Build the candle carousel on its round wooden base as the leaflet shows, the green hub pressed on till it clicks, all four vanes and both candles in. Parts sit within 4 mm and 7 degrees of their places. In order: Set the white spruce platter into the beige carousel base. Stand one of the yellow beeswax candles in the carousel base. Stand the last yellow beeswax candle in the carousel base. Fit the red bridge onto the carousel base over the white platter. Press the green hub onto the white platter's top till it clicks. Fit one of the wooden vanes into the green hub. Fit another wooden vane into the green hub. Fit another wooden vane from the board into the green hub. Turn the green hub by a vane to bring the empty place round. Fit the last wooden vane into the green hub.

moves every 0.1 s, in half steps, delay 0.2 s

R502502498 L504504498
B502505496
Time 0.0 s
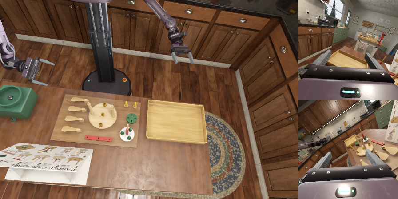C561 R390717394597507477477544413110e325642458 L584703425527507404406482472110e512665529

B506516487
B511530476
B515542467
B519549461
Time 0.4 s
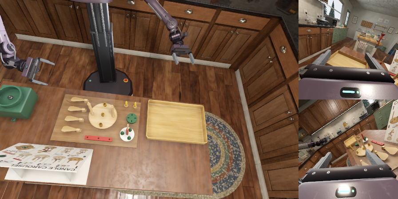C561 R391717394597506475475544414110e328642460 L585702421524507403405482475110e516665527

B520550459
B516542467
R494506494 B510528478
B504511491
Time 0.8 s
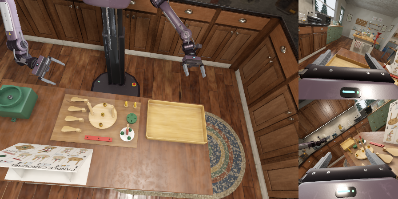C561 R404716395593507464464543417110e345642467 L601704398513507401403481486110e540665513

hold
hold
hold
hold
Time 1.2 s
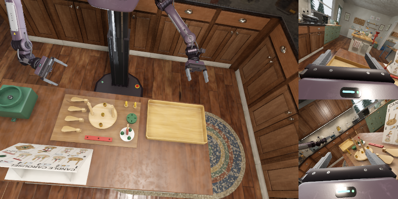C561 R404717395592507461462544418110e352642469 L600703393510507401402482489110e547664508

hold
hold
hold
hold
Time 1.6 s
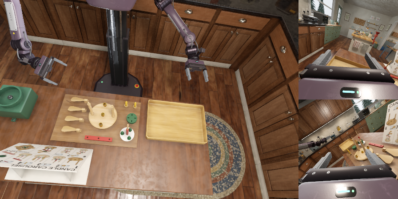C561 R405717395592507461462543418110e351642469 L602704393511507401402481488110e548665507

hold
R502502498 L504502498
hold
hold
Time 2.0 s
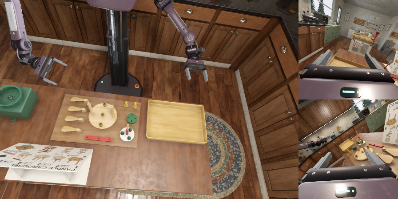C561 R404717395592507461463543418110e352642469 L601703394511507401402482488110e547665508

R504502496e493498513 Le476498524
Re491500515
Re491500517 Le476504528
Re491500517 Le476504528
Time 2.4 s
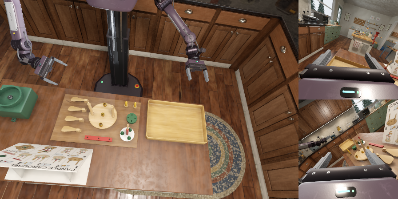C561 R405717395592507461462544418110e351643470 L602703393511507401402481488110e547666508

Re489500517 Le476508526
R504500496e489502519 Le476510528
Re489502519 Le474512528
Re489504519 L502504496e474516528
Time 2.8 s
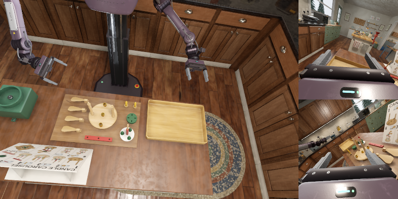C561 R405716395592507461462543418110e349644471 L601703393511507401402482488110e547669509

Re487504517 Le474518530
Re487502517 Le474520530
Re489502515 Le474520528
Re489502513 Le474520528
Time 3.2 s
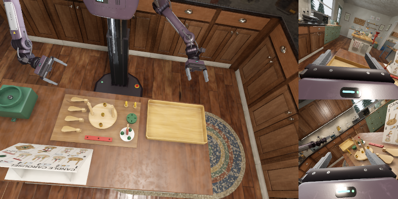C561 R405716395592507461462543418110e347646474 L601703393511507401402482488110e546676512

R504504494e489502511 Le476520528
Re491500509 L502504498e476522528
Re490498505 Le476522526
R501506492e492496501 Le476522526
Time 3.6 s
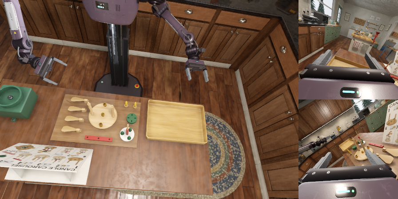C561 R405716395592507462462543418110e345647475 L601703393511507401402482488110e546682513

R503506492e492496497 Le478522524
Re493494492 Le478522524
Re493490486 Le478522524
Re495488480 Le477524522
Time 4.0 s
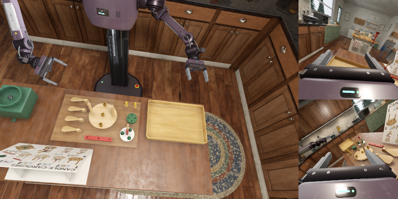C561 R405716395592507462462543418110e343648474 L601703393511507401402482488110e546689515

R504506494e498490476 Le479524521
Re500490476 Le479524521
Re503492478 Le479524521
R504504496e503496482 Le481524521
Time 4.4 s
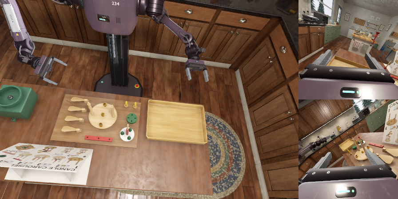C561 R405716395592507462462543418110e342646469 L601703393511507401402482488110e547698517

Re505498486 Le481526519
Re505500490 L504506498e481526519
Re506502494 Le481520519
Re504504498 Le481514517
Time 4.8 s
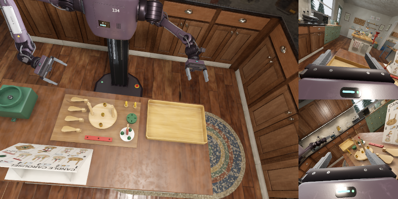C561 R405716395592507462462543418110e343645466 L601703393511507401402482488110e548704517

R502506496e504504500 L502506496e479512515
Re504504500 Le477510516
hold
Re502504504 Le477502516
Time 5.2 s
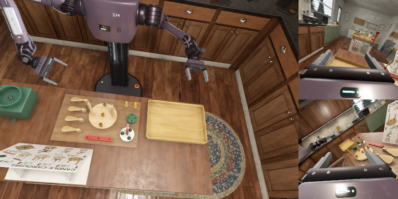C561 R405716395592507462462544418110e344645464 L601703393511507401402482488110e550709518

hold
hold
hold
hold
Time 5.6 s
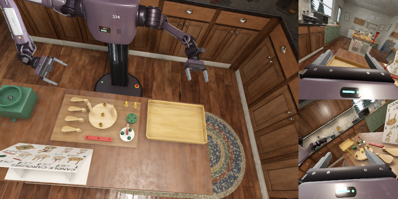C561 R405716395592507462462544418110e345645464 L601703393511507401402482488110e551711518

L485514487500500500460e458516503
L464522474500500500460e443534490
R504504494 L445530460500500500460e437532490
L429536451500500500460
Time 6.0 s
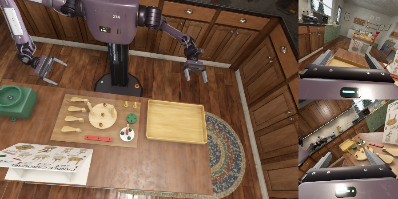C561 R405717395592507462462543418110e345645464 L599704392511507401402482488110e550713517

L422540447500500500460
L422538447500500502464
L420534445
L418530445502500500500e448510495
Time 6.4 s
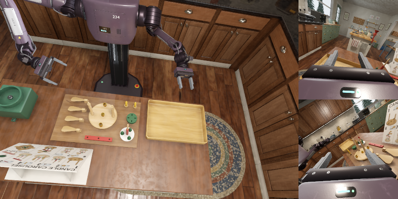C561 R405717395592507462463543418110e345645464 L582711381511507401402482488058e541721511

L416526445512504497500e468506494
L416520447522508497500e487512483
L416514447530512494500e502518470
L416510447534512494500e513526453
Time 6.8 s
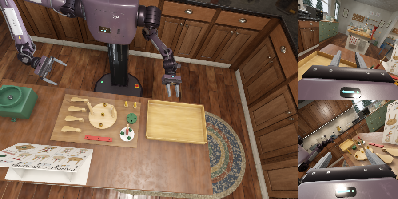C561 R405716395592507462463543418110e345645464 L563716369509512401402484489044e534726506

L416506445534512494500e518530433
L416504447534512494500e516532413
L420500449534512494500e507530395
L422500449536510494500e480524377
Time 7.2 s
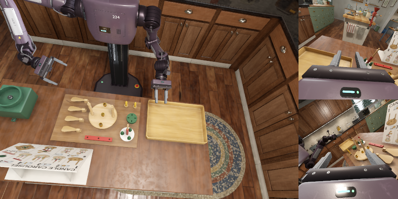C561 R405717395592507462462543418110e345645464 L544717358502535407401490494044e540733491

L421500451536512494500
L417500451534512494500
L419500451534512494500
L427502453534510494500
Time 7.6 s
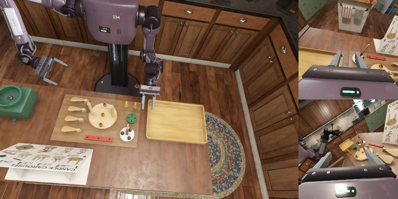C561 R405717395592507462462543418110e345645464 L525717347496558419400496502044e532739462

L433510456534510494500
L445526462530510492500
L462544466518506497500
L478556471506502500500
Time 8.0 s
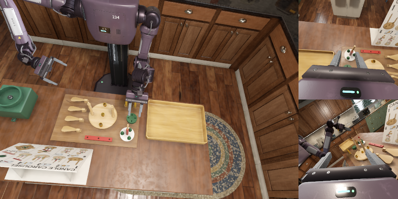C561 R405717395592507462463543418110e345645464 L506719337494579438401500510044e520733435

L491550481
L499538490
L502522494
hold
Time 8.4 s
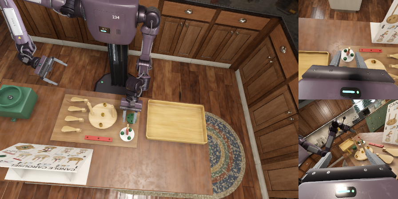C561 R405717395592507462463543418110e345645463 L503728333494580441401501511044e525733434

hold
hold
hold
hold
L504504496
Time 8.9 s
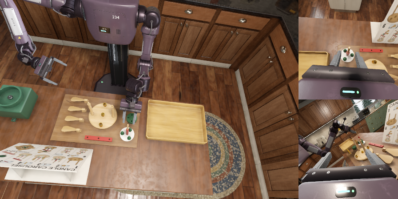C561 R405717395592507462463543418110e345645464 L503730333494580440401500511044e527733435

L506506494
hold
hold
hold
L501512490
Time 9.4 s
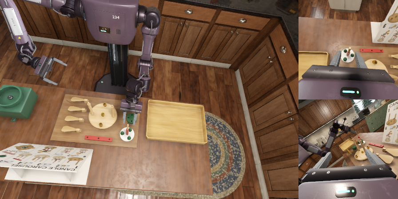C561 R405717395592507462463543418110e345645464 L503730332494580440401500511044e527733435

L499522480
L498528476
L498530474
L499524480
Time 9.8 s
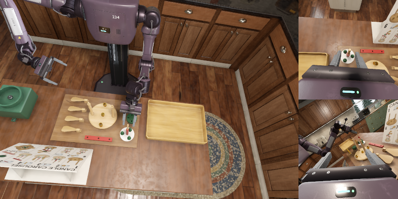C561 R405717395592507462463543418110e345645464 L503733330494580440401500511044e529733434

L499518486
hold
L502504496
hold
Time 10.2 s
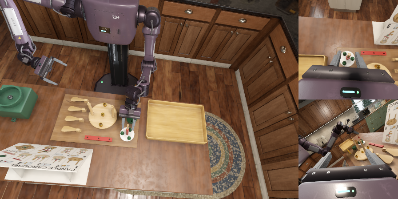C561 R405717395592507462463543418110e345645464 L502737326494580440401500511044e533732432

L502504496500502500460
L502504496500502500460
L504502498500500500460
L504502498
L504504498502500500460
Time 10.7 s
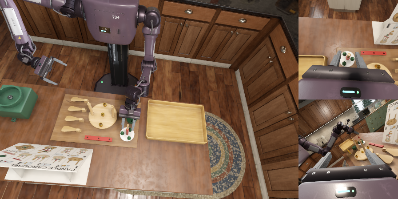C561 R405717395592507462463543418110e345645464 L502737326493580440401500512044e533732432

hold
L502502496
hold
hold
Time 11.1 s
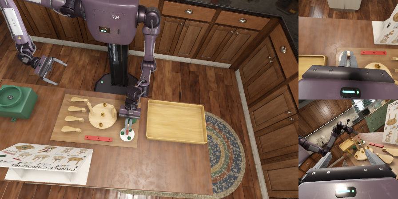C561 R405717395592507462463543418110e345645464 L502737326493580441401500512007e532732432

hold
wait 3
Le512498495
Le517494487
L504504496500500500500e515492483
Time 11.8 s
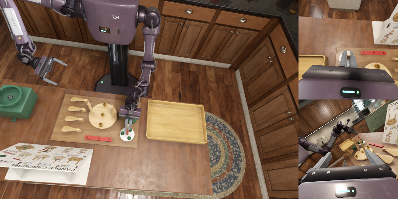C561 R405717395592507462463543418110e345645464 L502737326493580441401500512007e532732432

Le521488479
Le515488479
L502504498e517488479
Le517486479
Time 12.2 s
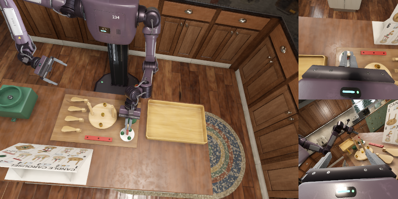C561 R405717395592507462463543418110e345645464 L502737326493580441401500512007e536730428

Le517482477
Le518480477
Le520478475
L502506496e524474474
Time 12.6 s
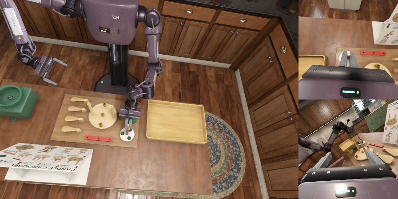C561 R405717395592507462463543418110e345645464 L502737326493580441401500512007e542726423

Le526470472
Le530466472
Le530462474
Le530456472
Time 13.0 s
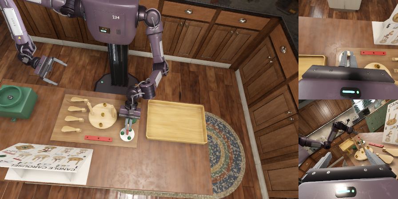C561 R405717395592507462463543418110e345645464 L502737326493580441401500512007e552719418

Le528452472
Le524450472
Le522448472
L504504498e520446473
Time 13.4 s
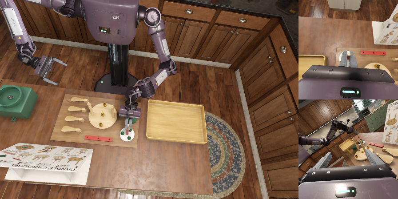C561 R405717395592507462463543418110e345645464 L502737326493580440401500512007e562710413

Le518444475
Le510444475
Le506444476
Le502442476
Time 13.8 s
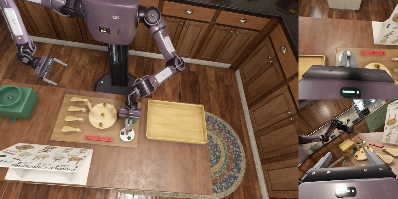C561 R405717395592507462463543418110e345645464 L502737326493580440401500512007e571695408

Le500442476
Le494442476
L504502498e495442478
L504486498e493454482
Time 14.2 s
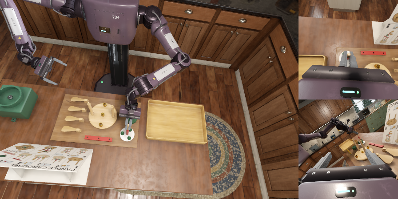C561 R405717395592507462463543418110e345645464 L502737326493580440401500512007e573685406

L502466498
L496456498500502498500
L488456499502510498500
L478466499502520500500
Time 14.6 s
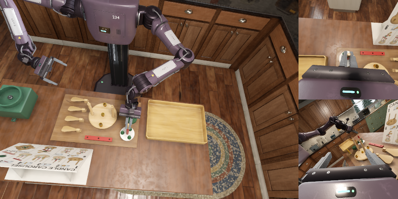C561 R405717395592507462463543418110e345645464 L502733326493580440401500512007e574676404

L474478498500530502500
L472488498500534502500
L468492500500536500500
L466492502500536500500
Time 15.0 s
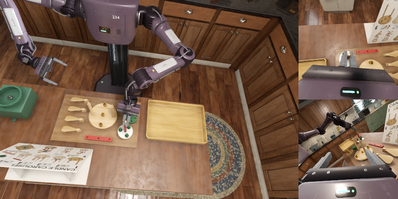C561 R405717395592507462463543418110e345645464 L497724327485580442403501526007e574673404

L466492502500534500500
L466492502500534502500
L464492502502536502500
L462494503502536500500
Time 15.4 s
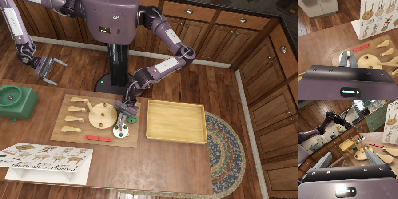C561 R405717395592507462463543418110e345645464 L490722328470580448414501551007e574673403

L458496505500534500500
L456500507500534500500
L454502507500534500500
L453504509500536500500
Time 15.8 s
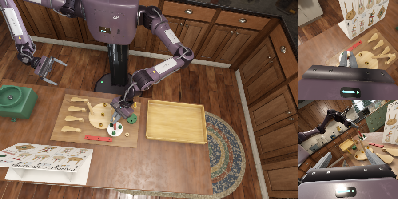C561 R405717395592507462463543418110e345645464 L481719329457580459431501572007e571672401

L453504509500536502500
L455504511500534502500
L459504515502534500500
L465504520502534500500
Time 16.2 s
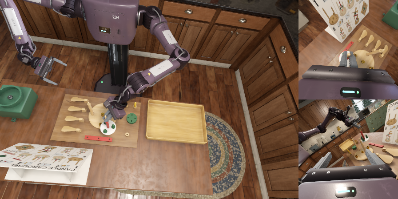C561 R405717395592507462463543418110e345645464 L470719332448580472453501588007e565671397

L472504526500534500500
L477506542500534500500
L482506557500534500500
L491506573500534500500
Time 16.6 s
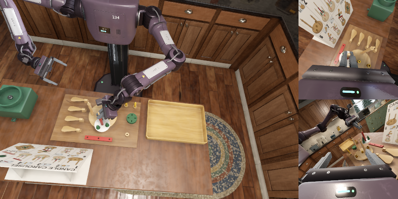C561 R405717395592507462463543418110e345645464 L461720337442580486478500597007e559670394

L501508578502532500500
L506514564502526500500
L505520542502518500500
L503526520502510500500
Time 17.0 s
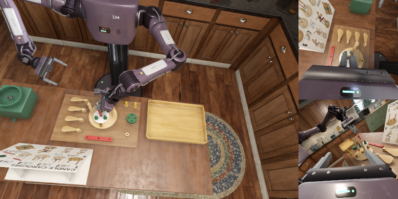C561 R405717395592507462463543418110e345645463 L459720352441581501503501600007e561670395

L503528508
L502520500
hold
hold
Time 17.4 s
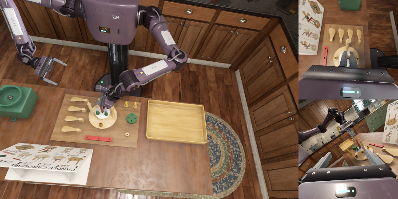C561 R405717395592507462463543418110e345645464 L459725359442581507512500599007e562672396

hold
hold
hold
L500504496
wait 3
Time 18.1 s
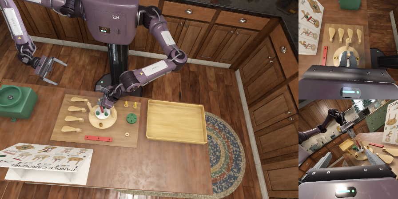C561 R405717395592507462463543418110e345645464 L459726359442581507512500599007e562672396

L502504498
L502508498498500502500
L502510496
L502510496500500502500
L502508496
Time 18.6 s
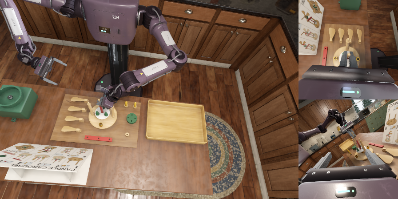C561 R405717395592507462463543418110e345645464 L459727359441580506512501599007e562673396

L502510498
L502510498
L502512496
L502512496
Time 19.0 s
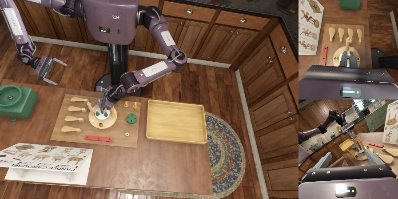C561 R405717395592507462463543418110e345645464 L459728359441580507512501599007e563673397

L502512498
L502512498
L502512498
L502512496
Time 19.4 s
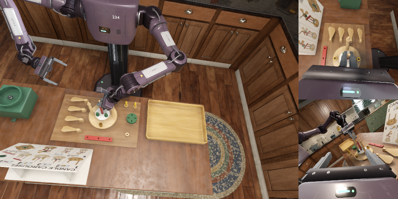C561 R405717395592507462463543418110e345645464 L459730359441580506512501599007e563675397

hold
hold
L502504498500500500533
hold
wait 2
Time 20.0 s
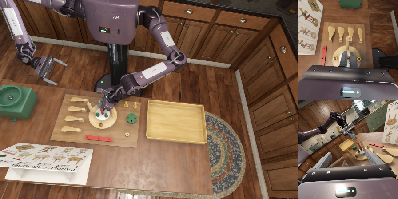C561 R405717395592507462463543418110e345645464 L459731359441580507512501599007e562675397

hold
hold
hold
hold
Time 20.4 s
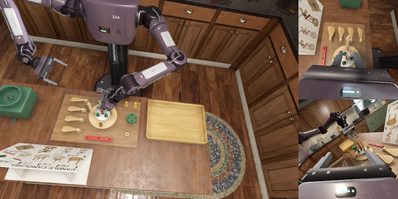C561 R405717395592507462463543418110e345645464 L459731359441580507512501599040e563675397

L502502498
L514486495
L530468494
L548464499500494500500
L563472506500488500500
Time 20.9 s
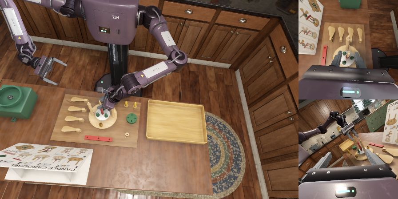C561 R405717395592507462463543418110e345645464 L461728358440580506512501599040e563674397

L573496517502478500500
L576524529502468498500
L578536533502464498500
L578538533502464498500
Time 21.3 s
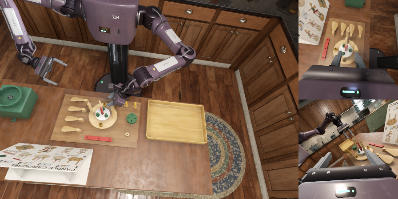C561 R405717395592507462463543418110e345645464 L475725362441580499498501600040e575673404

L578540533502464498500
L578540533502464498500
L580540533502464498500
L580540535502464498500
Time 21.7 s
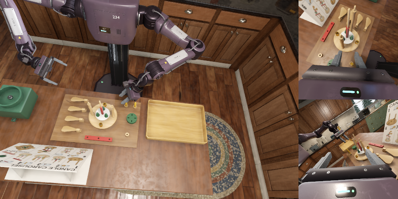C561 R405717395592507462463543418110e345645464 L492732370445582483471500596040e591675421

L576544533502464498500
L568548528502466498500
L551556521502476500500
L535564514500488500500
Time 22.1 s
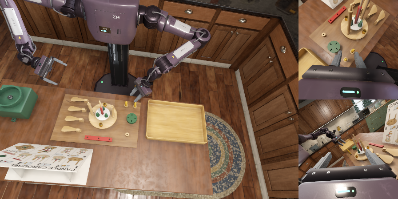C561 R405716395592507462463543418110e345645464 L509741377453583469445500584040e601672440

L520558505
L510542499
L504524500
L502510498
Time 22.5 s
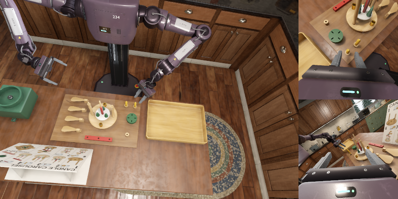C561 R405717395592507462463543418110e345645464 L515753380456583465438500579040e603671447

hold
L502504498
L500506498
L495514492
L491526489
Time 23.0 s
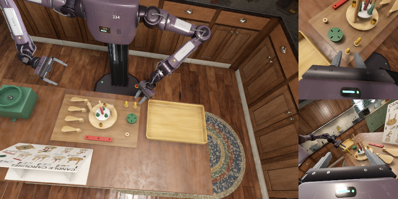C561 R405717395592507462463543418110e345645464 L515754380456583465438500579040e603672447

L487534485502498500500
L483536483e488518465
L485530487
L491522489
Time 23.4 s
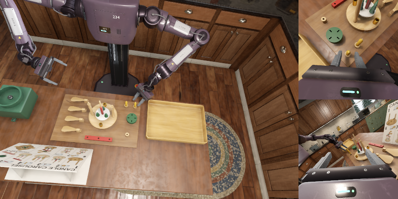C561 R405717395592507462463543418110e345645464 L512760378456583466438500578040e601676441

L498516494
hold
hold
L502504498500500500494
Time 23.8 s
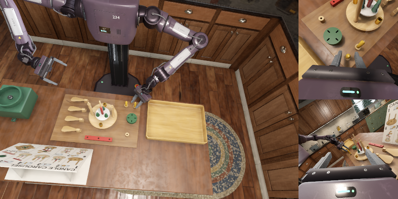C561 R405717395592507462463543418110e345645464 L510763377456583465438500578040e600677439

hold
L502504498500500500494
hold
L502504498500500500494
hold
L502504498502500500494
hold
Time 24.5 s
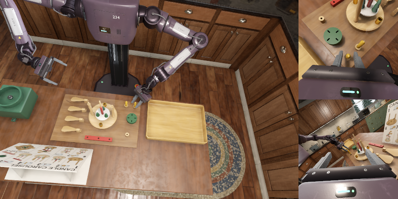C561 R405717395592507462463543418110e345645464 L510763377457583465438500578034e600677439

hold
L502504498500500500494
hold
L502504498500500500494
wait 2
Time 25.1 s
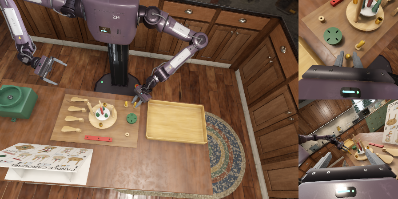C561 R405717395592507462463543418110e345645464 L511763377457583465438500578027e600677439

L502504498500500500494
hold
L502504498500500500494
L502504498500500500494
hold
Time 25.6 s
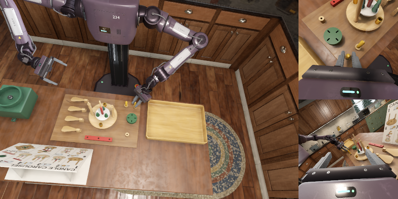C561 R405717395592507462463543418110e345645464 L510763377457583465438501578016e600677439

L502504498502500502494
hold
L502504498500500500495
hold
L502506498500500500496
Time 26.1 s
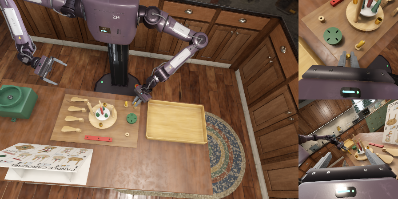C561 R405717395592507462463543418110e345645464 L511763377456583466438500578013e600677439

hold
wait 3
L502484498
L502460498
L500444494
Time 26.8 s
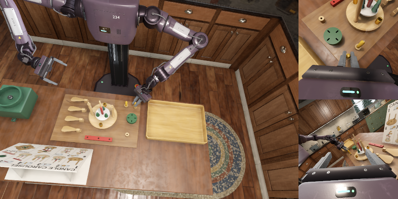C561 R405717395592507462463543418110e345645464 L511763377457583465438500578012e600677439

L497442486500504500500
L489456463502514500500
L478474437502526500500
L471488420502534500500
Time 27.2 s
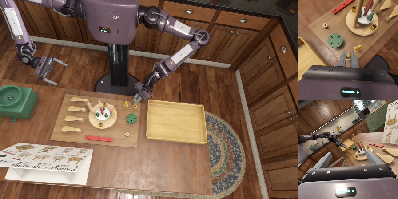C561 R405717395592507462463543418110e345645464 L510751376456583465438501579012e601674441

L468494412500536500500
L468496414500536500500
L466494416500536500500
L461496424500534500500
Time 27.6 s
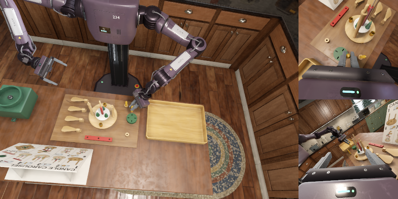C561 R405717395592507462462544418110e345645464 L504746360449583477459500591012e593677426

L452500437500534500500
L439502450500536500500
L425500463500536500500
L413504482500532500500
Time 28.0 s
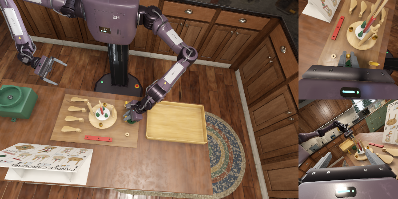C561 R405717395592507462462543418110e345645464 L494745344445583492485499599012e578678407

L404506496500530500500
L404506502500530500500
L410508506500528500500
L432514505500522500500
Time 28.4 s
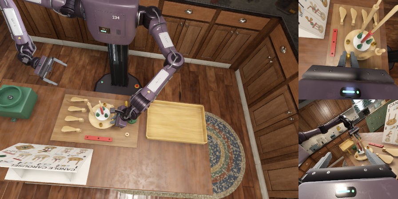C561 R405717395592507462463543418110e345645464 L475745340445583507511499599012e557676394

L456520503498514500500
L478526499498506500500
L494528496
L500520496
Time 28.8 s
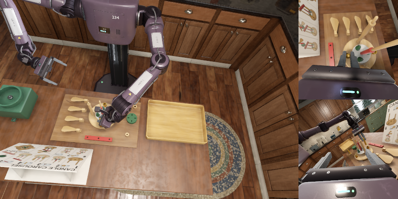C561 R405717395592507462463543418110e345645463 L458747342447583516529500596012e538675390

hold
hold
hold
L502504496
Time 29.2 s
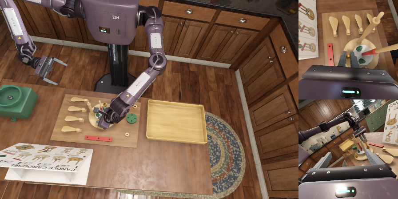C561 R405717395592507462463543418110e345645463 L458750342447583516529500596012e538676390

L502508496502500502500
L502512494
L502512494
L502510496
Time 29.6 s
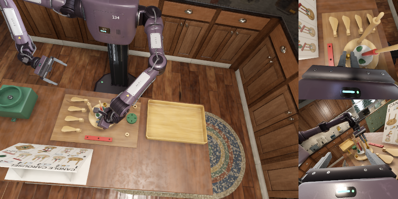C561 R405717395592507462463543418110e345645463 L458751342446583516529500596012e537676390

L502508498
L502508496
L502512496
L500514496
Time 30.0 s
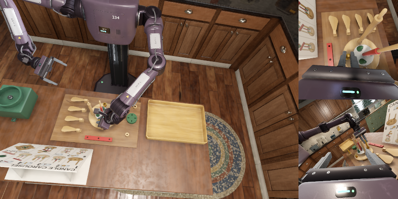C561 R405717395592507462463543418110e345645463 L458752342446583516529500596012e537677390

L500514496
L502514496
L502514496
L502514496
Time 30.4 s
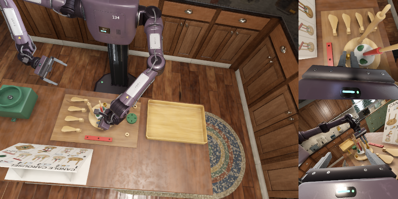C561 R405717395592507462463543418110e345645463 L458754341446583516529500596012e536677390

L502514498
L500514498
hold
hold
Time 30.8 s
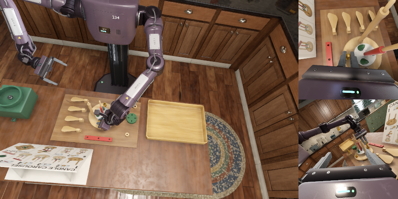C561 R405717395592507462463543418110e345645463 L458756342446583516529500596012e535678390

L500506496500500500517
hold
hold
hold
hold
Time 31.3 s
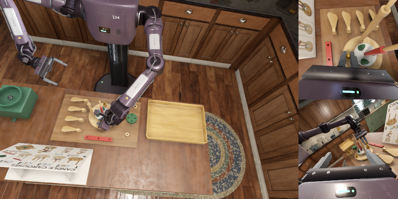C561 R405717395592507462463543418110e345645463 L458757342447583516528500596012e535678390

L502504496
L504500496
L514484493
L527466488
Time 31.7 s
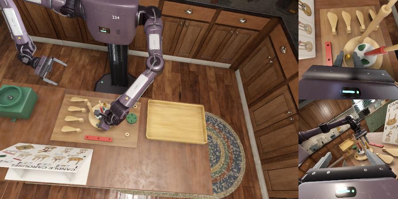C561 R405717395592507462463543418110e345645463 L458757342446583516529500596029e535679390

L543456485502496500500
L551456487502492500500
L557468486500480502500
L563480486500470502500
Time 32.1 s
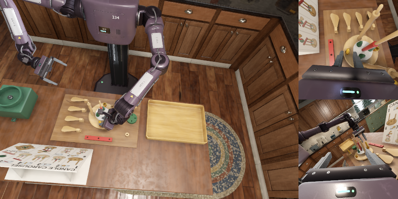C561 R405717395592507462463543418110e345645463 L465748340446583515526500596029e541675390

L565488488500466502500
L563492490500464500500
L560494494502464500500
L554496502502466502510
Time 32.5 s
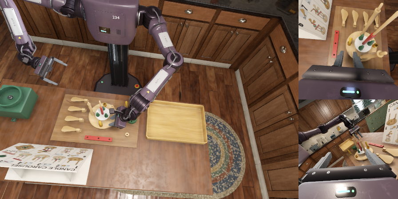C561 R405717395592507462463543418110e345645463 L478743338443582502504500600029e558675395

L549498513500466502500
L544502523500466500500
L537506538500466500500
L530510552502464500500
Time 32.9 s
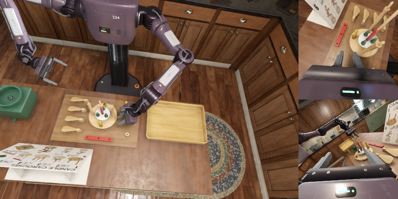C561 R405717395592507462463543418110e345645464 L491742341445582485474500596034e577678407

L520514567502464498500
L515516573502466498500
L513518577502466500500
L511518579502466500500
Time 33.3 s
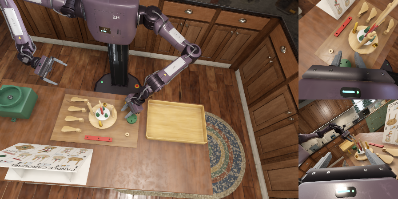C561 R405717395592507462463543418110e345645464 L496743355452583471448500585039e589680420

L513518579502466498500e520494529
L513518577502466498500
L512526567502468498500
L510536553502474500500
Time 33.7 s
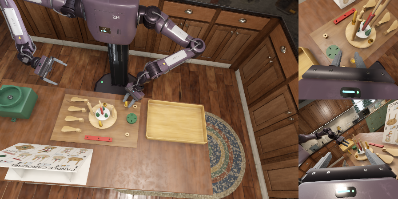C561 R405717395592507462463543418110e345645464 L498746371461584461430500571039e594679428

L508540532500486500500
L505536512
L502524502
hold
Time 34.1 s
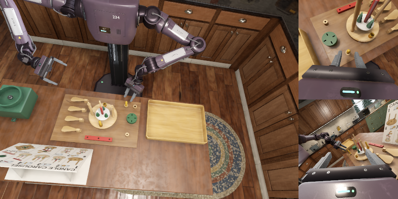C561 R405717395592507462463543418110e345645464 L500752381468584455419500559039e596680432

hold
hold
hold
L504506498
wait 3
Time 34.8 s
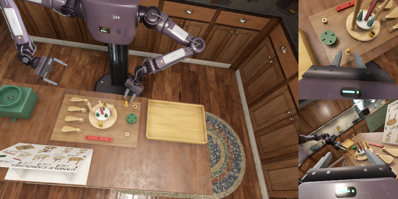C561 R405717395592507462463543418110e345645464 L500754382468584456419500559039e596681433

L498518494
L493530486
L491536483502498500500
L491538483
L491532487
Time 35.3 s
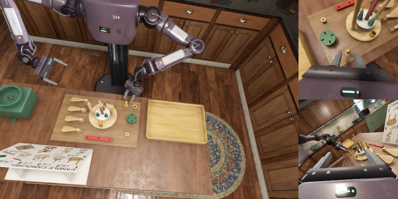C561 R405717395592507462463543418110e345645464 L498757380468584456419500559039e595683431

L495522490
L500514494
hold
hold
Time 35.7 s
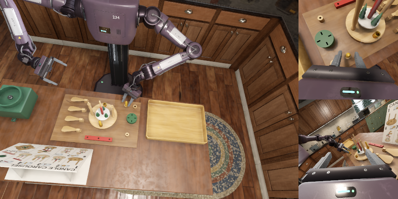C561 R405717395592507462463543418110e345645464 L496762378469584456419500558039e592686428

L502504498500500500494
hold
L502504498500500500494
L502504498500500500494
L502504498502500500494
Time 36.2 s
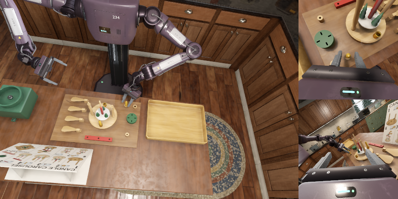C561 R405717395592507462463543418110e345645464 L496763377469584456419500558037e592687428

hold
L502506498500500502494
hold
L504504500
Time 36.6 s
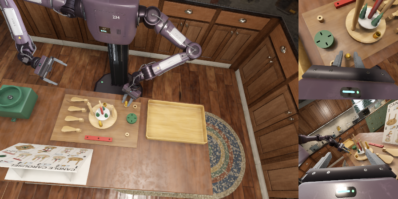C561 R405717395592507462463543418110e345645464 L496763377469584456419500558033e592687428

L504504500500500500494
L502504498
L502506498502500500494
hold
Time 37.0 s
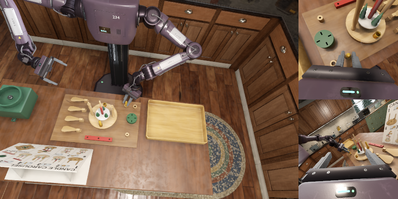C561 R405717395592507462463543418110e345645464 L496763377468584456419500558021e593686429

L502504498500500500494
hold
L502504498500500500495
hold
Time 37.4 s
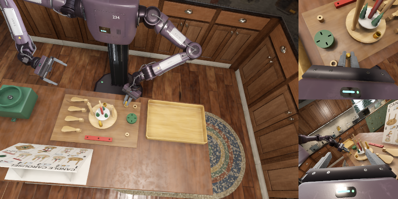C561 R405717395592507462463543418110e345645464 L496763377468584456419500558013e592687428

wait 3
L502484498
L502462498
L500450498
L494446498
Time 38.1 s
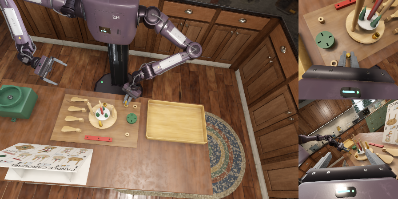C561 R405717395592507462463543418110e345645464 L496760377468584456419500558012e592686428

L468458496502498500500e460500441
L439474492502496500500
L419488487502494498500
L409496488500494498500
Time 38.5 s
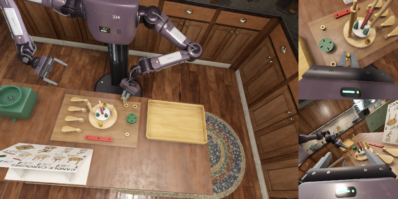C561 R405716395592507462462543418110e345645464 L488748377468584456418500557012e587684420

L407498488500494500500
L415500492500494500500
L435508492500496500500
L458518495
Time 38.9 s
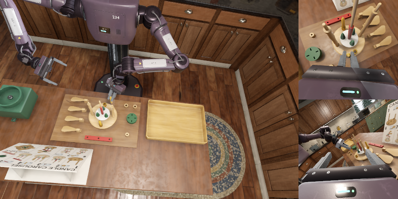C561 R405717395592507462463544418110e345645464 L470746375471584455416500554012e571689406

L480524495
L496528496
L502520498
hold
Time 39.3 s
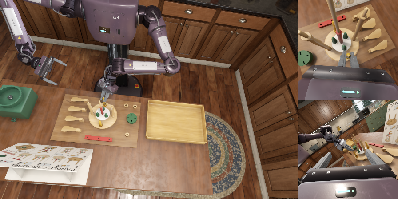C561 R405717395592507462463543418110e345645463 L461750374472584454415500553012e560692401

hold
hold
L502510496
L502514496
L502514496
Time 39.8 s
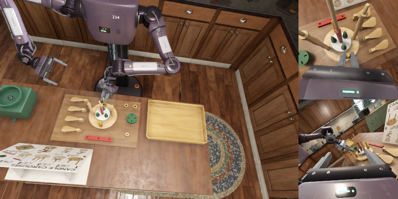C561 R405717395592507462463543418110e345645464 L461751374471584454415500553012e560692401

L504512496
L504510498
L504510498
L502514498
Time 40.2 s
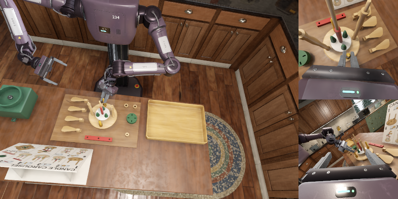C561 R405717395592507462463543418110e345645464 L461752374472584454415500553012e560693401

L502516496
L502516498
L504514498
L504514498
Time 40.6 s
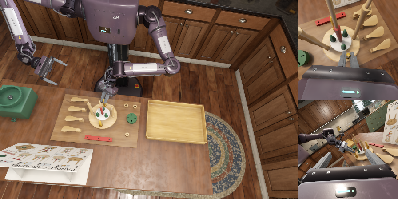C561 R405717395592507462463543418110e345645464 L461754374472584454415500553012e560693401

L504516498
L502516496
L502514496
hold
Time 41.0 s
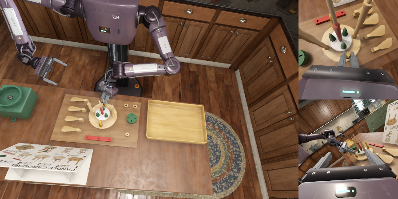C561 R405717395592507462463543418110e345645464 L461756374472584454415500553012e560694402

hold
hold
L504506498500498500517
hold
hold
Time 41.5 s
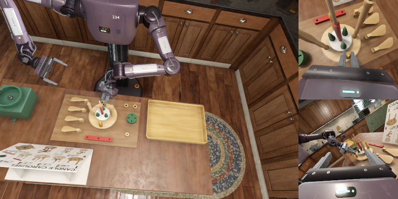C561 R405717395592507462463543418110e345645464 L461757374472584454415500553012e560694402

hold
hold
hold
R509506487500498504460 L506496502
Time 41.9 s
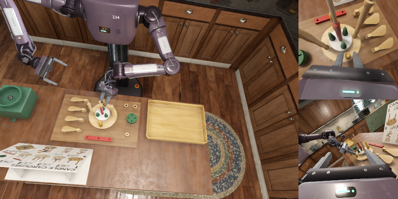C561 R405717395592507462463543418110e345645464 L461757374472584454415500552029e560694402

R518510469499494510460 L511480511
R518512467497494510460 L513478511
R511510481e495514520
Re492520535
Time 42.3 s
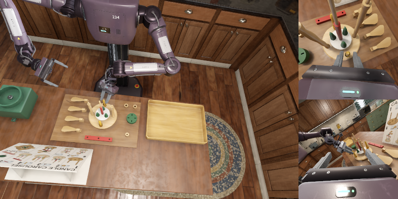C561 R407718391593511465463540416110e345646462 L462753377472584454415500552029e561693402

R504502496500500500460e494518534
R504504496502500500467e498510528
Re498510524
Re498512524
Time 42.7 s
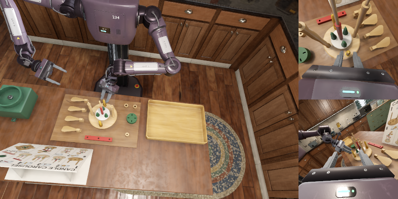C561 R407718390593511465463540416061e344649468 L463753377472584454415500552029e561694402

Re499508522
Re499506518
Re501504520
L504506498
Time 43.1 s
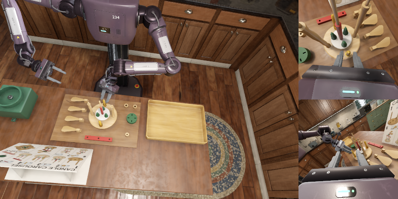C561 R407718390593512465463540416050e343653472 L463753377472584454415500552029e561693402

R504502496e501502516
Re501502518
Re501504520
hold
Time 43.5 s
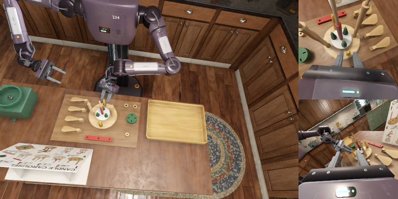C561 R407718390593512465463540416050e343655475 L463753377472584454415500552029e561694402

Re501502514
Re501504518
hold
Re501502518
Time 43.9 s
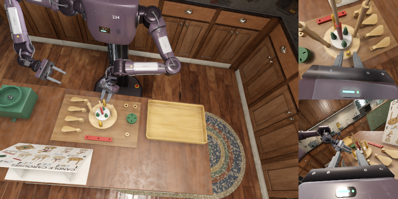C561 R407718390593512465463540416050e343657477 L463753377472584454415500552029e561694402

hold
Re501504520
R504504496 L504504496500500502540
R516508471497494510500 L518490503500500502540
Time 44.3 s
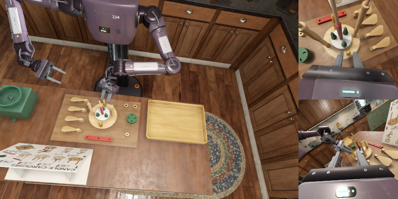C561 R407718390593512465463540416050e343660479 L463753377472584454415500552029e561693402

R536522437495488522500 L543470509502500500540
R548526415494484528500 L566476494500498500540
R550528408492482533500 L584500470500496500540
R550528408492482533500e510528411 L592514460500496502535e565478540
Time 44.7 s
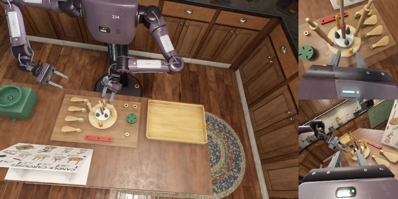C561 R414721379593523471465533412050e342667469 L470747377472584453414500552061e569691405

R548528411494482532500 L592518460498498502500e563476546
R546526411492482533500 L592518460498498502500
R544530413492482533500 L590518460498496502500
R544528411492484533500 L587520458
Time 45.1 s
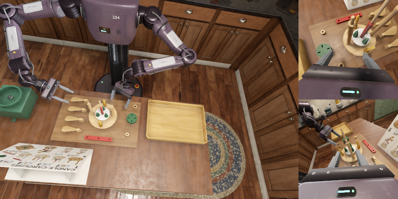C561 R424727359588543483472519406050e348673443 L490750369472583451413500550096e586685418

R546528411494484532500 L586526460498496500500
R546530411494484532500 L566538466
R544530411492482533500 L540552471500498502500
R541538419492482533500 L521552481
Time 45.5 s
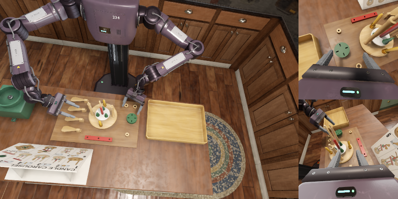C561 R434733340577563491482508402050e365670417 L507755361473582450412500547096e594682429

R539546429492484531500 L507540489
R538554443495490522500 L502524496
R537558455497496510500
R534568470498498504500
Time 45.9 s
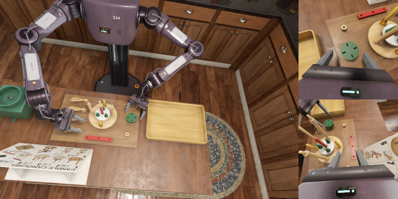C561 R442740326564577496492501400050e384666403 L510763358473582450412499547096e594684429

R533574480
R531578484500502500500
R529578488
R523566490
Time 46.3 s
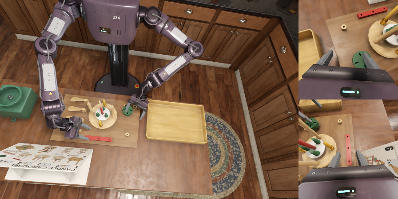C561 R449753321562579496494500400050e402672397 L510763358473582450412500547096e594684429

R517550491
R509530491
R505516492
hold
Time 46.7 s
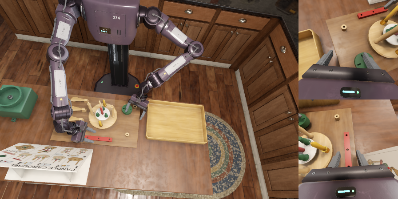C561 R454765321562578496494500400050e412681397 L510763358473582449412500547096e594684429

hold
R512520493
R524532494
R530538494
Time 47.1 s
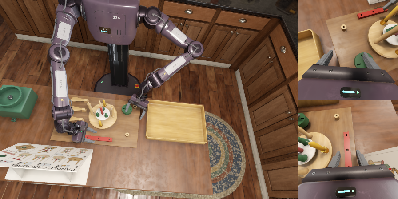C561 R455766321562578495493499400050e414683398 L510763358473582449412500547096e594684429

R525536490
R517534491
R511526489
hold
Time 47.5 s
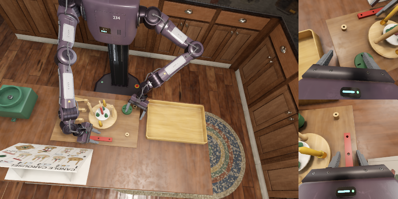C561 R460772321562579496494500400050e420687399 L510763358473582449412500547096e594684429

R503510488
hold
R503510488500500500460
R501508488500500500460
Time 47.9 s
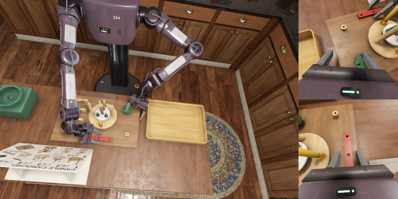C561 R460773321562578495493500400050e422690400 L510763358473582449412500547096e594684429

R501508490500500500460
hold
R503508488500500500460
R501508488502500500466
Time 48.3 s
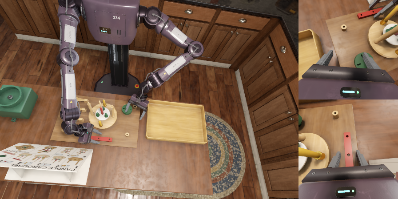C561 R460774321562578495493499400034e421690400 L510763358473582449412500547096e594684429

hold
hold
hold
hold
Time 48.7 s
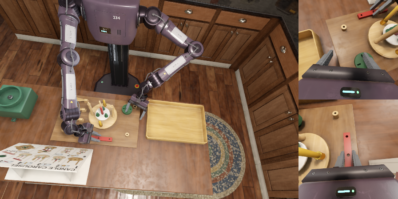C561 R460773321562578496493500400023e422690400 L510763358473582449412500547096e594684429

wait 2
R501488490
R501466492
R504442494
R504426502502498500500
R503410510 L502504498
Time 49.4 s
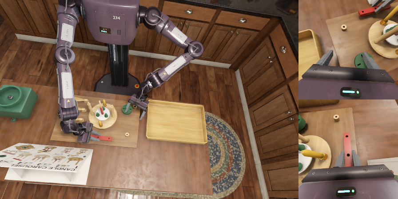C561 R460766322562578495493500400023e415683398 L510763358473582450412500547096e594684429

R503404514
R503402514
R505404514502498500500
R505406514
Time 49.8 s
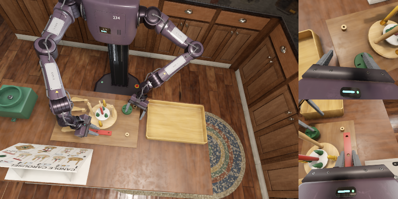C561 R460747325562578496493500400023e402673397 L510763358473582449412500547096e594684429

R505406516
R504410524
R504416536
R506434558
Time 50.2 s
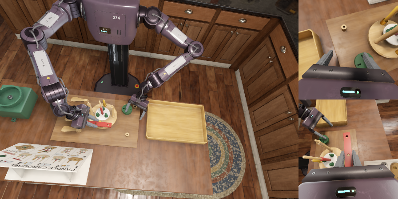C561 R461725329562578496494500400023e393661399 L510763358473582449412500547096e594684429

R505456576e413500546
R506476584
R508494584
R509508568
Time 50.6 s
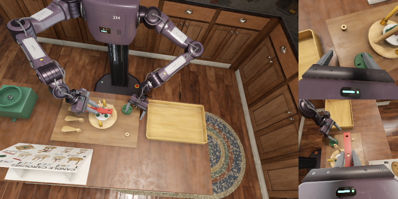C561 R462711344562578496494500400023e381657405 L510763358473582449412500547096e594684429

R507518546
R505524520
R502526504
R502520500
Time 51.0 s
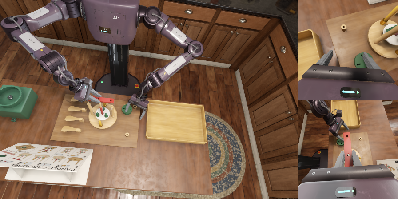C561 R463713358562578496494500400023e371660411 L510763358473582449412500547096e594684429

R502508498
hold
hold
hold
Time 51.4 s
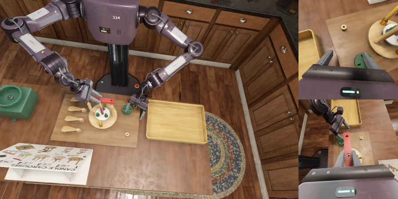C561 R463715358562578497494501400023e370661412 L510763358473582450412500547096e593684429

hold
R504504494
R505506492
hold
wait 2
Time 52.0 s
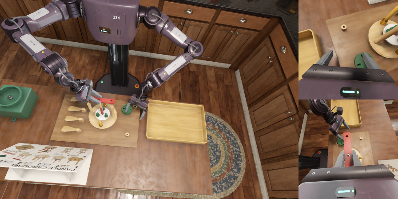C561 R463716358562578497494501400023e371661411 L510763358473582449412500547096e594684429

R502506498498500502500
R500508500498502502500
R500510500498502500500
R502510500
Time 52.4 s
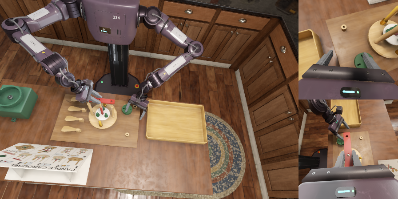C561 R463716358562579496494500400023e371661411 L510763358473582449412500547096e594684429

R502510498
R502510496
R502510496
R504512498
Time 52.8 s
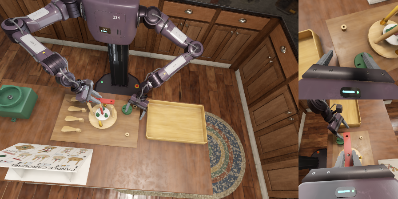C561 R463718358562578495493499400023e370662412 L510763358473582449412500547096e594684429

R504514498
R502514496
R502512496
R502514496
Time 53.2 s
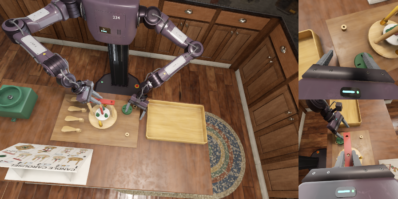C561 R463720358562578495493499400023e370663412 L510763358473582449412500547096e594684429

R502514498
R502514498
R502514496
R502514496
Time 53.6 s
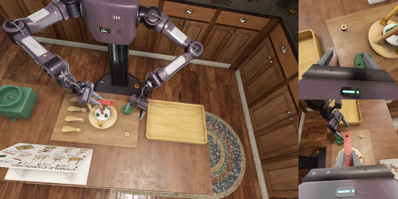C561 R463722358562578495493499400023e370664412 L510763358473582449412500547096e594684429

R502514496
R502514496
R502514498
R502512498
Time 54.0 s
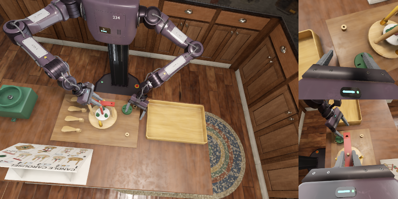C561 R463725358562578495493499400023e370665412 L510763358473582449412500547096e594684429

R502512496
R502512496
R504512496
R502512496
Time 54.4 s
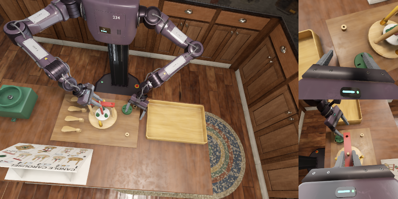C561 R463727358562578495494499400023e370666412 L510763358473582449412500547096e594684429

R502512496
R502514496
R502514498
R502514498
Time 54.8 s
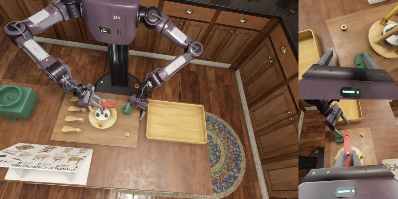C561 R463729358562578495493499400023e370667412 L510763358473582449412500547096e594684429

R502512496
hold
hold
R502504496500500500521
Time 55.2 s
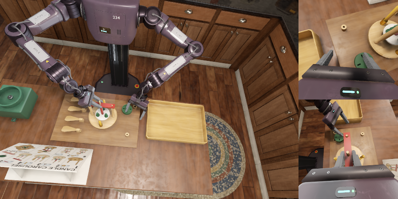C561 R463731358562578495493499400023e370668412 L510763358473582449412500547096e594684429

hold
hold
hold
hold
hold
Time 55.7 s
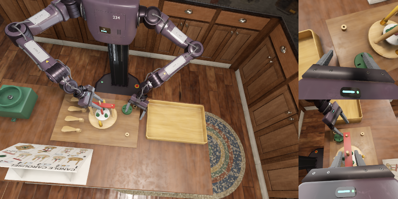C561 R463731358562578495493499400044e370668412 L510763358473582449412500547096e593684429

R502502498 L500504500
R490486499 L493500514
R474468500 L480498535
R452456501 L471498552
R434454502 L468502558500500498500
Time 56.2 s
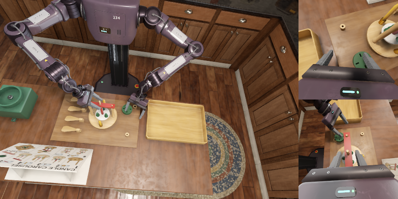C561 R460727358562578495493499400044e368667414 L507762362473582450412500547096e594684430

R418464503 L473508548
R406476502500500502488 L482512533500502500500
R400490501 L493508514
R400500499 L500506504
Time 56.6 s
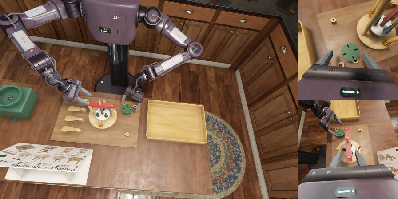C561 R444719360562578495493498400044e362663420 L502762372474582449412501547096e594685430

R399516495502500502500
R399528493502500504500 L502506498
R401538493502500506500e479492540
R403542490502500506500
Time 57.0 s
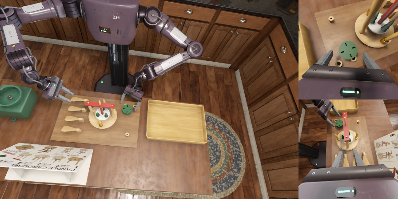C561 R421720360561579495493499400032e354662430 L501762374473582449412501548096e594686431

R411542490
R419540491500498504500
R439532492500498506500
R463520492e495492510
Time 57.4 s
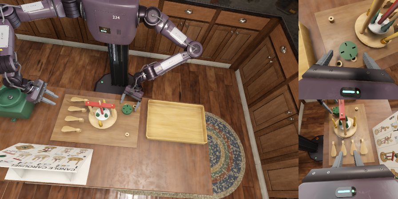C561 R398729358559581496494499400032e353661433 L501762373473582449412501548096e594686431

R484512495e491486515
Re489494517
hold
hold
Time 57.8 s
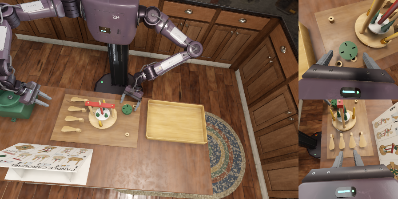C561 R393732358557582496494499400032e353660432 L501763374473582449412501548096e594686431

L497516490
L495528482
L493536480
L491536479e478518473
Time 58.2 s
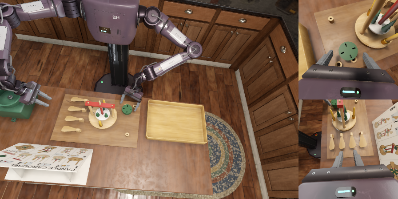C561 R393732358557582496494499400032e353660432 L500765372473582449412501548096e593687429

L493530482
L497520486
L500514494
hold
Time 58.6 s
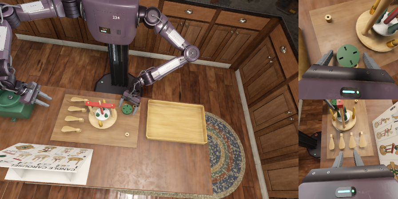C561 R393732358557582496494499400032e353660432 L498771368473582449412501548096e590690426

hold
L504504498500500500460
L504504498500500500460
L502504498500500502460
hold
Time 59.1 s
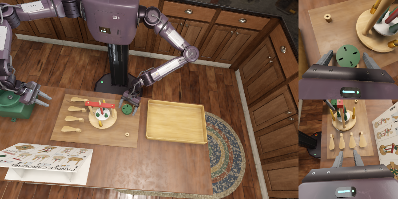C561 R393732358557582496494499400032e353660432 L498771368473582449412501548096e589690426

L502504498502500500460
L502504498502500500460
L502504498500500500490
L502504498500500500490
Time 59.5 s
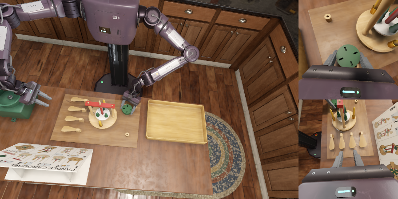C561 R393732358557582496494499400032e353660432 L498771368473582450412500548067e590690426

R502502498 L502504498500500500490
L502504498
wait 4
L502482498
L502458498
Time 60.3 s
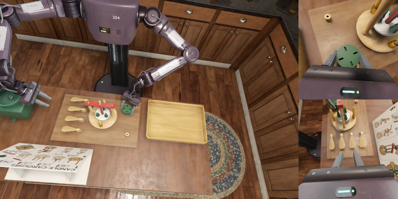C561 R393732358557582496494499400032e353660432 L498771368473582450412500548067e590690426

L500436498
L498422496
L496410496502502500500
L494404494
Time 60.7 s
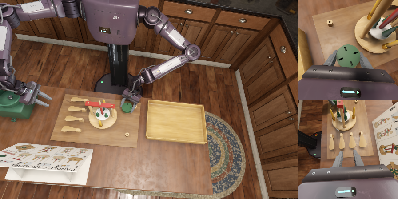C561 R393732358557582496494499400032e353660432 L498762368472582449412500548067e591687426

L494402494
L494400494502502500500e471464450
L491400493e468456444
L485402491500502500500e460438441
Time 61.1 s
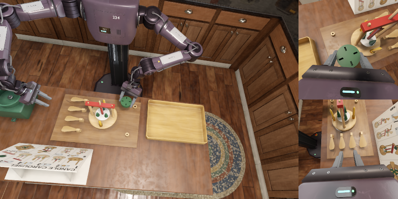C561 R393732358557582496494499400032e353660432 L496737368472582450413500549067e590679421

L467412486e447424429
L447424480502502500500e429410421
L424448473e408408418
L412470470e391412423
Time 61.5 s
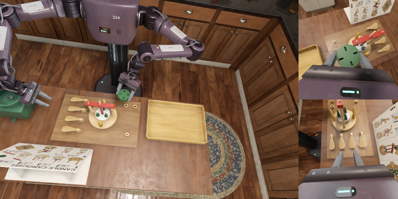C561 R393732358557582496494499400032e353660432 L491717366471581450414500550067e586669414

L408488468e383420436
L412496468e388442447
L430506475e405468460
L451516483e422492469
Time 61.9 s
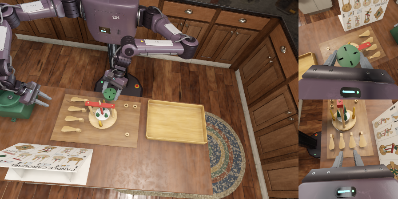C561 R393732358557582496494499400032e353660432 L472709360471582451414500551067e568652400

L475524490
L494526494500500500500
L502518496
hold
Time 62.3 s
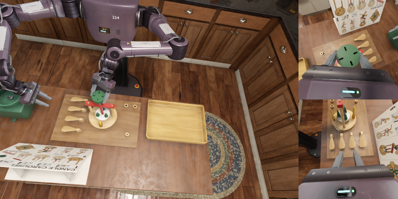C561 R393732358557582496494499400032e353660432 L460712357471582451414500551067e557650395

hold
hold
hold
L504508498
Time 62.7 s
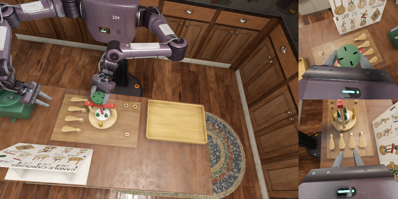C561 R393732358557582496494499400032e353660432 L460713356471582451414500551067e556651395

L504512498500502502500
L504512498
L504510498
L502510498
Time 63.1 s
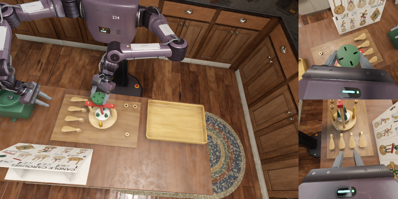C561 R393732358557582496494499400032e353660432 L460715357470582451414500551067e557651395

L502510498
L502512498
L502512496
L502514496500500500500
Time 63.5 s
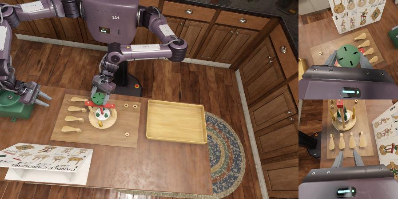C561 R393732358557582496494499400032e353660432 L460716357470582451414500551067e557652395

L504514498
L504514498
L502514498
L502514498
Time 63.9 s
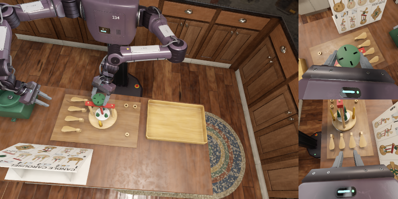C561 R393732358557582496494499400032e353660432 L460719357471582451414500551067e557654394

L504514498
L504518498
L504520498
L506524498504500498500
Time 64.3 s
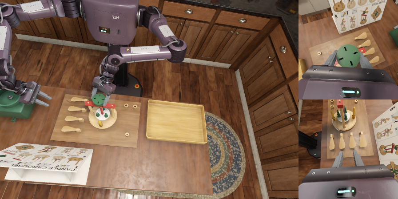C561 R393732358557582496494499400032e353659432 L460719357470581450414500551067e557654394

L506528498
L506532500
L506534500
hold
hold
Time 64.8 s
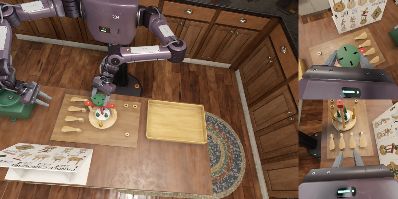C561 R393732358557582496494499400032e353660432 L460720357470581449414501551067e557654394

L506530498
L506526498
L506522498
L506518498
L506514498504500500500
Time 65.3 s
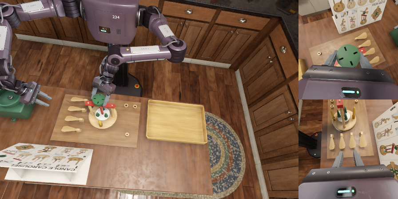C561 R393732358557582496494499400032e353660432 L460720357470581449414501551067e557654394

L504512498
L504508498
L504506498
hold
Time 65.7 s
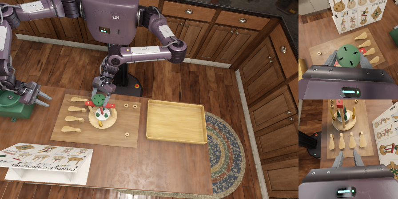C561 R393732358557582496494499400032e353660432 L460720357470581450414500551067e557655394

hold
L504506500502500500525
hold
L502506498
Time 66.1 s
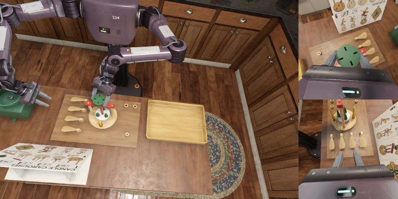C561 R393732358557582496494499400032e353660432 L460720357470581450414500551067e557654394

hold
hold
hold
L504500498
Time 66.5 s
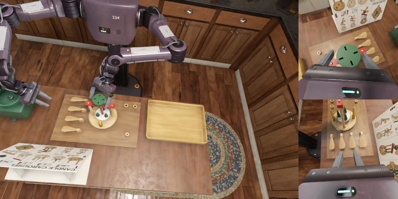C561 R393732358557582496494499400032e353660432 L460720357470582451414500551092e557655394

L509486507
L515470519500500500460
L516464533500504498460
L513470543502510498460
L501490548502520498500
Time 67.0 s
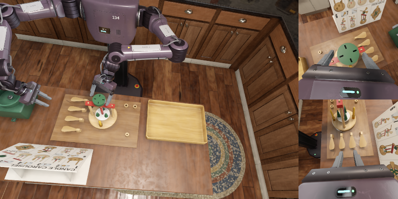C561 R393732358557582496494499400032e353660432 L461716359470582451414500551092e559653395

L489514549504530498500e486494495
L483526547504534498460e486498493
L483530549504536498463
L481532549504536498500
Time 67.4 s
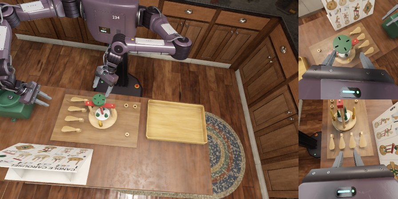C561 R393732358557582496494499400032e353659432 L461713370465583456422501563069e562651397

L481534547504534498500
L481536541504534496500
L478538534504534496500
L474544528504534498500
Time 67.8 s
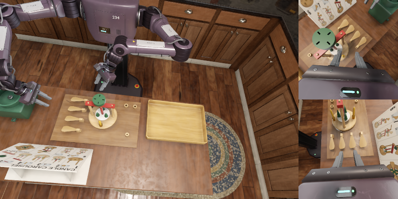C561 R393732358557582496494499400032e353659432 L457719382457585469442501581036e563655397

L472550524504534498500
L467556514502534498500
L462562505502536498500
L460566497502536498500
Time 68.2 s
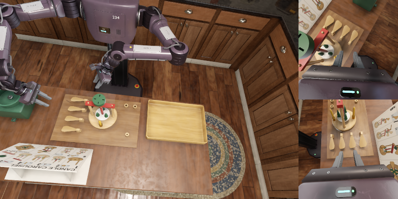C561 R393732358557582496494499400032e353659432 L449729389453587484468500595032e558661394

L461568493502534498500
Re493502514 L467568488500532498500e427516481
L473568484500530498500
L481566479500520498500
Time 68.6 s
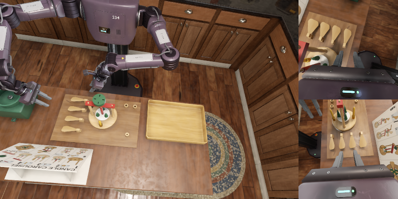C561 R393732358557582496494499400032e353660432 L440744389452588498495499600032e547667391

L488562475
L494548476
L501534482
L501518490
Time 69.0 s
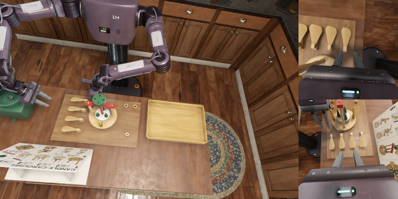C561 R393732358557582496494499400032e353660432 L436756385454589504507500600032e541671390

hold
hold
hold
hold
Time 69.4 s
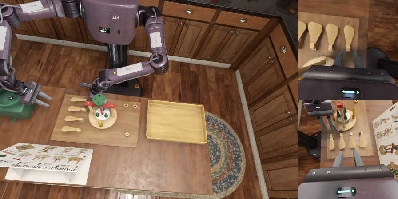C561 R393732358557582496494499400032e353660432 L435760383454589503507500600032e540673390

hold
L502500496
hold
L502502498
hold
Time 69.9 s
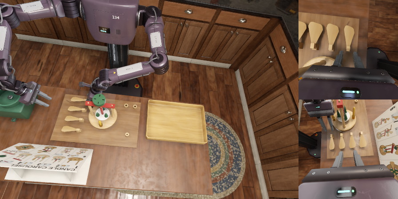C561 R393732358557582496494499400032e353660432 L435760383454589503507500600032e540673390

hold
L494518498
L484532499500500502500
L480536499
L484534499500500502500
L490528499
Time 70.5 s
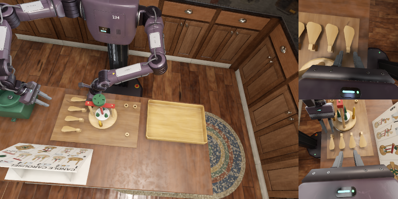C561 R393732358557582496494499400032e353660432 L433763383453588503507500600032e538675390

L496520498
L500512498
hold
L502504498
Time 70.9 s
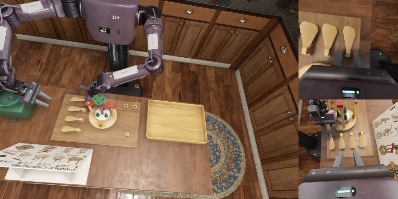C561 R393732358557582496494499400032e353660432 L430769383453588503507500600032e534678390

L502502498500500500468
hold
hold
hold
hold
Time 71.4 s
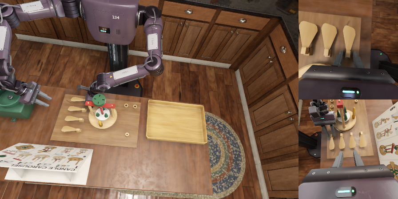C561 R393732358557582496494499400032e353660432 L430769383453588503507500600032e534678390

L502504498
hold
hold
L502482498
L504458500
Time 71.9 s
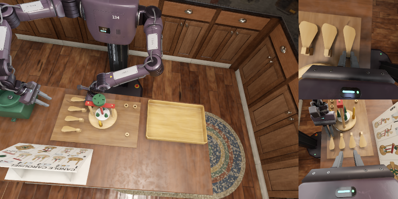C561 R393732358557582496494499400032e353660432 L430769383452588503507500600013e534678390

L508436503500490502500
L514422507502482502500
L519410509502476502500
L521404511500472502500
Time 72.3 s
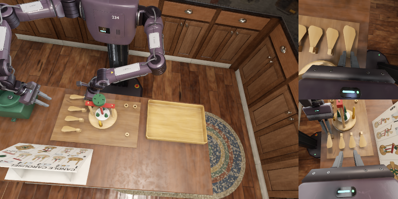C561 R393732358557582496494499400032e353660432 L431758384452588501502500600013e537674390

L522402507500470502500
L524406500500470502500
L524416494500468500500
L523426490502466500500
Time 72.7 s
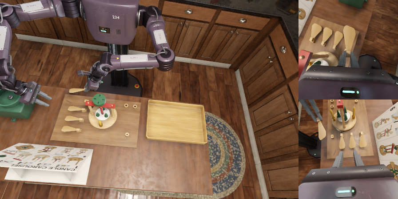C561 R393732358557582496494499400032e353660432 L436736386451587490480500598013e546666390

L523432486502466500500e472450498
L523434482500464500500e468442500
L525436480500464500500e464446500
L527440478502464498500e464436504
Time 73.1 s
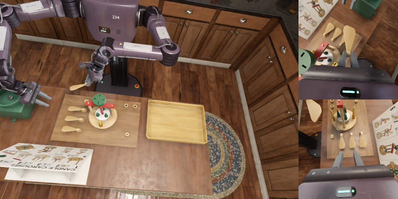C561 R393732358557582496494499400032e353659432 L441718384455587478455500590013e549657391

L526444470500464500500e465418512
L528452464500464500500e465412518
L528464462500464500500e461422519
L525474460500464500500e457436517
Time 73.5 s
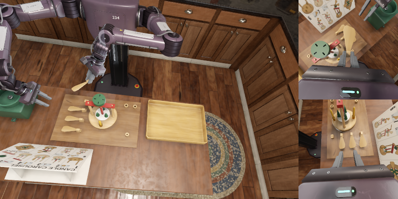C561 R393732358557582496494499400032e353660432 L446705380463586466433500574013e548644394

L525484456500464500500e455444517
L525488454500464498500e451446517
L525494452500466498500e449452515
L527498448500464500500e449456515
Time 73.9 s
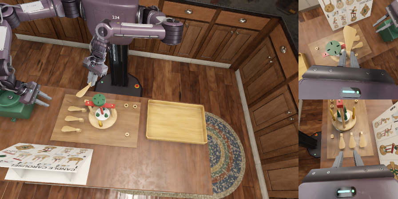C561 R393732358557582496494499400032e353660432 L451699371474587458415500552013e547631398

L527502448500464500500e445456518
L527504448500464500500e443464516
L525506450500464500500e441474512
L523510454500466500500e441480510
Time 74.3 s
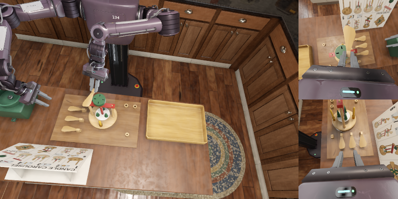C561 R393732358557582496494499400032e353660432 L457698360487587452404500527013e541623402

L518524469500478500500e450492501
L511538481e461506493
L507540489500498500500
L504534496
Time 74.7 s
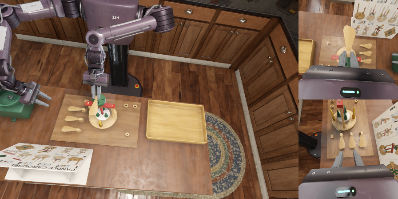C561 R393732358557582496494499400032e353660432 L460703352497587451400500507013e534621402

L502520500
L502508498
L502504498
hold
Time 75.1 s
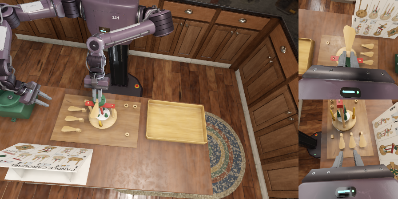C561 R393732358557582496494499400032e353660432 L461707352497587451400500506013e534623401

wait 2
L504504498
L504508498498500502500
L504510498
L504510498
L502508498
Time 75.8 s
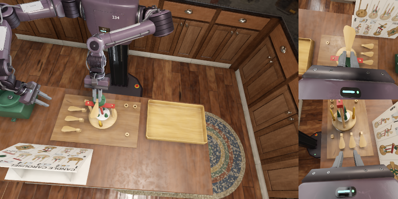C561 R393732358557582496494499400032e353660432 L461708352496587450400499506013e534623401

L502508498
L502510498
L504512498
L504512496
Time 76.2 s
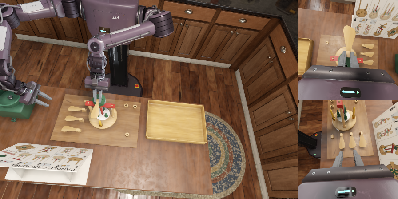C561 R393732358557582496494499400032e353660432 L461709352496586450400499506013e534624400

L502512496
L502512498
L502512498
hold
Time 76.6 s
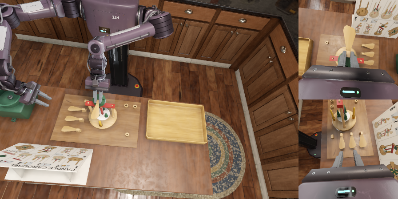C561 R393732358557582496494499400032e353660432 L461712352496586450400499506013e534625399

L502506496
hold
hold
hold
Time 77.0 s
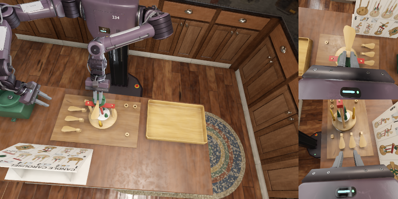C561 R393732358557582496494499400032e353660432 L461713352496586450400499506013e533625399

L502502498500500500513
hold
hold
L504504498
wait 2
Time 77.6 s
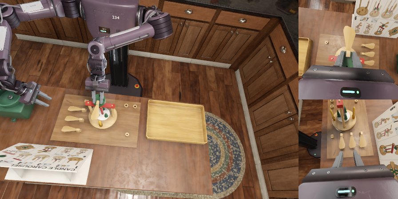C561 R393732358557582496494499400032e353660432 L461713352496586450400499506026e533625399

R510508499 L502492500
R526518504 L502472504
R545530511502502500500 L509456509
R563540516502502498500 L517446515500502500500
R575546519 L537458514498508500500e522468525
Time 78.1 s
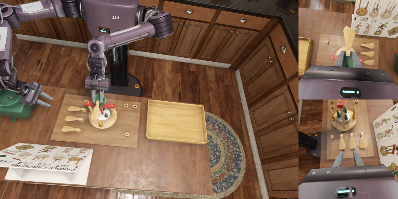C561 R395733358557582496494500400032e353661432 L460710353496586450400499506026e534624400

R580550521500500498500 L567486510498518500500e558482524
R577552517 L589508506498526502500e588500524
R571556513500500498500 L598518503496528502500e600512529
R557558510 L599520505496528500500e601520539
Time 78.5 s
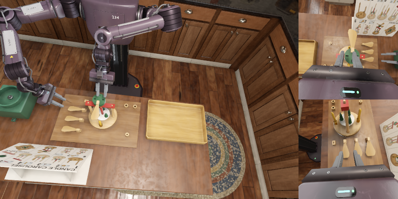C561 R410743363558581497493500400032e352665433 L468701357493586449401500514026e546620405

R539560507 L595520508498528500500e599530550
R522554503 L595518508496528500500e598538560
R512540499 L595518508496528500500e595548568
R506524500 L591520508498526502500e583556571
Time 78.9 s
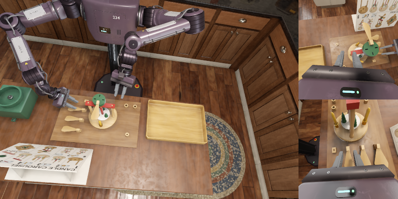C561 R423755366559581497494501400032e355671430 L490704359481584449406499534026e574627415

R504512498 L581518507498524502500e567564566
L564514504498520500500e545556551
L544512501498512500500
L524508498498506500500
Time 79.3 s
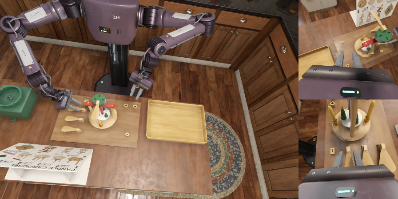C561 R425760366559581496494500400032e356673428 L509707361470582452415499552026e595643432

L510506497
hold
hold
hold
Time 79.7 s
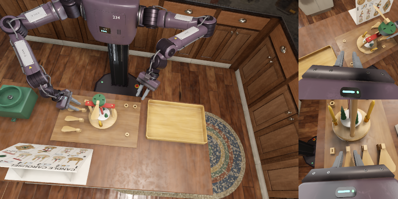C561 R424761366559581496493500400032e356673428 L515709362467582453418500558026e599650439

hold
hold
R502502500
hold
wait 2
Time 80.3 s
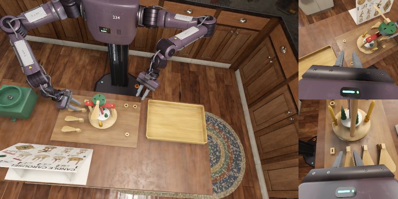C561 R424760366559581496493500400032e356673429 L515709362467582453418500557026e599649439

R512516497500500498500
R524530496
R528536496
R524534494
R518528497
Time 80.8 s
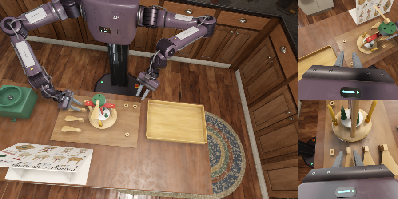C561 R427763366560580496494500400032e357675427 L515709362467582453418500557026e599649439

R512520497
R506512498
hold
hold
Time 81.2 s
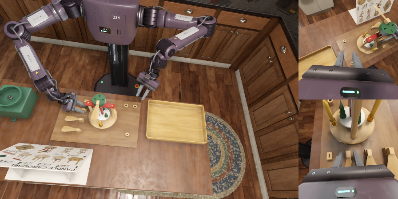C561 R431769366560580496494500400032e359678425 L515709362467582453418500557026e599649439

R502504498500500500468
hold
hold
R500502496
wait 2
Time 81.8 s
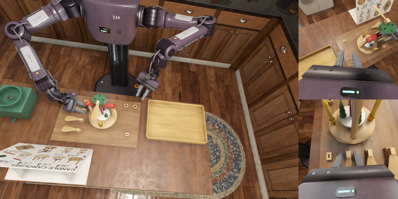C561 R431769366560580496493500400028e359678425 L515709362467582453418500557026e599649439

hold
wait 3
R502482498
R502458498
R500438498
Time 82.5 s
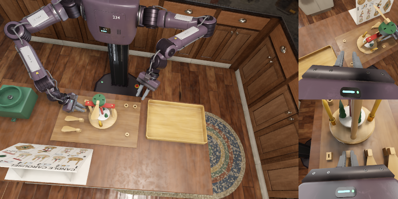C561 R431769366560580496493500400013e359678425 L515709362467582453418500557026e599649439

R500422498
R498410498
R498404498
R498402498500498502500e476456530
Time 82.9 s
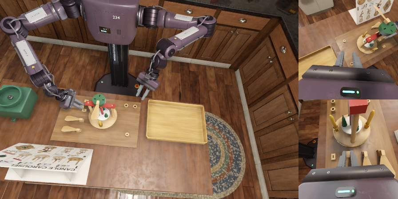C561 R430753366560580496493500400013e355671429 L515709362467582453418500557026e599649439

R496402498
R498404498502500502500
R498404498502500502500
R500402496
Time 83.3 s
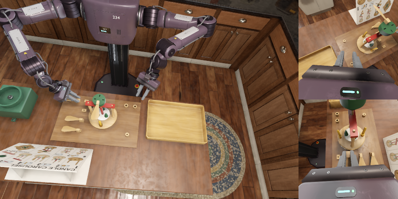C561 R429733366559580496494499400013e354664431 L515709362467582453418500557026e599650439

R508404495
R531414488502498502500
R555428480
R580454475500500502500e522474474
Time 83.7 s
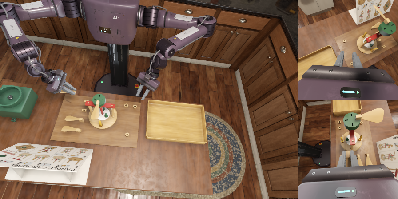C561 R429711366559581496493500400013e354657431 L515709362467582453418500557026e599650439

R592478472
R588494474
R575506477
R549522485
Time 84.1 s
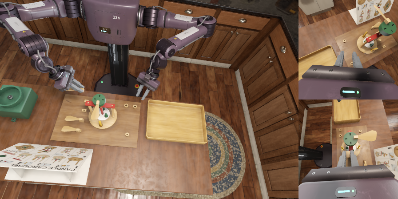C561 R445699362557582497494500400013e363651421 L516709362467582453418500557026e599650439

R523536490
R508540495
R502534496
R502522496
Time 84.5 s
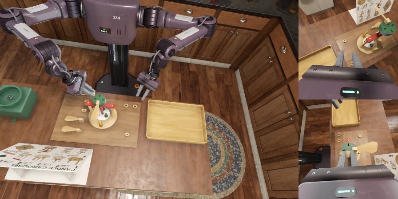C561 R456703359558582497494500400013e369652414 L516709362467582453418500557026e599650438

hold
hold
hold
hold
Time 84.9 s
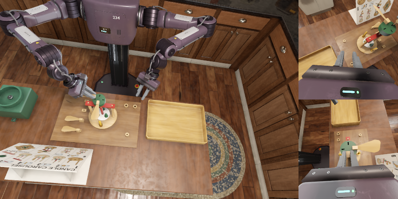C561 R456707359558582496494500400013e369654414 L515709362467582453418500557026e599650439

R502506496502500500500
R504508494
R506510494
R504510496
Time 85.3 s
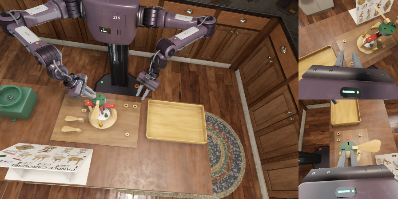C561 R456708359558582497494500400013e369654414 L515709362467582453418500557026e599650439

R502510496
R502508496
R502510496
R502512496
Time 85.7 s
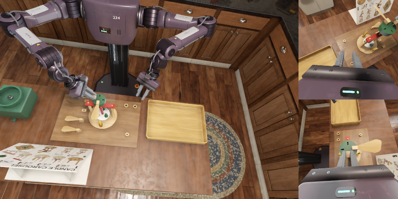C561 R456709359558582497494501400013e369655414 L515709362467582453418500557026e599650439

R502512496
R502512496
R502512496
R502512498
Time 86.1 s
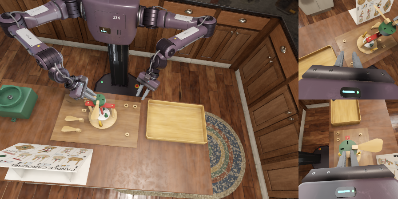C561 R456711359558582497494501400013e369656414 L515709362467582453418500557026e599650439

hold
hold
R504504496502500502500
hold
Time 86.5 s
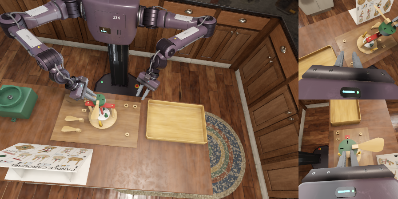C561 R456713359558581497494500400013e369657414 L515709362467582453418500557026e599650439

hold
R502504496500500500513
hold
hold
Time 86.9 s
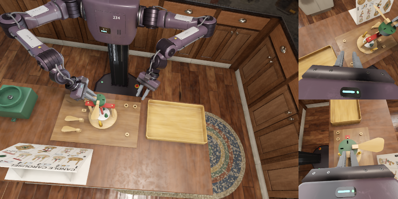C561 R457713359557582497494501400013e369656413 L516709362467582453418500557026e599650439

hold
R502498496
R496480496
R488462497500500500506
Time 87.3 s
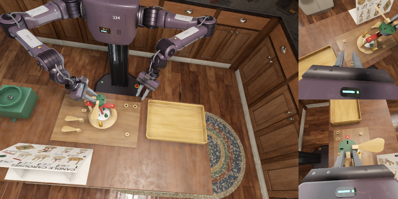C561 R456713359557582497494501400026e369656413 L515709362467582453418500557026e599650439

R476450496
R464450494
R439470484
R416492476500500498500
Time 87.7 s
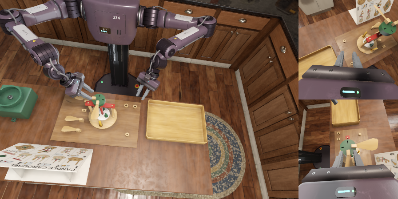C561 R452703358558582497494501400032e368653415 L515709362467582453418500557026e599650439

R404506474
R404512474500500498500
R408524474e466500538
R418542475500500498500e470496536
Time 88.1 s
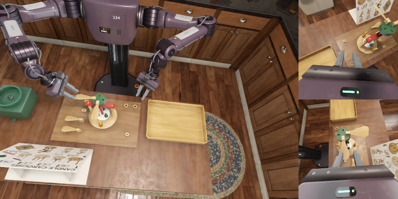C561 R430702354559581497494500400032e362652422 L515709362467582453418500557026e599650438

R443570480e476506528
R469592484
R491602491
R508606493
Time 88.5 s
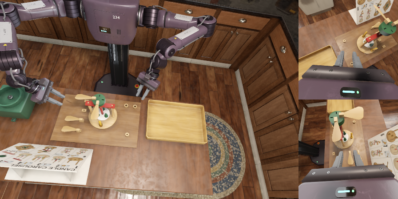C561 R417713350560580497494500400032e360651424 L515709362467582453418500557026e599649439

R514604495
R516604497
R516598497
R516592497
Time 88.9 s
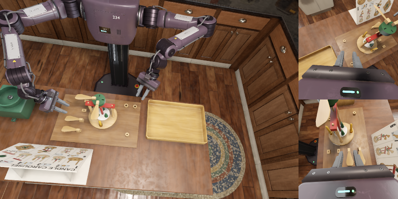C561 R418735349560580497494500400032e361660421 L515709362467582453418500557026e599649439

R518582497
R518572495
R516554495
R512538497
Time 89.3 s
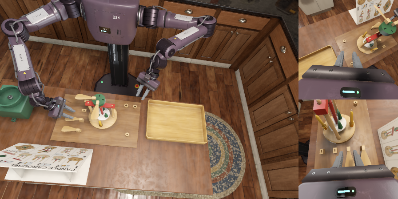C561 R422754349560580497494501400032e364669418 L515709362467582453418500557026e599649439

R506520498
hold
hold
R512516497
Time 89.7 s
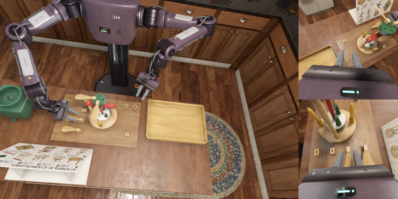C561 R424761349560580497494500400032e366673417 L515709362467582453418500557026e599649439

R524528496
R526534496498500500500
R524532496
R518526497
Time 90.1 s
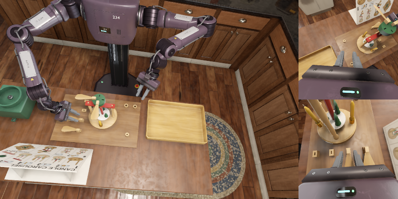C561 R427764349560580496494500400032e367674416 L515709362467582453418500557026e599649439

R512520495
R504514496
R502506498
hold
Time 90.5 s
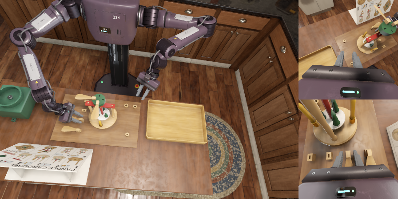C561 R430769349560580496494499400032e369678414 L515709362467582453418500557026e599649439

R502502498500500502468
hold
hold
hold
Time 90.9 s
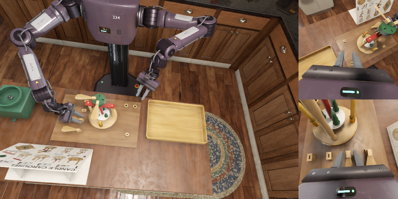C561 R430769349559580495494499400032e369678414 L515709362467582453418500557026e599649439

hold
hold
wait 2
R500482498
R496456496500502500500
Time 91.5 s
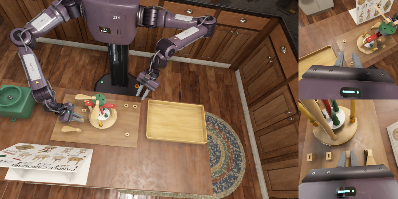C561 R430769349559580496494499400013e369677414 L515709362467582453418500557026e599649439

R482436497502512500500
R470424500502520502500
R464414502502528504500
R464406504502532504500
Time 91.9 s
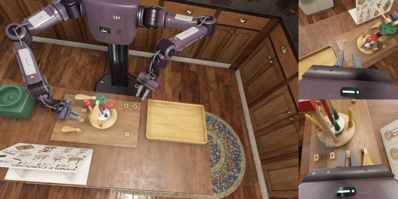C561 R427758349559581492487499401013e365674417 L516709362467582453418500557026e599649439

R474402508502532502500
R487402511502530502500
R497400514500528500500e464466567
R503398518500528500500
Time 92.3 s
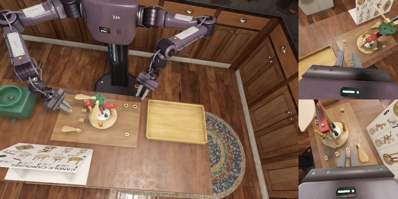C561 R420736351554582479464500407013e355666429 L515709362467582453418500557026e599649439

R505400520502530500500
R507402520502530500500
R519412517502530500500
R531426516502530500500
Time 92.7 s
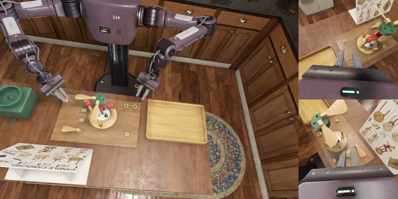C561 R420713356547582467444500417013e350659437 L515709362467582453418500557026e599650439

R539448509500532500500
R540470505500536500500
R544486503502536500500
R550492501500536500500e513480483
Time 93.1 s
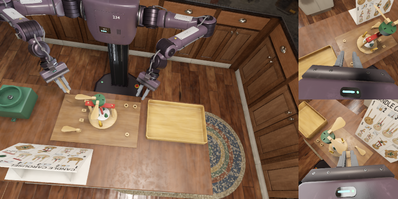C561 R426698360538582457425500434013e351655437 L516709362467582453418500557026e599650439

R556500500500538500500e522474472
R560504502500538500500e536464464
R564506502500536500500e546450463
R564508502502536500500e556434466
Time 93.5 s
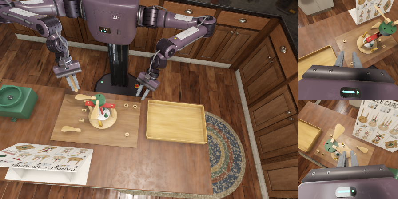C561 R437696361525582448409500458013e357649428 L515709362467582453418500557026e599649438

R562508502502538500500e568428469
R562508504500538500500e579426477
R560510504500538500500e587428486
R552514503500534500500e584438494
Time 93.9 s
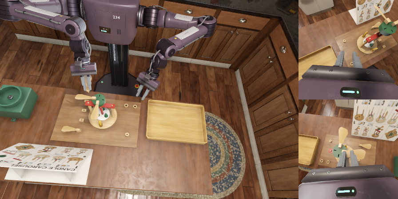C561 R452698362507582443401500488013e381631414 L515709362467582453418500557026e599649438

R536526502500524500500e556458502
R520540499e525476508
R510542497502502498500e505482512
R504534498e497484512
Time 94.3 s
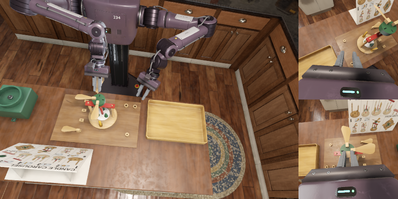C561 R460702363496582443400500506013e397622412 L516709362467582453418500557026e599649438

R504520498500500500500e489488513
R504510498e483494511
hold
hold
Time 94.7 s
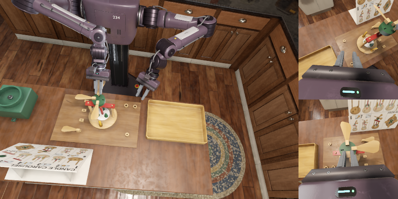C561 R461707363497582443400501507013e401620412 L515709362467582453418500557026e599649438

hold
R504506498502500500500
R506510498502500502500
R506510496
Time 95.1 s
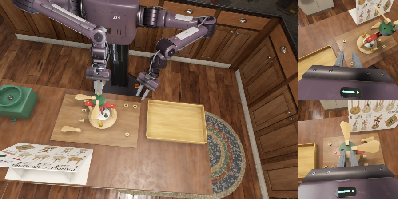C561 R461708363497582443400501507013e401620412 L515709362467582453418500557026e599649438

R504510496
R502508498
R502508498
R502510496
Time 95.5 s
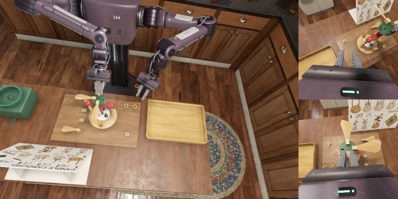C561 R461709363496583444400500507013e402620411 L516709362467582453418500557026e599649438

R504512496
R504512496
R502512496
R502514498
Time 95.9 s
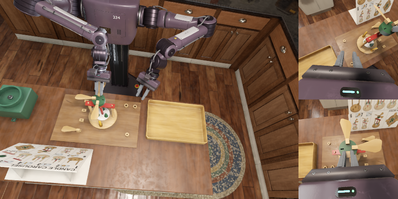C561 R461711363496582444400500507013e402621411 L515709362467582453418500557026e599649438

R502512498
R504508498
hold
R502504496
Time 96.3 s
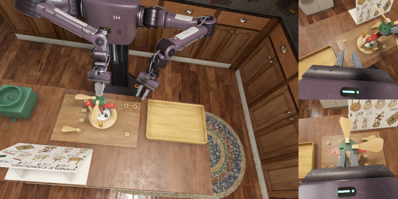C561 R461713363496582444400500507013e403622410 L515709362467582453418500557026e599649438

hold
hold
hold
R502504496500492500500
R500504496500484500500
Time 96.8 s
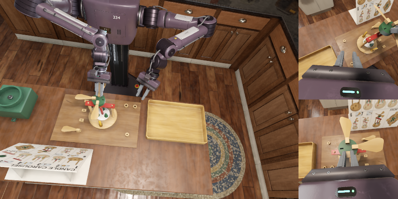C561 R461713363496582443400500507013e403622410 L515709362467582453418500557026e599649438

R498504496502476500500
R498504496502470500500
R498504496500466500500
R498504496500466500500e426506533
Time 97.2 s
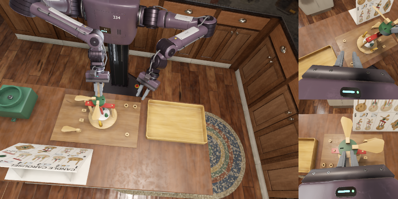C561 R461713363504583444400500492013e397623411 L515709362467582453418500557026e599649438

R498504494500466500500
R498504494500466500500
R496504494500466500500
R498504494502466500500
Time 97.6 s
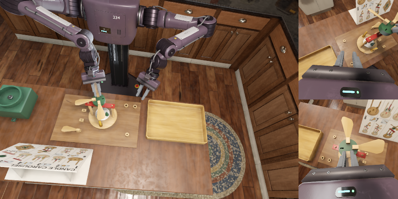C561 R459713363521582447407500463013e383626416 L515709362467582453418500557026e599649438

R497504492502466502500
R497504492500466502500
R497504492500466500500e450512535
R497504492500466500500
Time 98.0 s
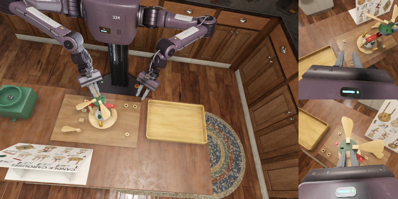C561 R458713362532583454418500443013e376629419 L515709362467582453418500557026e599649438

R497504492500466500500
R499504492500466500500
R499504490500466500500
R499504490500466502500
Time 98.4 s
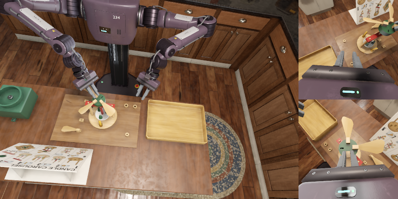C561 R458713361544582463436500423013e371631422 L515709362467582453418500557026e599649438

R499504492500466502500
R499504492500468500500
R499504490502468500500
R501504490502466500500
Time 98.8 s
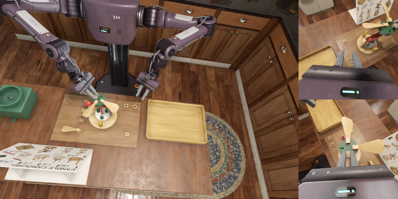C561 R457712360552582476458500409013e370633422 L515709362467582453418500557026e599649438

R501504490500466500500
R501504490500468502500
R501504492500472502500e494506502
R501504492500478500500
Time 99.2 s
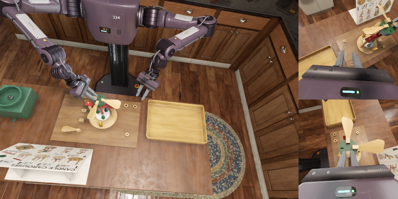C561 R457712359556582490483500401013e372633419 L515709362467582453418500557026e599649438

R502504494500484500500
hold
R502504496500502500500
R502504498500510500500
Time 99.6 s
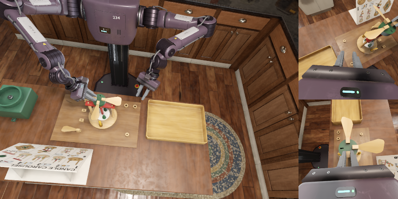C561 R457712358557582499498500400013e375634417 L515709362467582453418500557026e599650438

hold
hold
hold
hold
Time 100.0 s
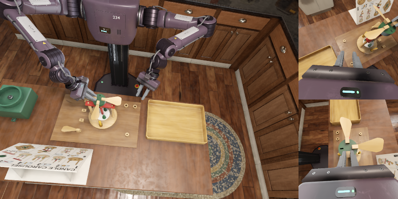C561 R457712358557582496494500400013e374634417 L515709362467582453418500557026e599650438

hold
hold
R502506496
hold
hold
R504506496500500502513
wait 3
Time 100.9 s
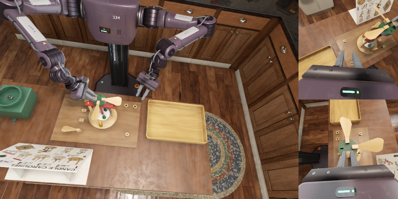C561 R457712358557582496494500400013e374634417 L515709362467582453418500557026e599649438

hold
hold
R500500498
R494482498
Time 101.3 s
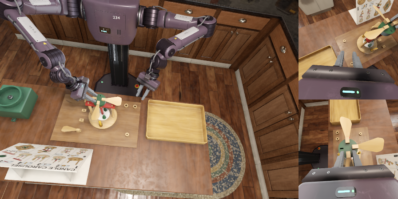C561 R457713358557582497494500400026e374634417 L515709362467582453418500557026e599650438

R488462497500500500506
R482450493
R469450486
R448468469502500498500
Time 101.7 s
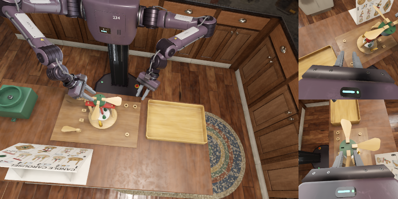C561 R454705358557582496494500400032e372632420 L515709362467582453418500557026e599650438

R431490452
R420502443500502496500e473516516
R418506441e475518512
R416510443500500498500e484516505
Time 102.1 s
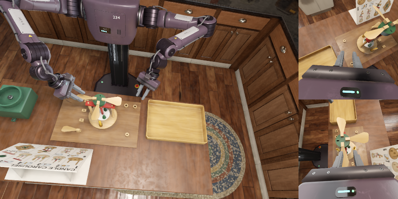C561 R439701350558581496493500400032e370632422 L515709362467582453418500557026e599649438

R420514443500500498500e492518497
R428530445500500496500
R437550450500500496500
R455576463
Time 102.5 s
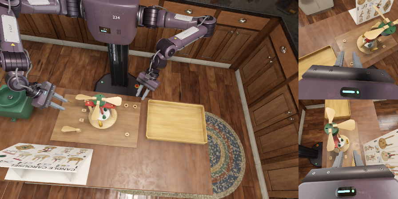C561 R423702339560580496493500400032e371635419 L515709362467582453418500557026e599649439

R478592475500502500500
R499600488
R510602493
R514602495
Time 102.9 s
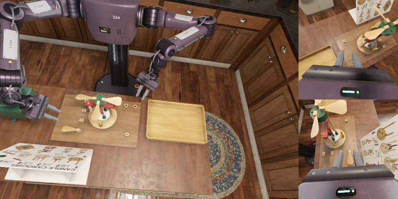C561 R415720333562579496493500400032e373643413 L515709362467582453418500557026e599649439

R514602495
R514598495
R514590497
R516580497
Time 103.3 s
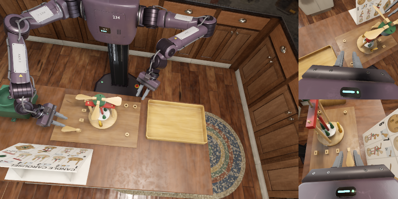C561 R418742333562579496493500400032e375655409 L515709362467582453418500557026e599649439

R518568495
R516554495
R510538495
R506520498
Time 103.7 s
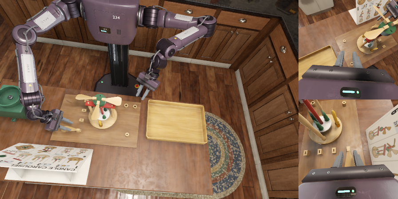C561 R421758333562579496493500400032e379665406 L515709362467582453418500557026e599649439

R502508498
hold
hold
hold
hold
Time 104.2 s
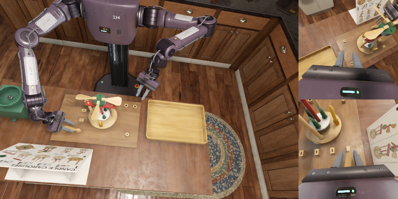C561 R422761333562579495493500400032e380668405 L515709362467582453418500557026e599649439

R514516495
R526528496500498500500
R530532496
R526530494
R518528495
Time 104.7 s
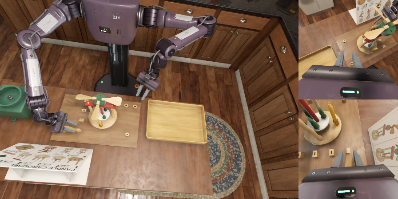C561 R425764332562579496494500400032e382670404 L515709362467582453418500557026e599649439

R510522495
R506514498
hold
R502502496
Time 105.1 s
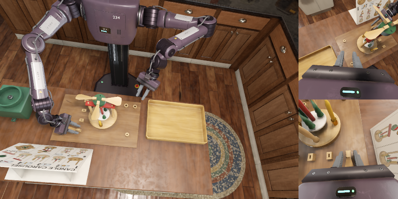C561 R428769332562579496494500400032e385674403 L515709362467582453418500557026e599649439

R502502496500498500468
hold
hold
hold
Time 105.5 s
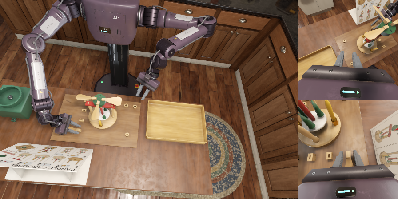C561 R429769332562579496494500400032e385674403 L515709362467582453418500557026e599649439

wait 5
R500504496
hold
R498504496
hold
hold
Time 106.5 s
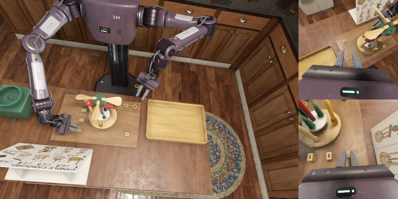C561 R429769332562578496495500400013e386674403 L516709362467582453418500557026e599649439

R498484496
R494460496502502502500
R484438497500510502500
R474428498500518502500
R468418500502526502500
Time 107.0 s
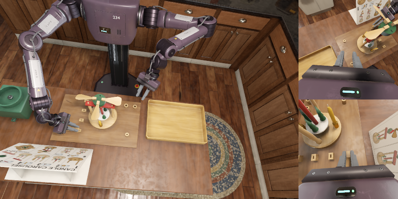C561 R427761332561579494491500400013e381668405 L515709362467582453418500558026e599649439

R464412504502530504500
R475410512502528502500
R485408521502528500500
R496408526500528502500
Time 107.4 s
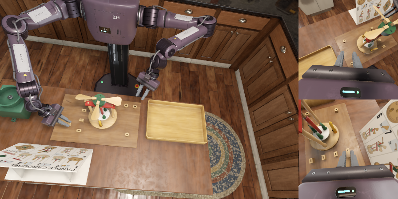C561 R420743333557580483472500404013e370659412 L515709362467582453418500558026e599649439

R502408530500526502500
R506410534502526500500
R506412534502526500500
R510412533502526500500
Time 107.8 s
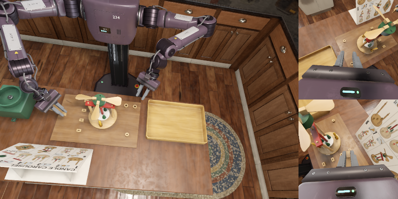C561 R419720341552580470450500413013e357649428 L515709362467582453418500557026e599649439

R516416533500528500500
R526434530500528500500
R536452524502528500500
R541470517502532500500
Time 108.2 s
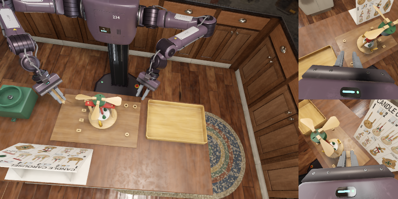C561 R421703349545580461435500424013e353646436 L515709362467582453418500557026e599649439

R545484513500534502500e501482512
R549494513500534502500
R555498512500536500500
R559502512500536500500
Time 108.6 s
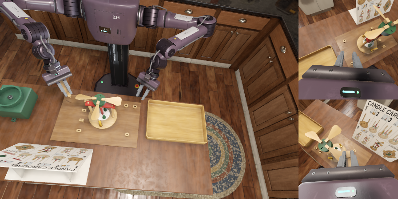C561 R430696353534580451418499442013e355641436 L515709362467582453418500557026e599649439

R561506512502534500500
R561508512502534500500
R561510512500536502500
R561508514500536502500e570458465
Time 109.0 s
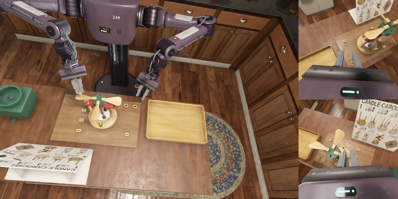C561 R443696357520581444406500466013e365634426 L515709362467582453418500557026e599649438

R561508514500536500500e581448477
R557512512500536500500e588442490
R551516511500532500500e584446500
R533528508500520500500e548472501
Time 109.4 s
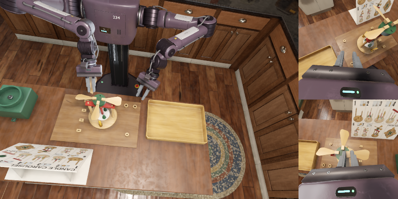C561 R457698361502581441400499496013e391621414 L516709362467582453418500557026e599649438

R516538501e512498497
R506540498
R502534496502500500500
R504520498
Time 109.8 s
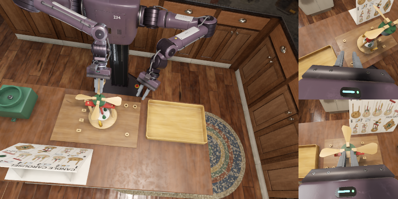C561 R462704362496580441400499505013e401619413 L516709362467582453418500557026e599649438

hold
hold
hold
R502504496
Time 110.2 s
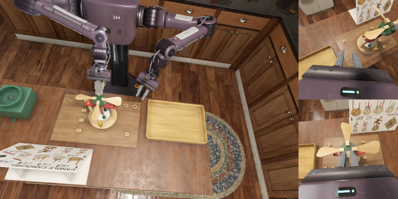C561 R462707362496581441400499505013e402621411 L516709362467582453418500557026e599649438

hold
R502506496
R504508498
R504510500502502500500
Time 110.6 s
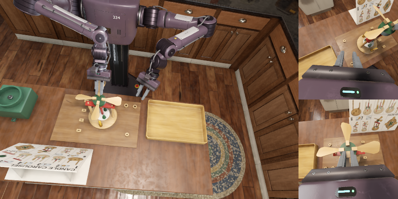C561 R462707362496581441400499505013e402621411 L515709362467582453418500557026e599649438

R502510498
R502510496
R502510496
R502510498
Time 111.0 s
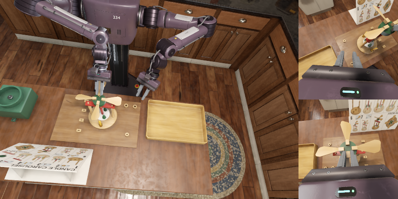C561 R462709363496581442400499506013e403621410 L516709362467582453418500557026e599649438

R502514498500500500500
R504514496
R504512496
R504512496
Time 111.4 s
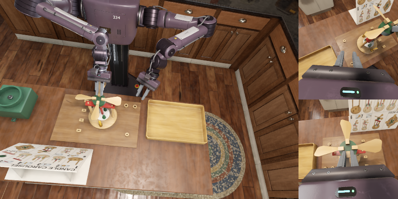C561 R462711363496581442400500506013e403622410 L515709362467582453418500557026e599649438

R502512496
R502510496
hold
hold
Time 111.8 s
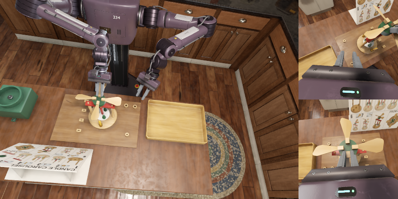C561 R462712363496581442400500506013e403623409 L515709362467582453418500557026e599649438

R502504496500500500513
hold
hold
hold
hold
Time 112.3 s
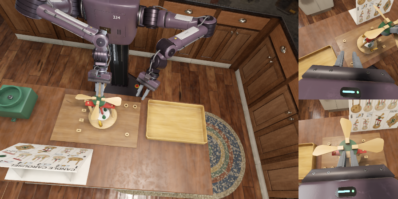C561 R462713363496581441400500506020e403623409 L515709362467582453418500557026e599649438

hold
R504492502
R505474508
R499458512
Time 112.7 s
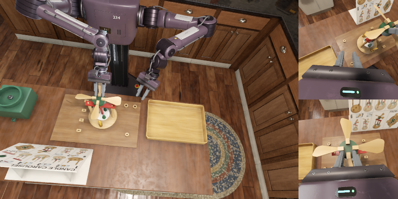C561 R462712363496581441400500506026e403623409 L515709362467582453418500557026e599649438

R491448517500498500500e461456547
R471460516502490502500e431464553
R439488512502480502500e385498554
R418510507502474500500e354528562
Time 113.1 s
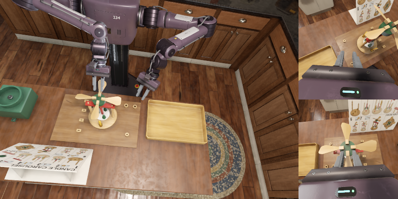C561 R460702366497581441400500504026e400618414 L516709362467582453418500557026e599649438

R408518506502472500500e345546576
R408520506502472500500e348562594
R412520508500472500500e357578610
R412518510500472500500
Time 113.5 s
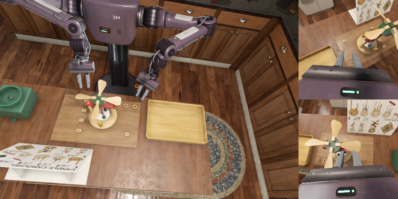C561 R441703369508581443401499485026e376621425 L515709362467582453418500558026e599649438

R410518510502472500500
R416520508502474502500
R424518505502476502500
R440514504502482500500
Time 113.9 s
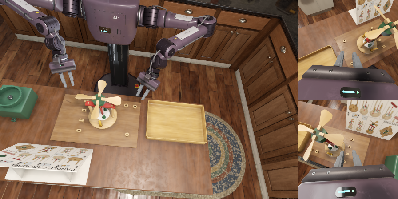C561 R421707372521582446407500464026e351639445 L515709362467582452418500557026e599649439

R460510501500488500500
R480506497500494502500
R494504496
hold
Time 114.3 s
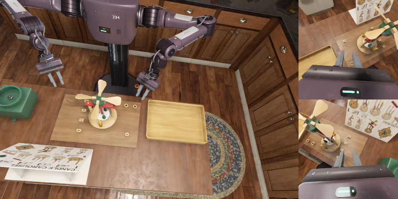C561 R408709373528582449412500452026e344653461 L515709362467582453418500557026e599650439

R502500496500500500500
hold
R502502496
hold
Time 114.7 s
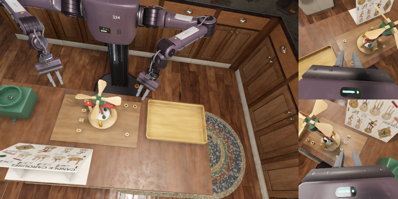C561 R408709373528582450412500452026e344654461 L516709362467582453418500557026e599649438

hold
hold
hold
hold
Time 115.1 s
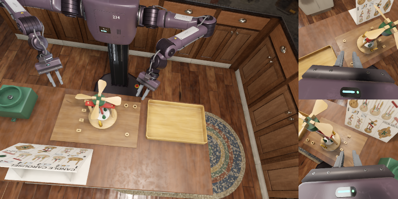C561 R408709373528582449412500452026e344654461 L515709362467582453418500557026e599649438

hold
hold
hold
hold
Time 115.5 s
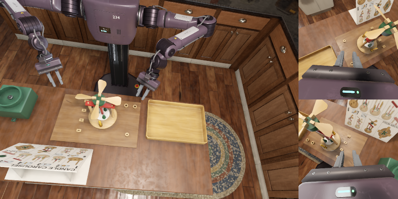C561 R408709373528582449412500452026e344654461 L515709362467582453418500557026e599649438

done
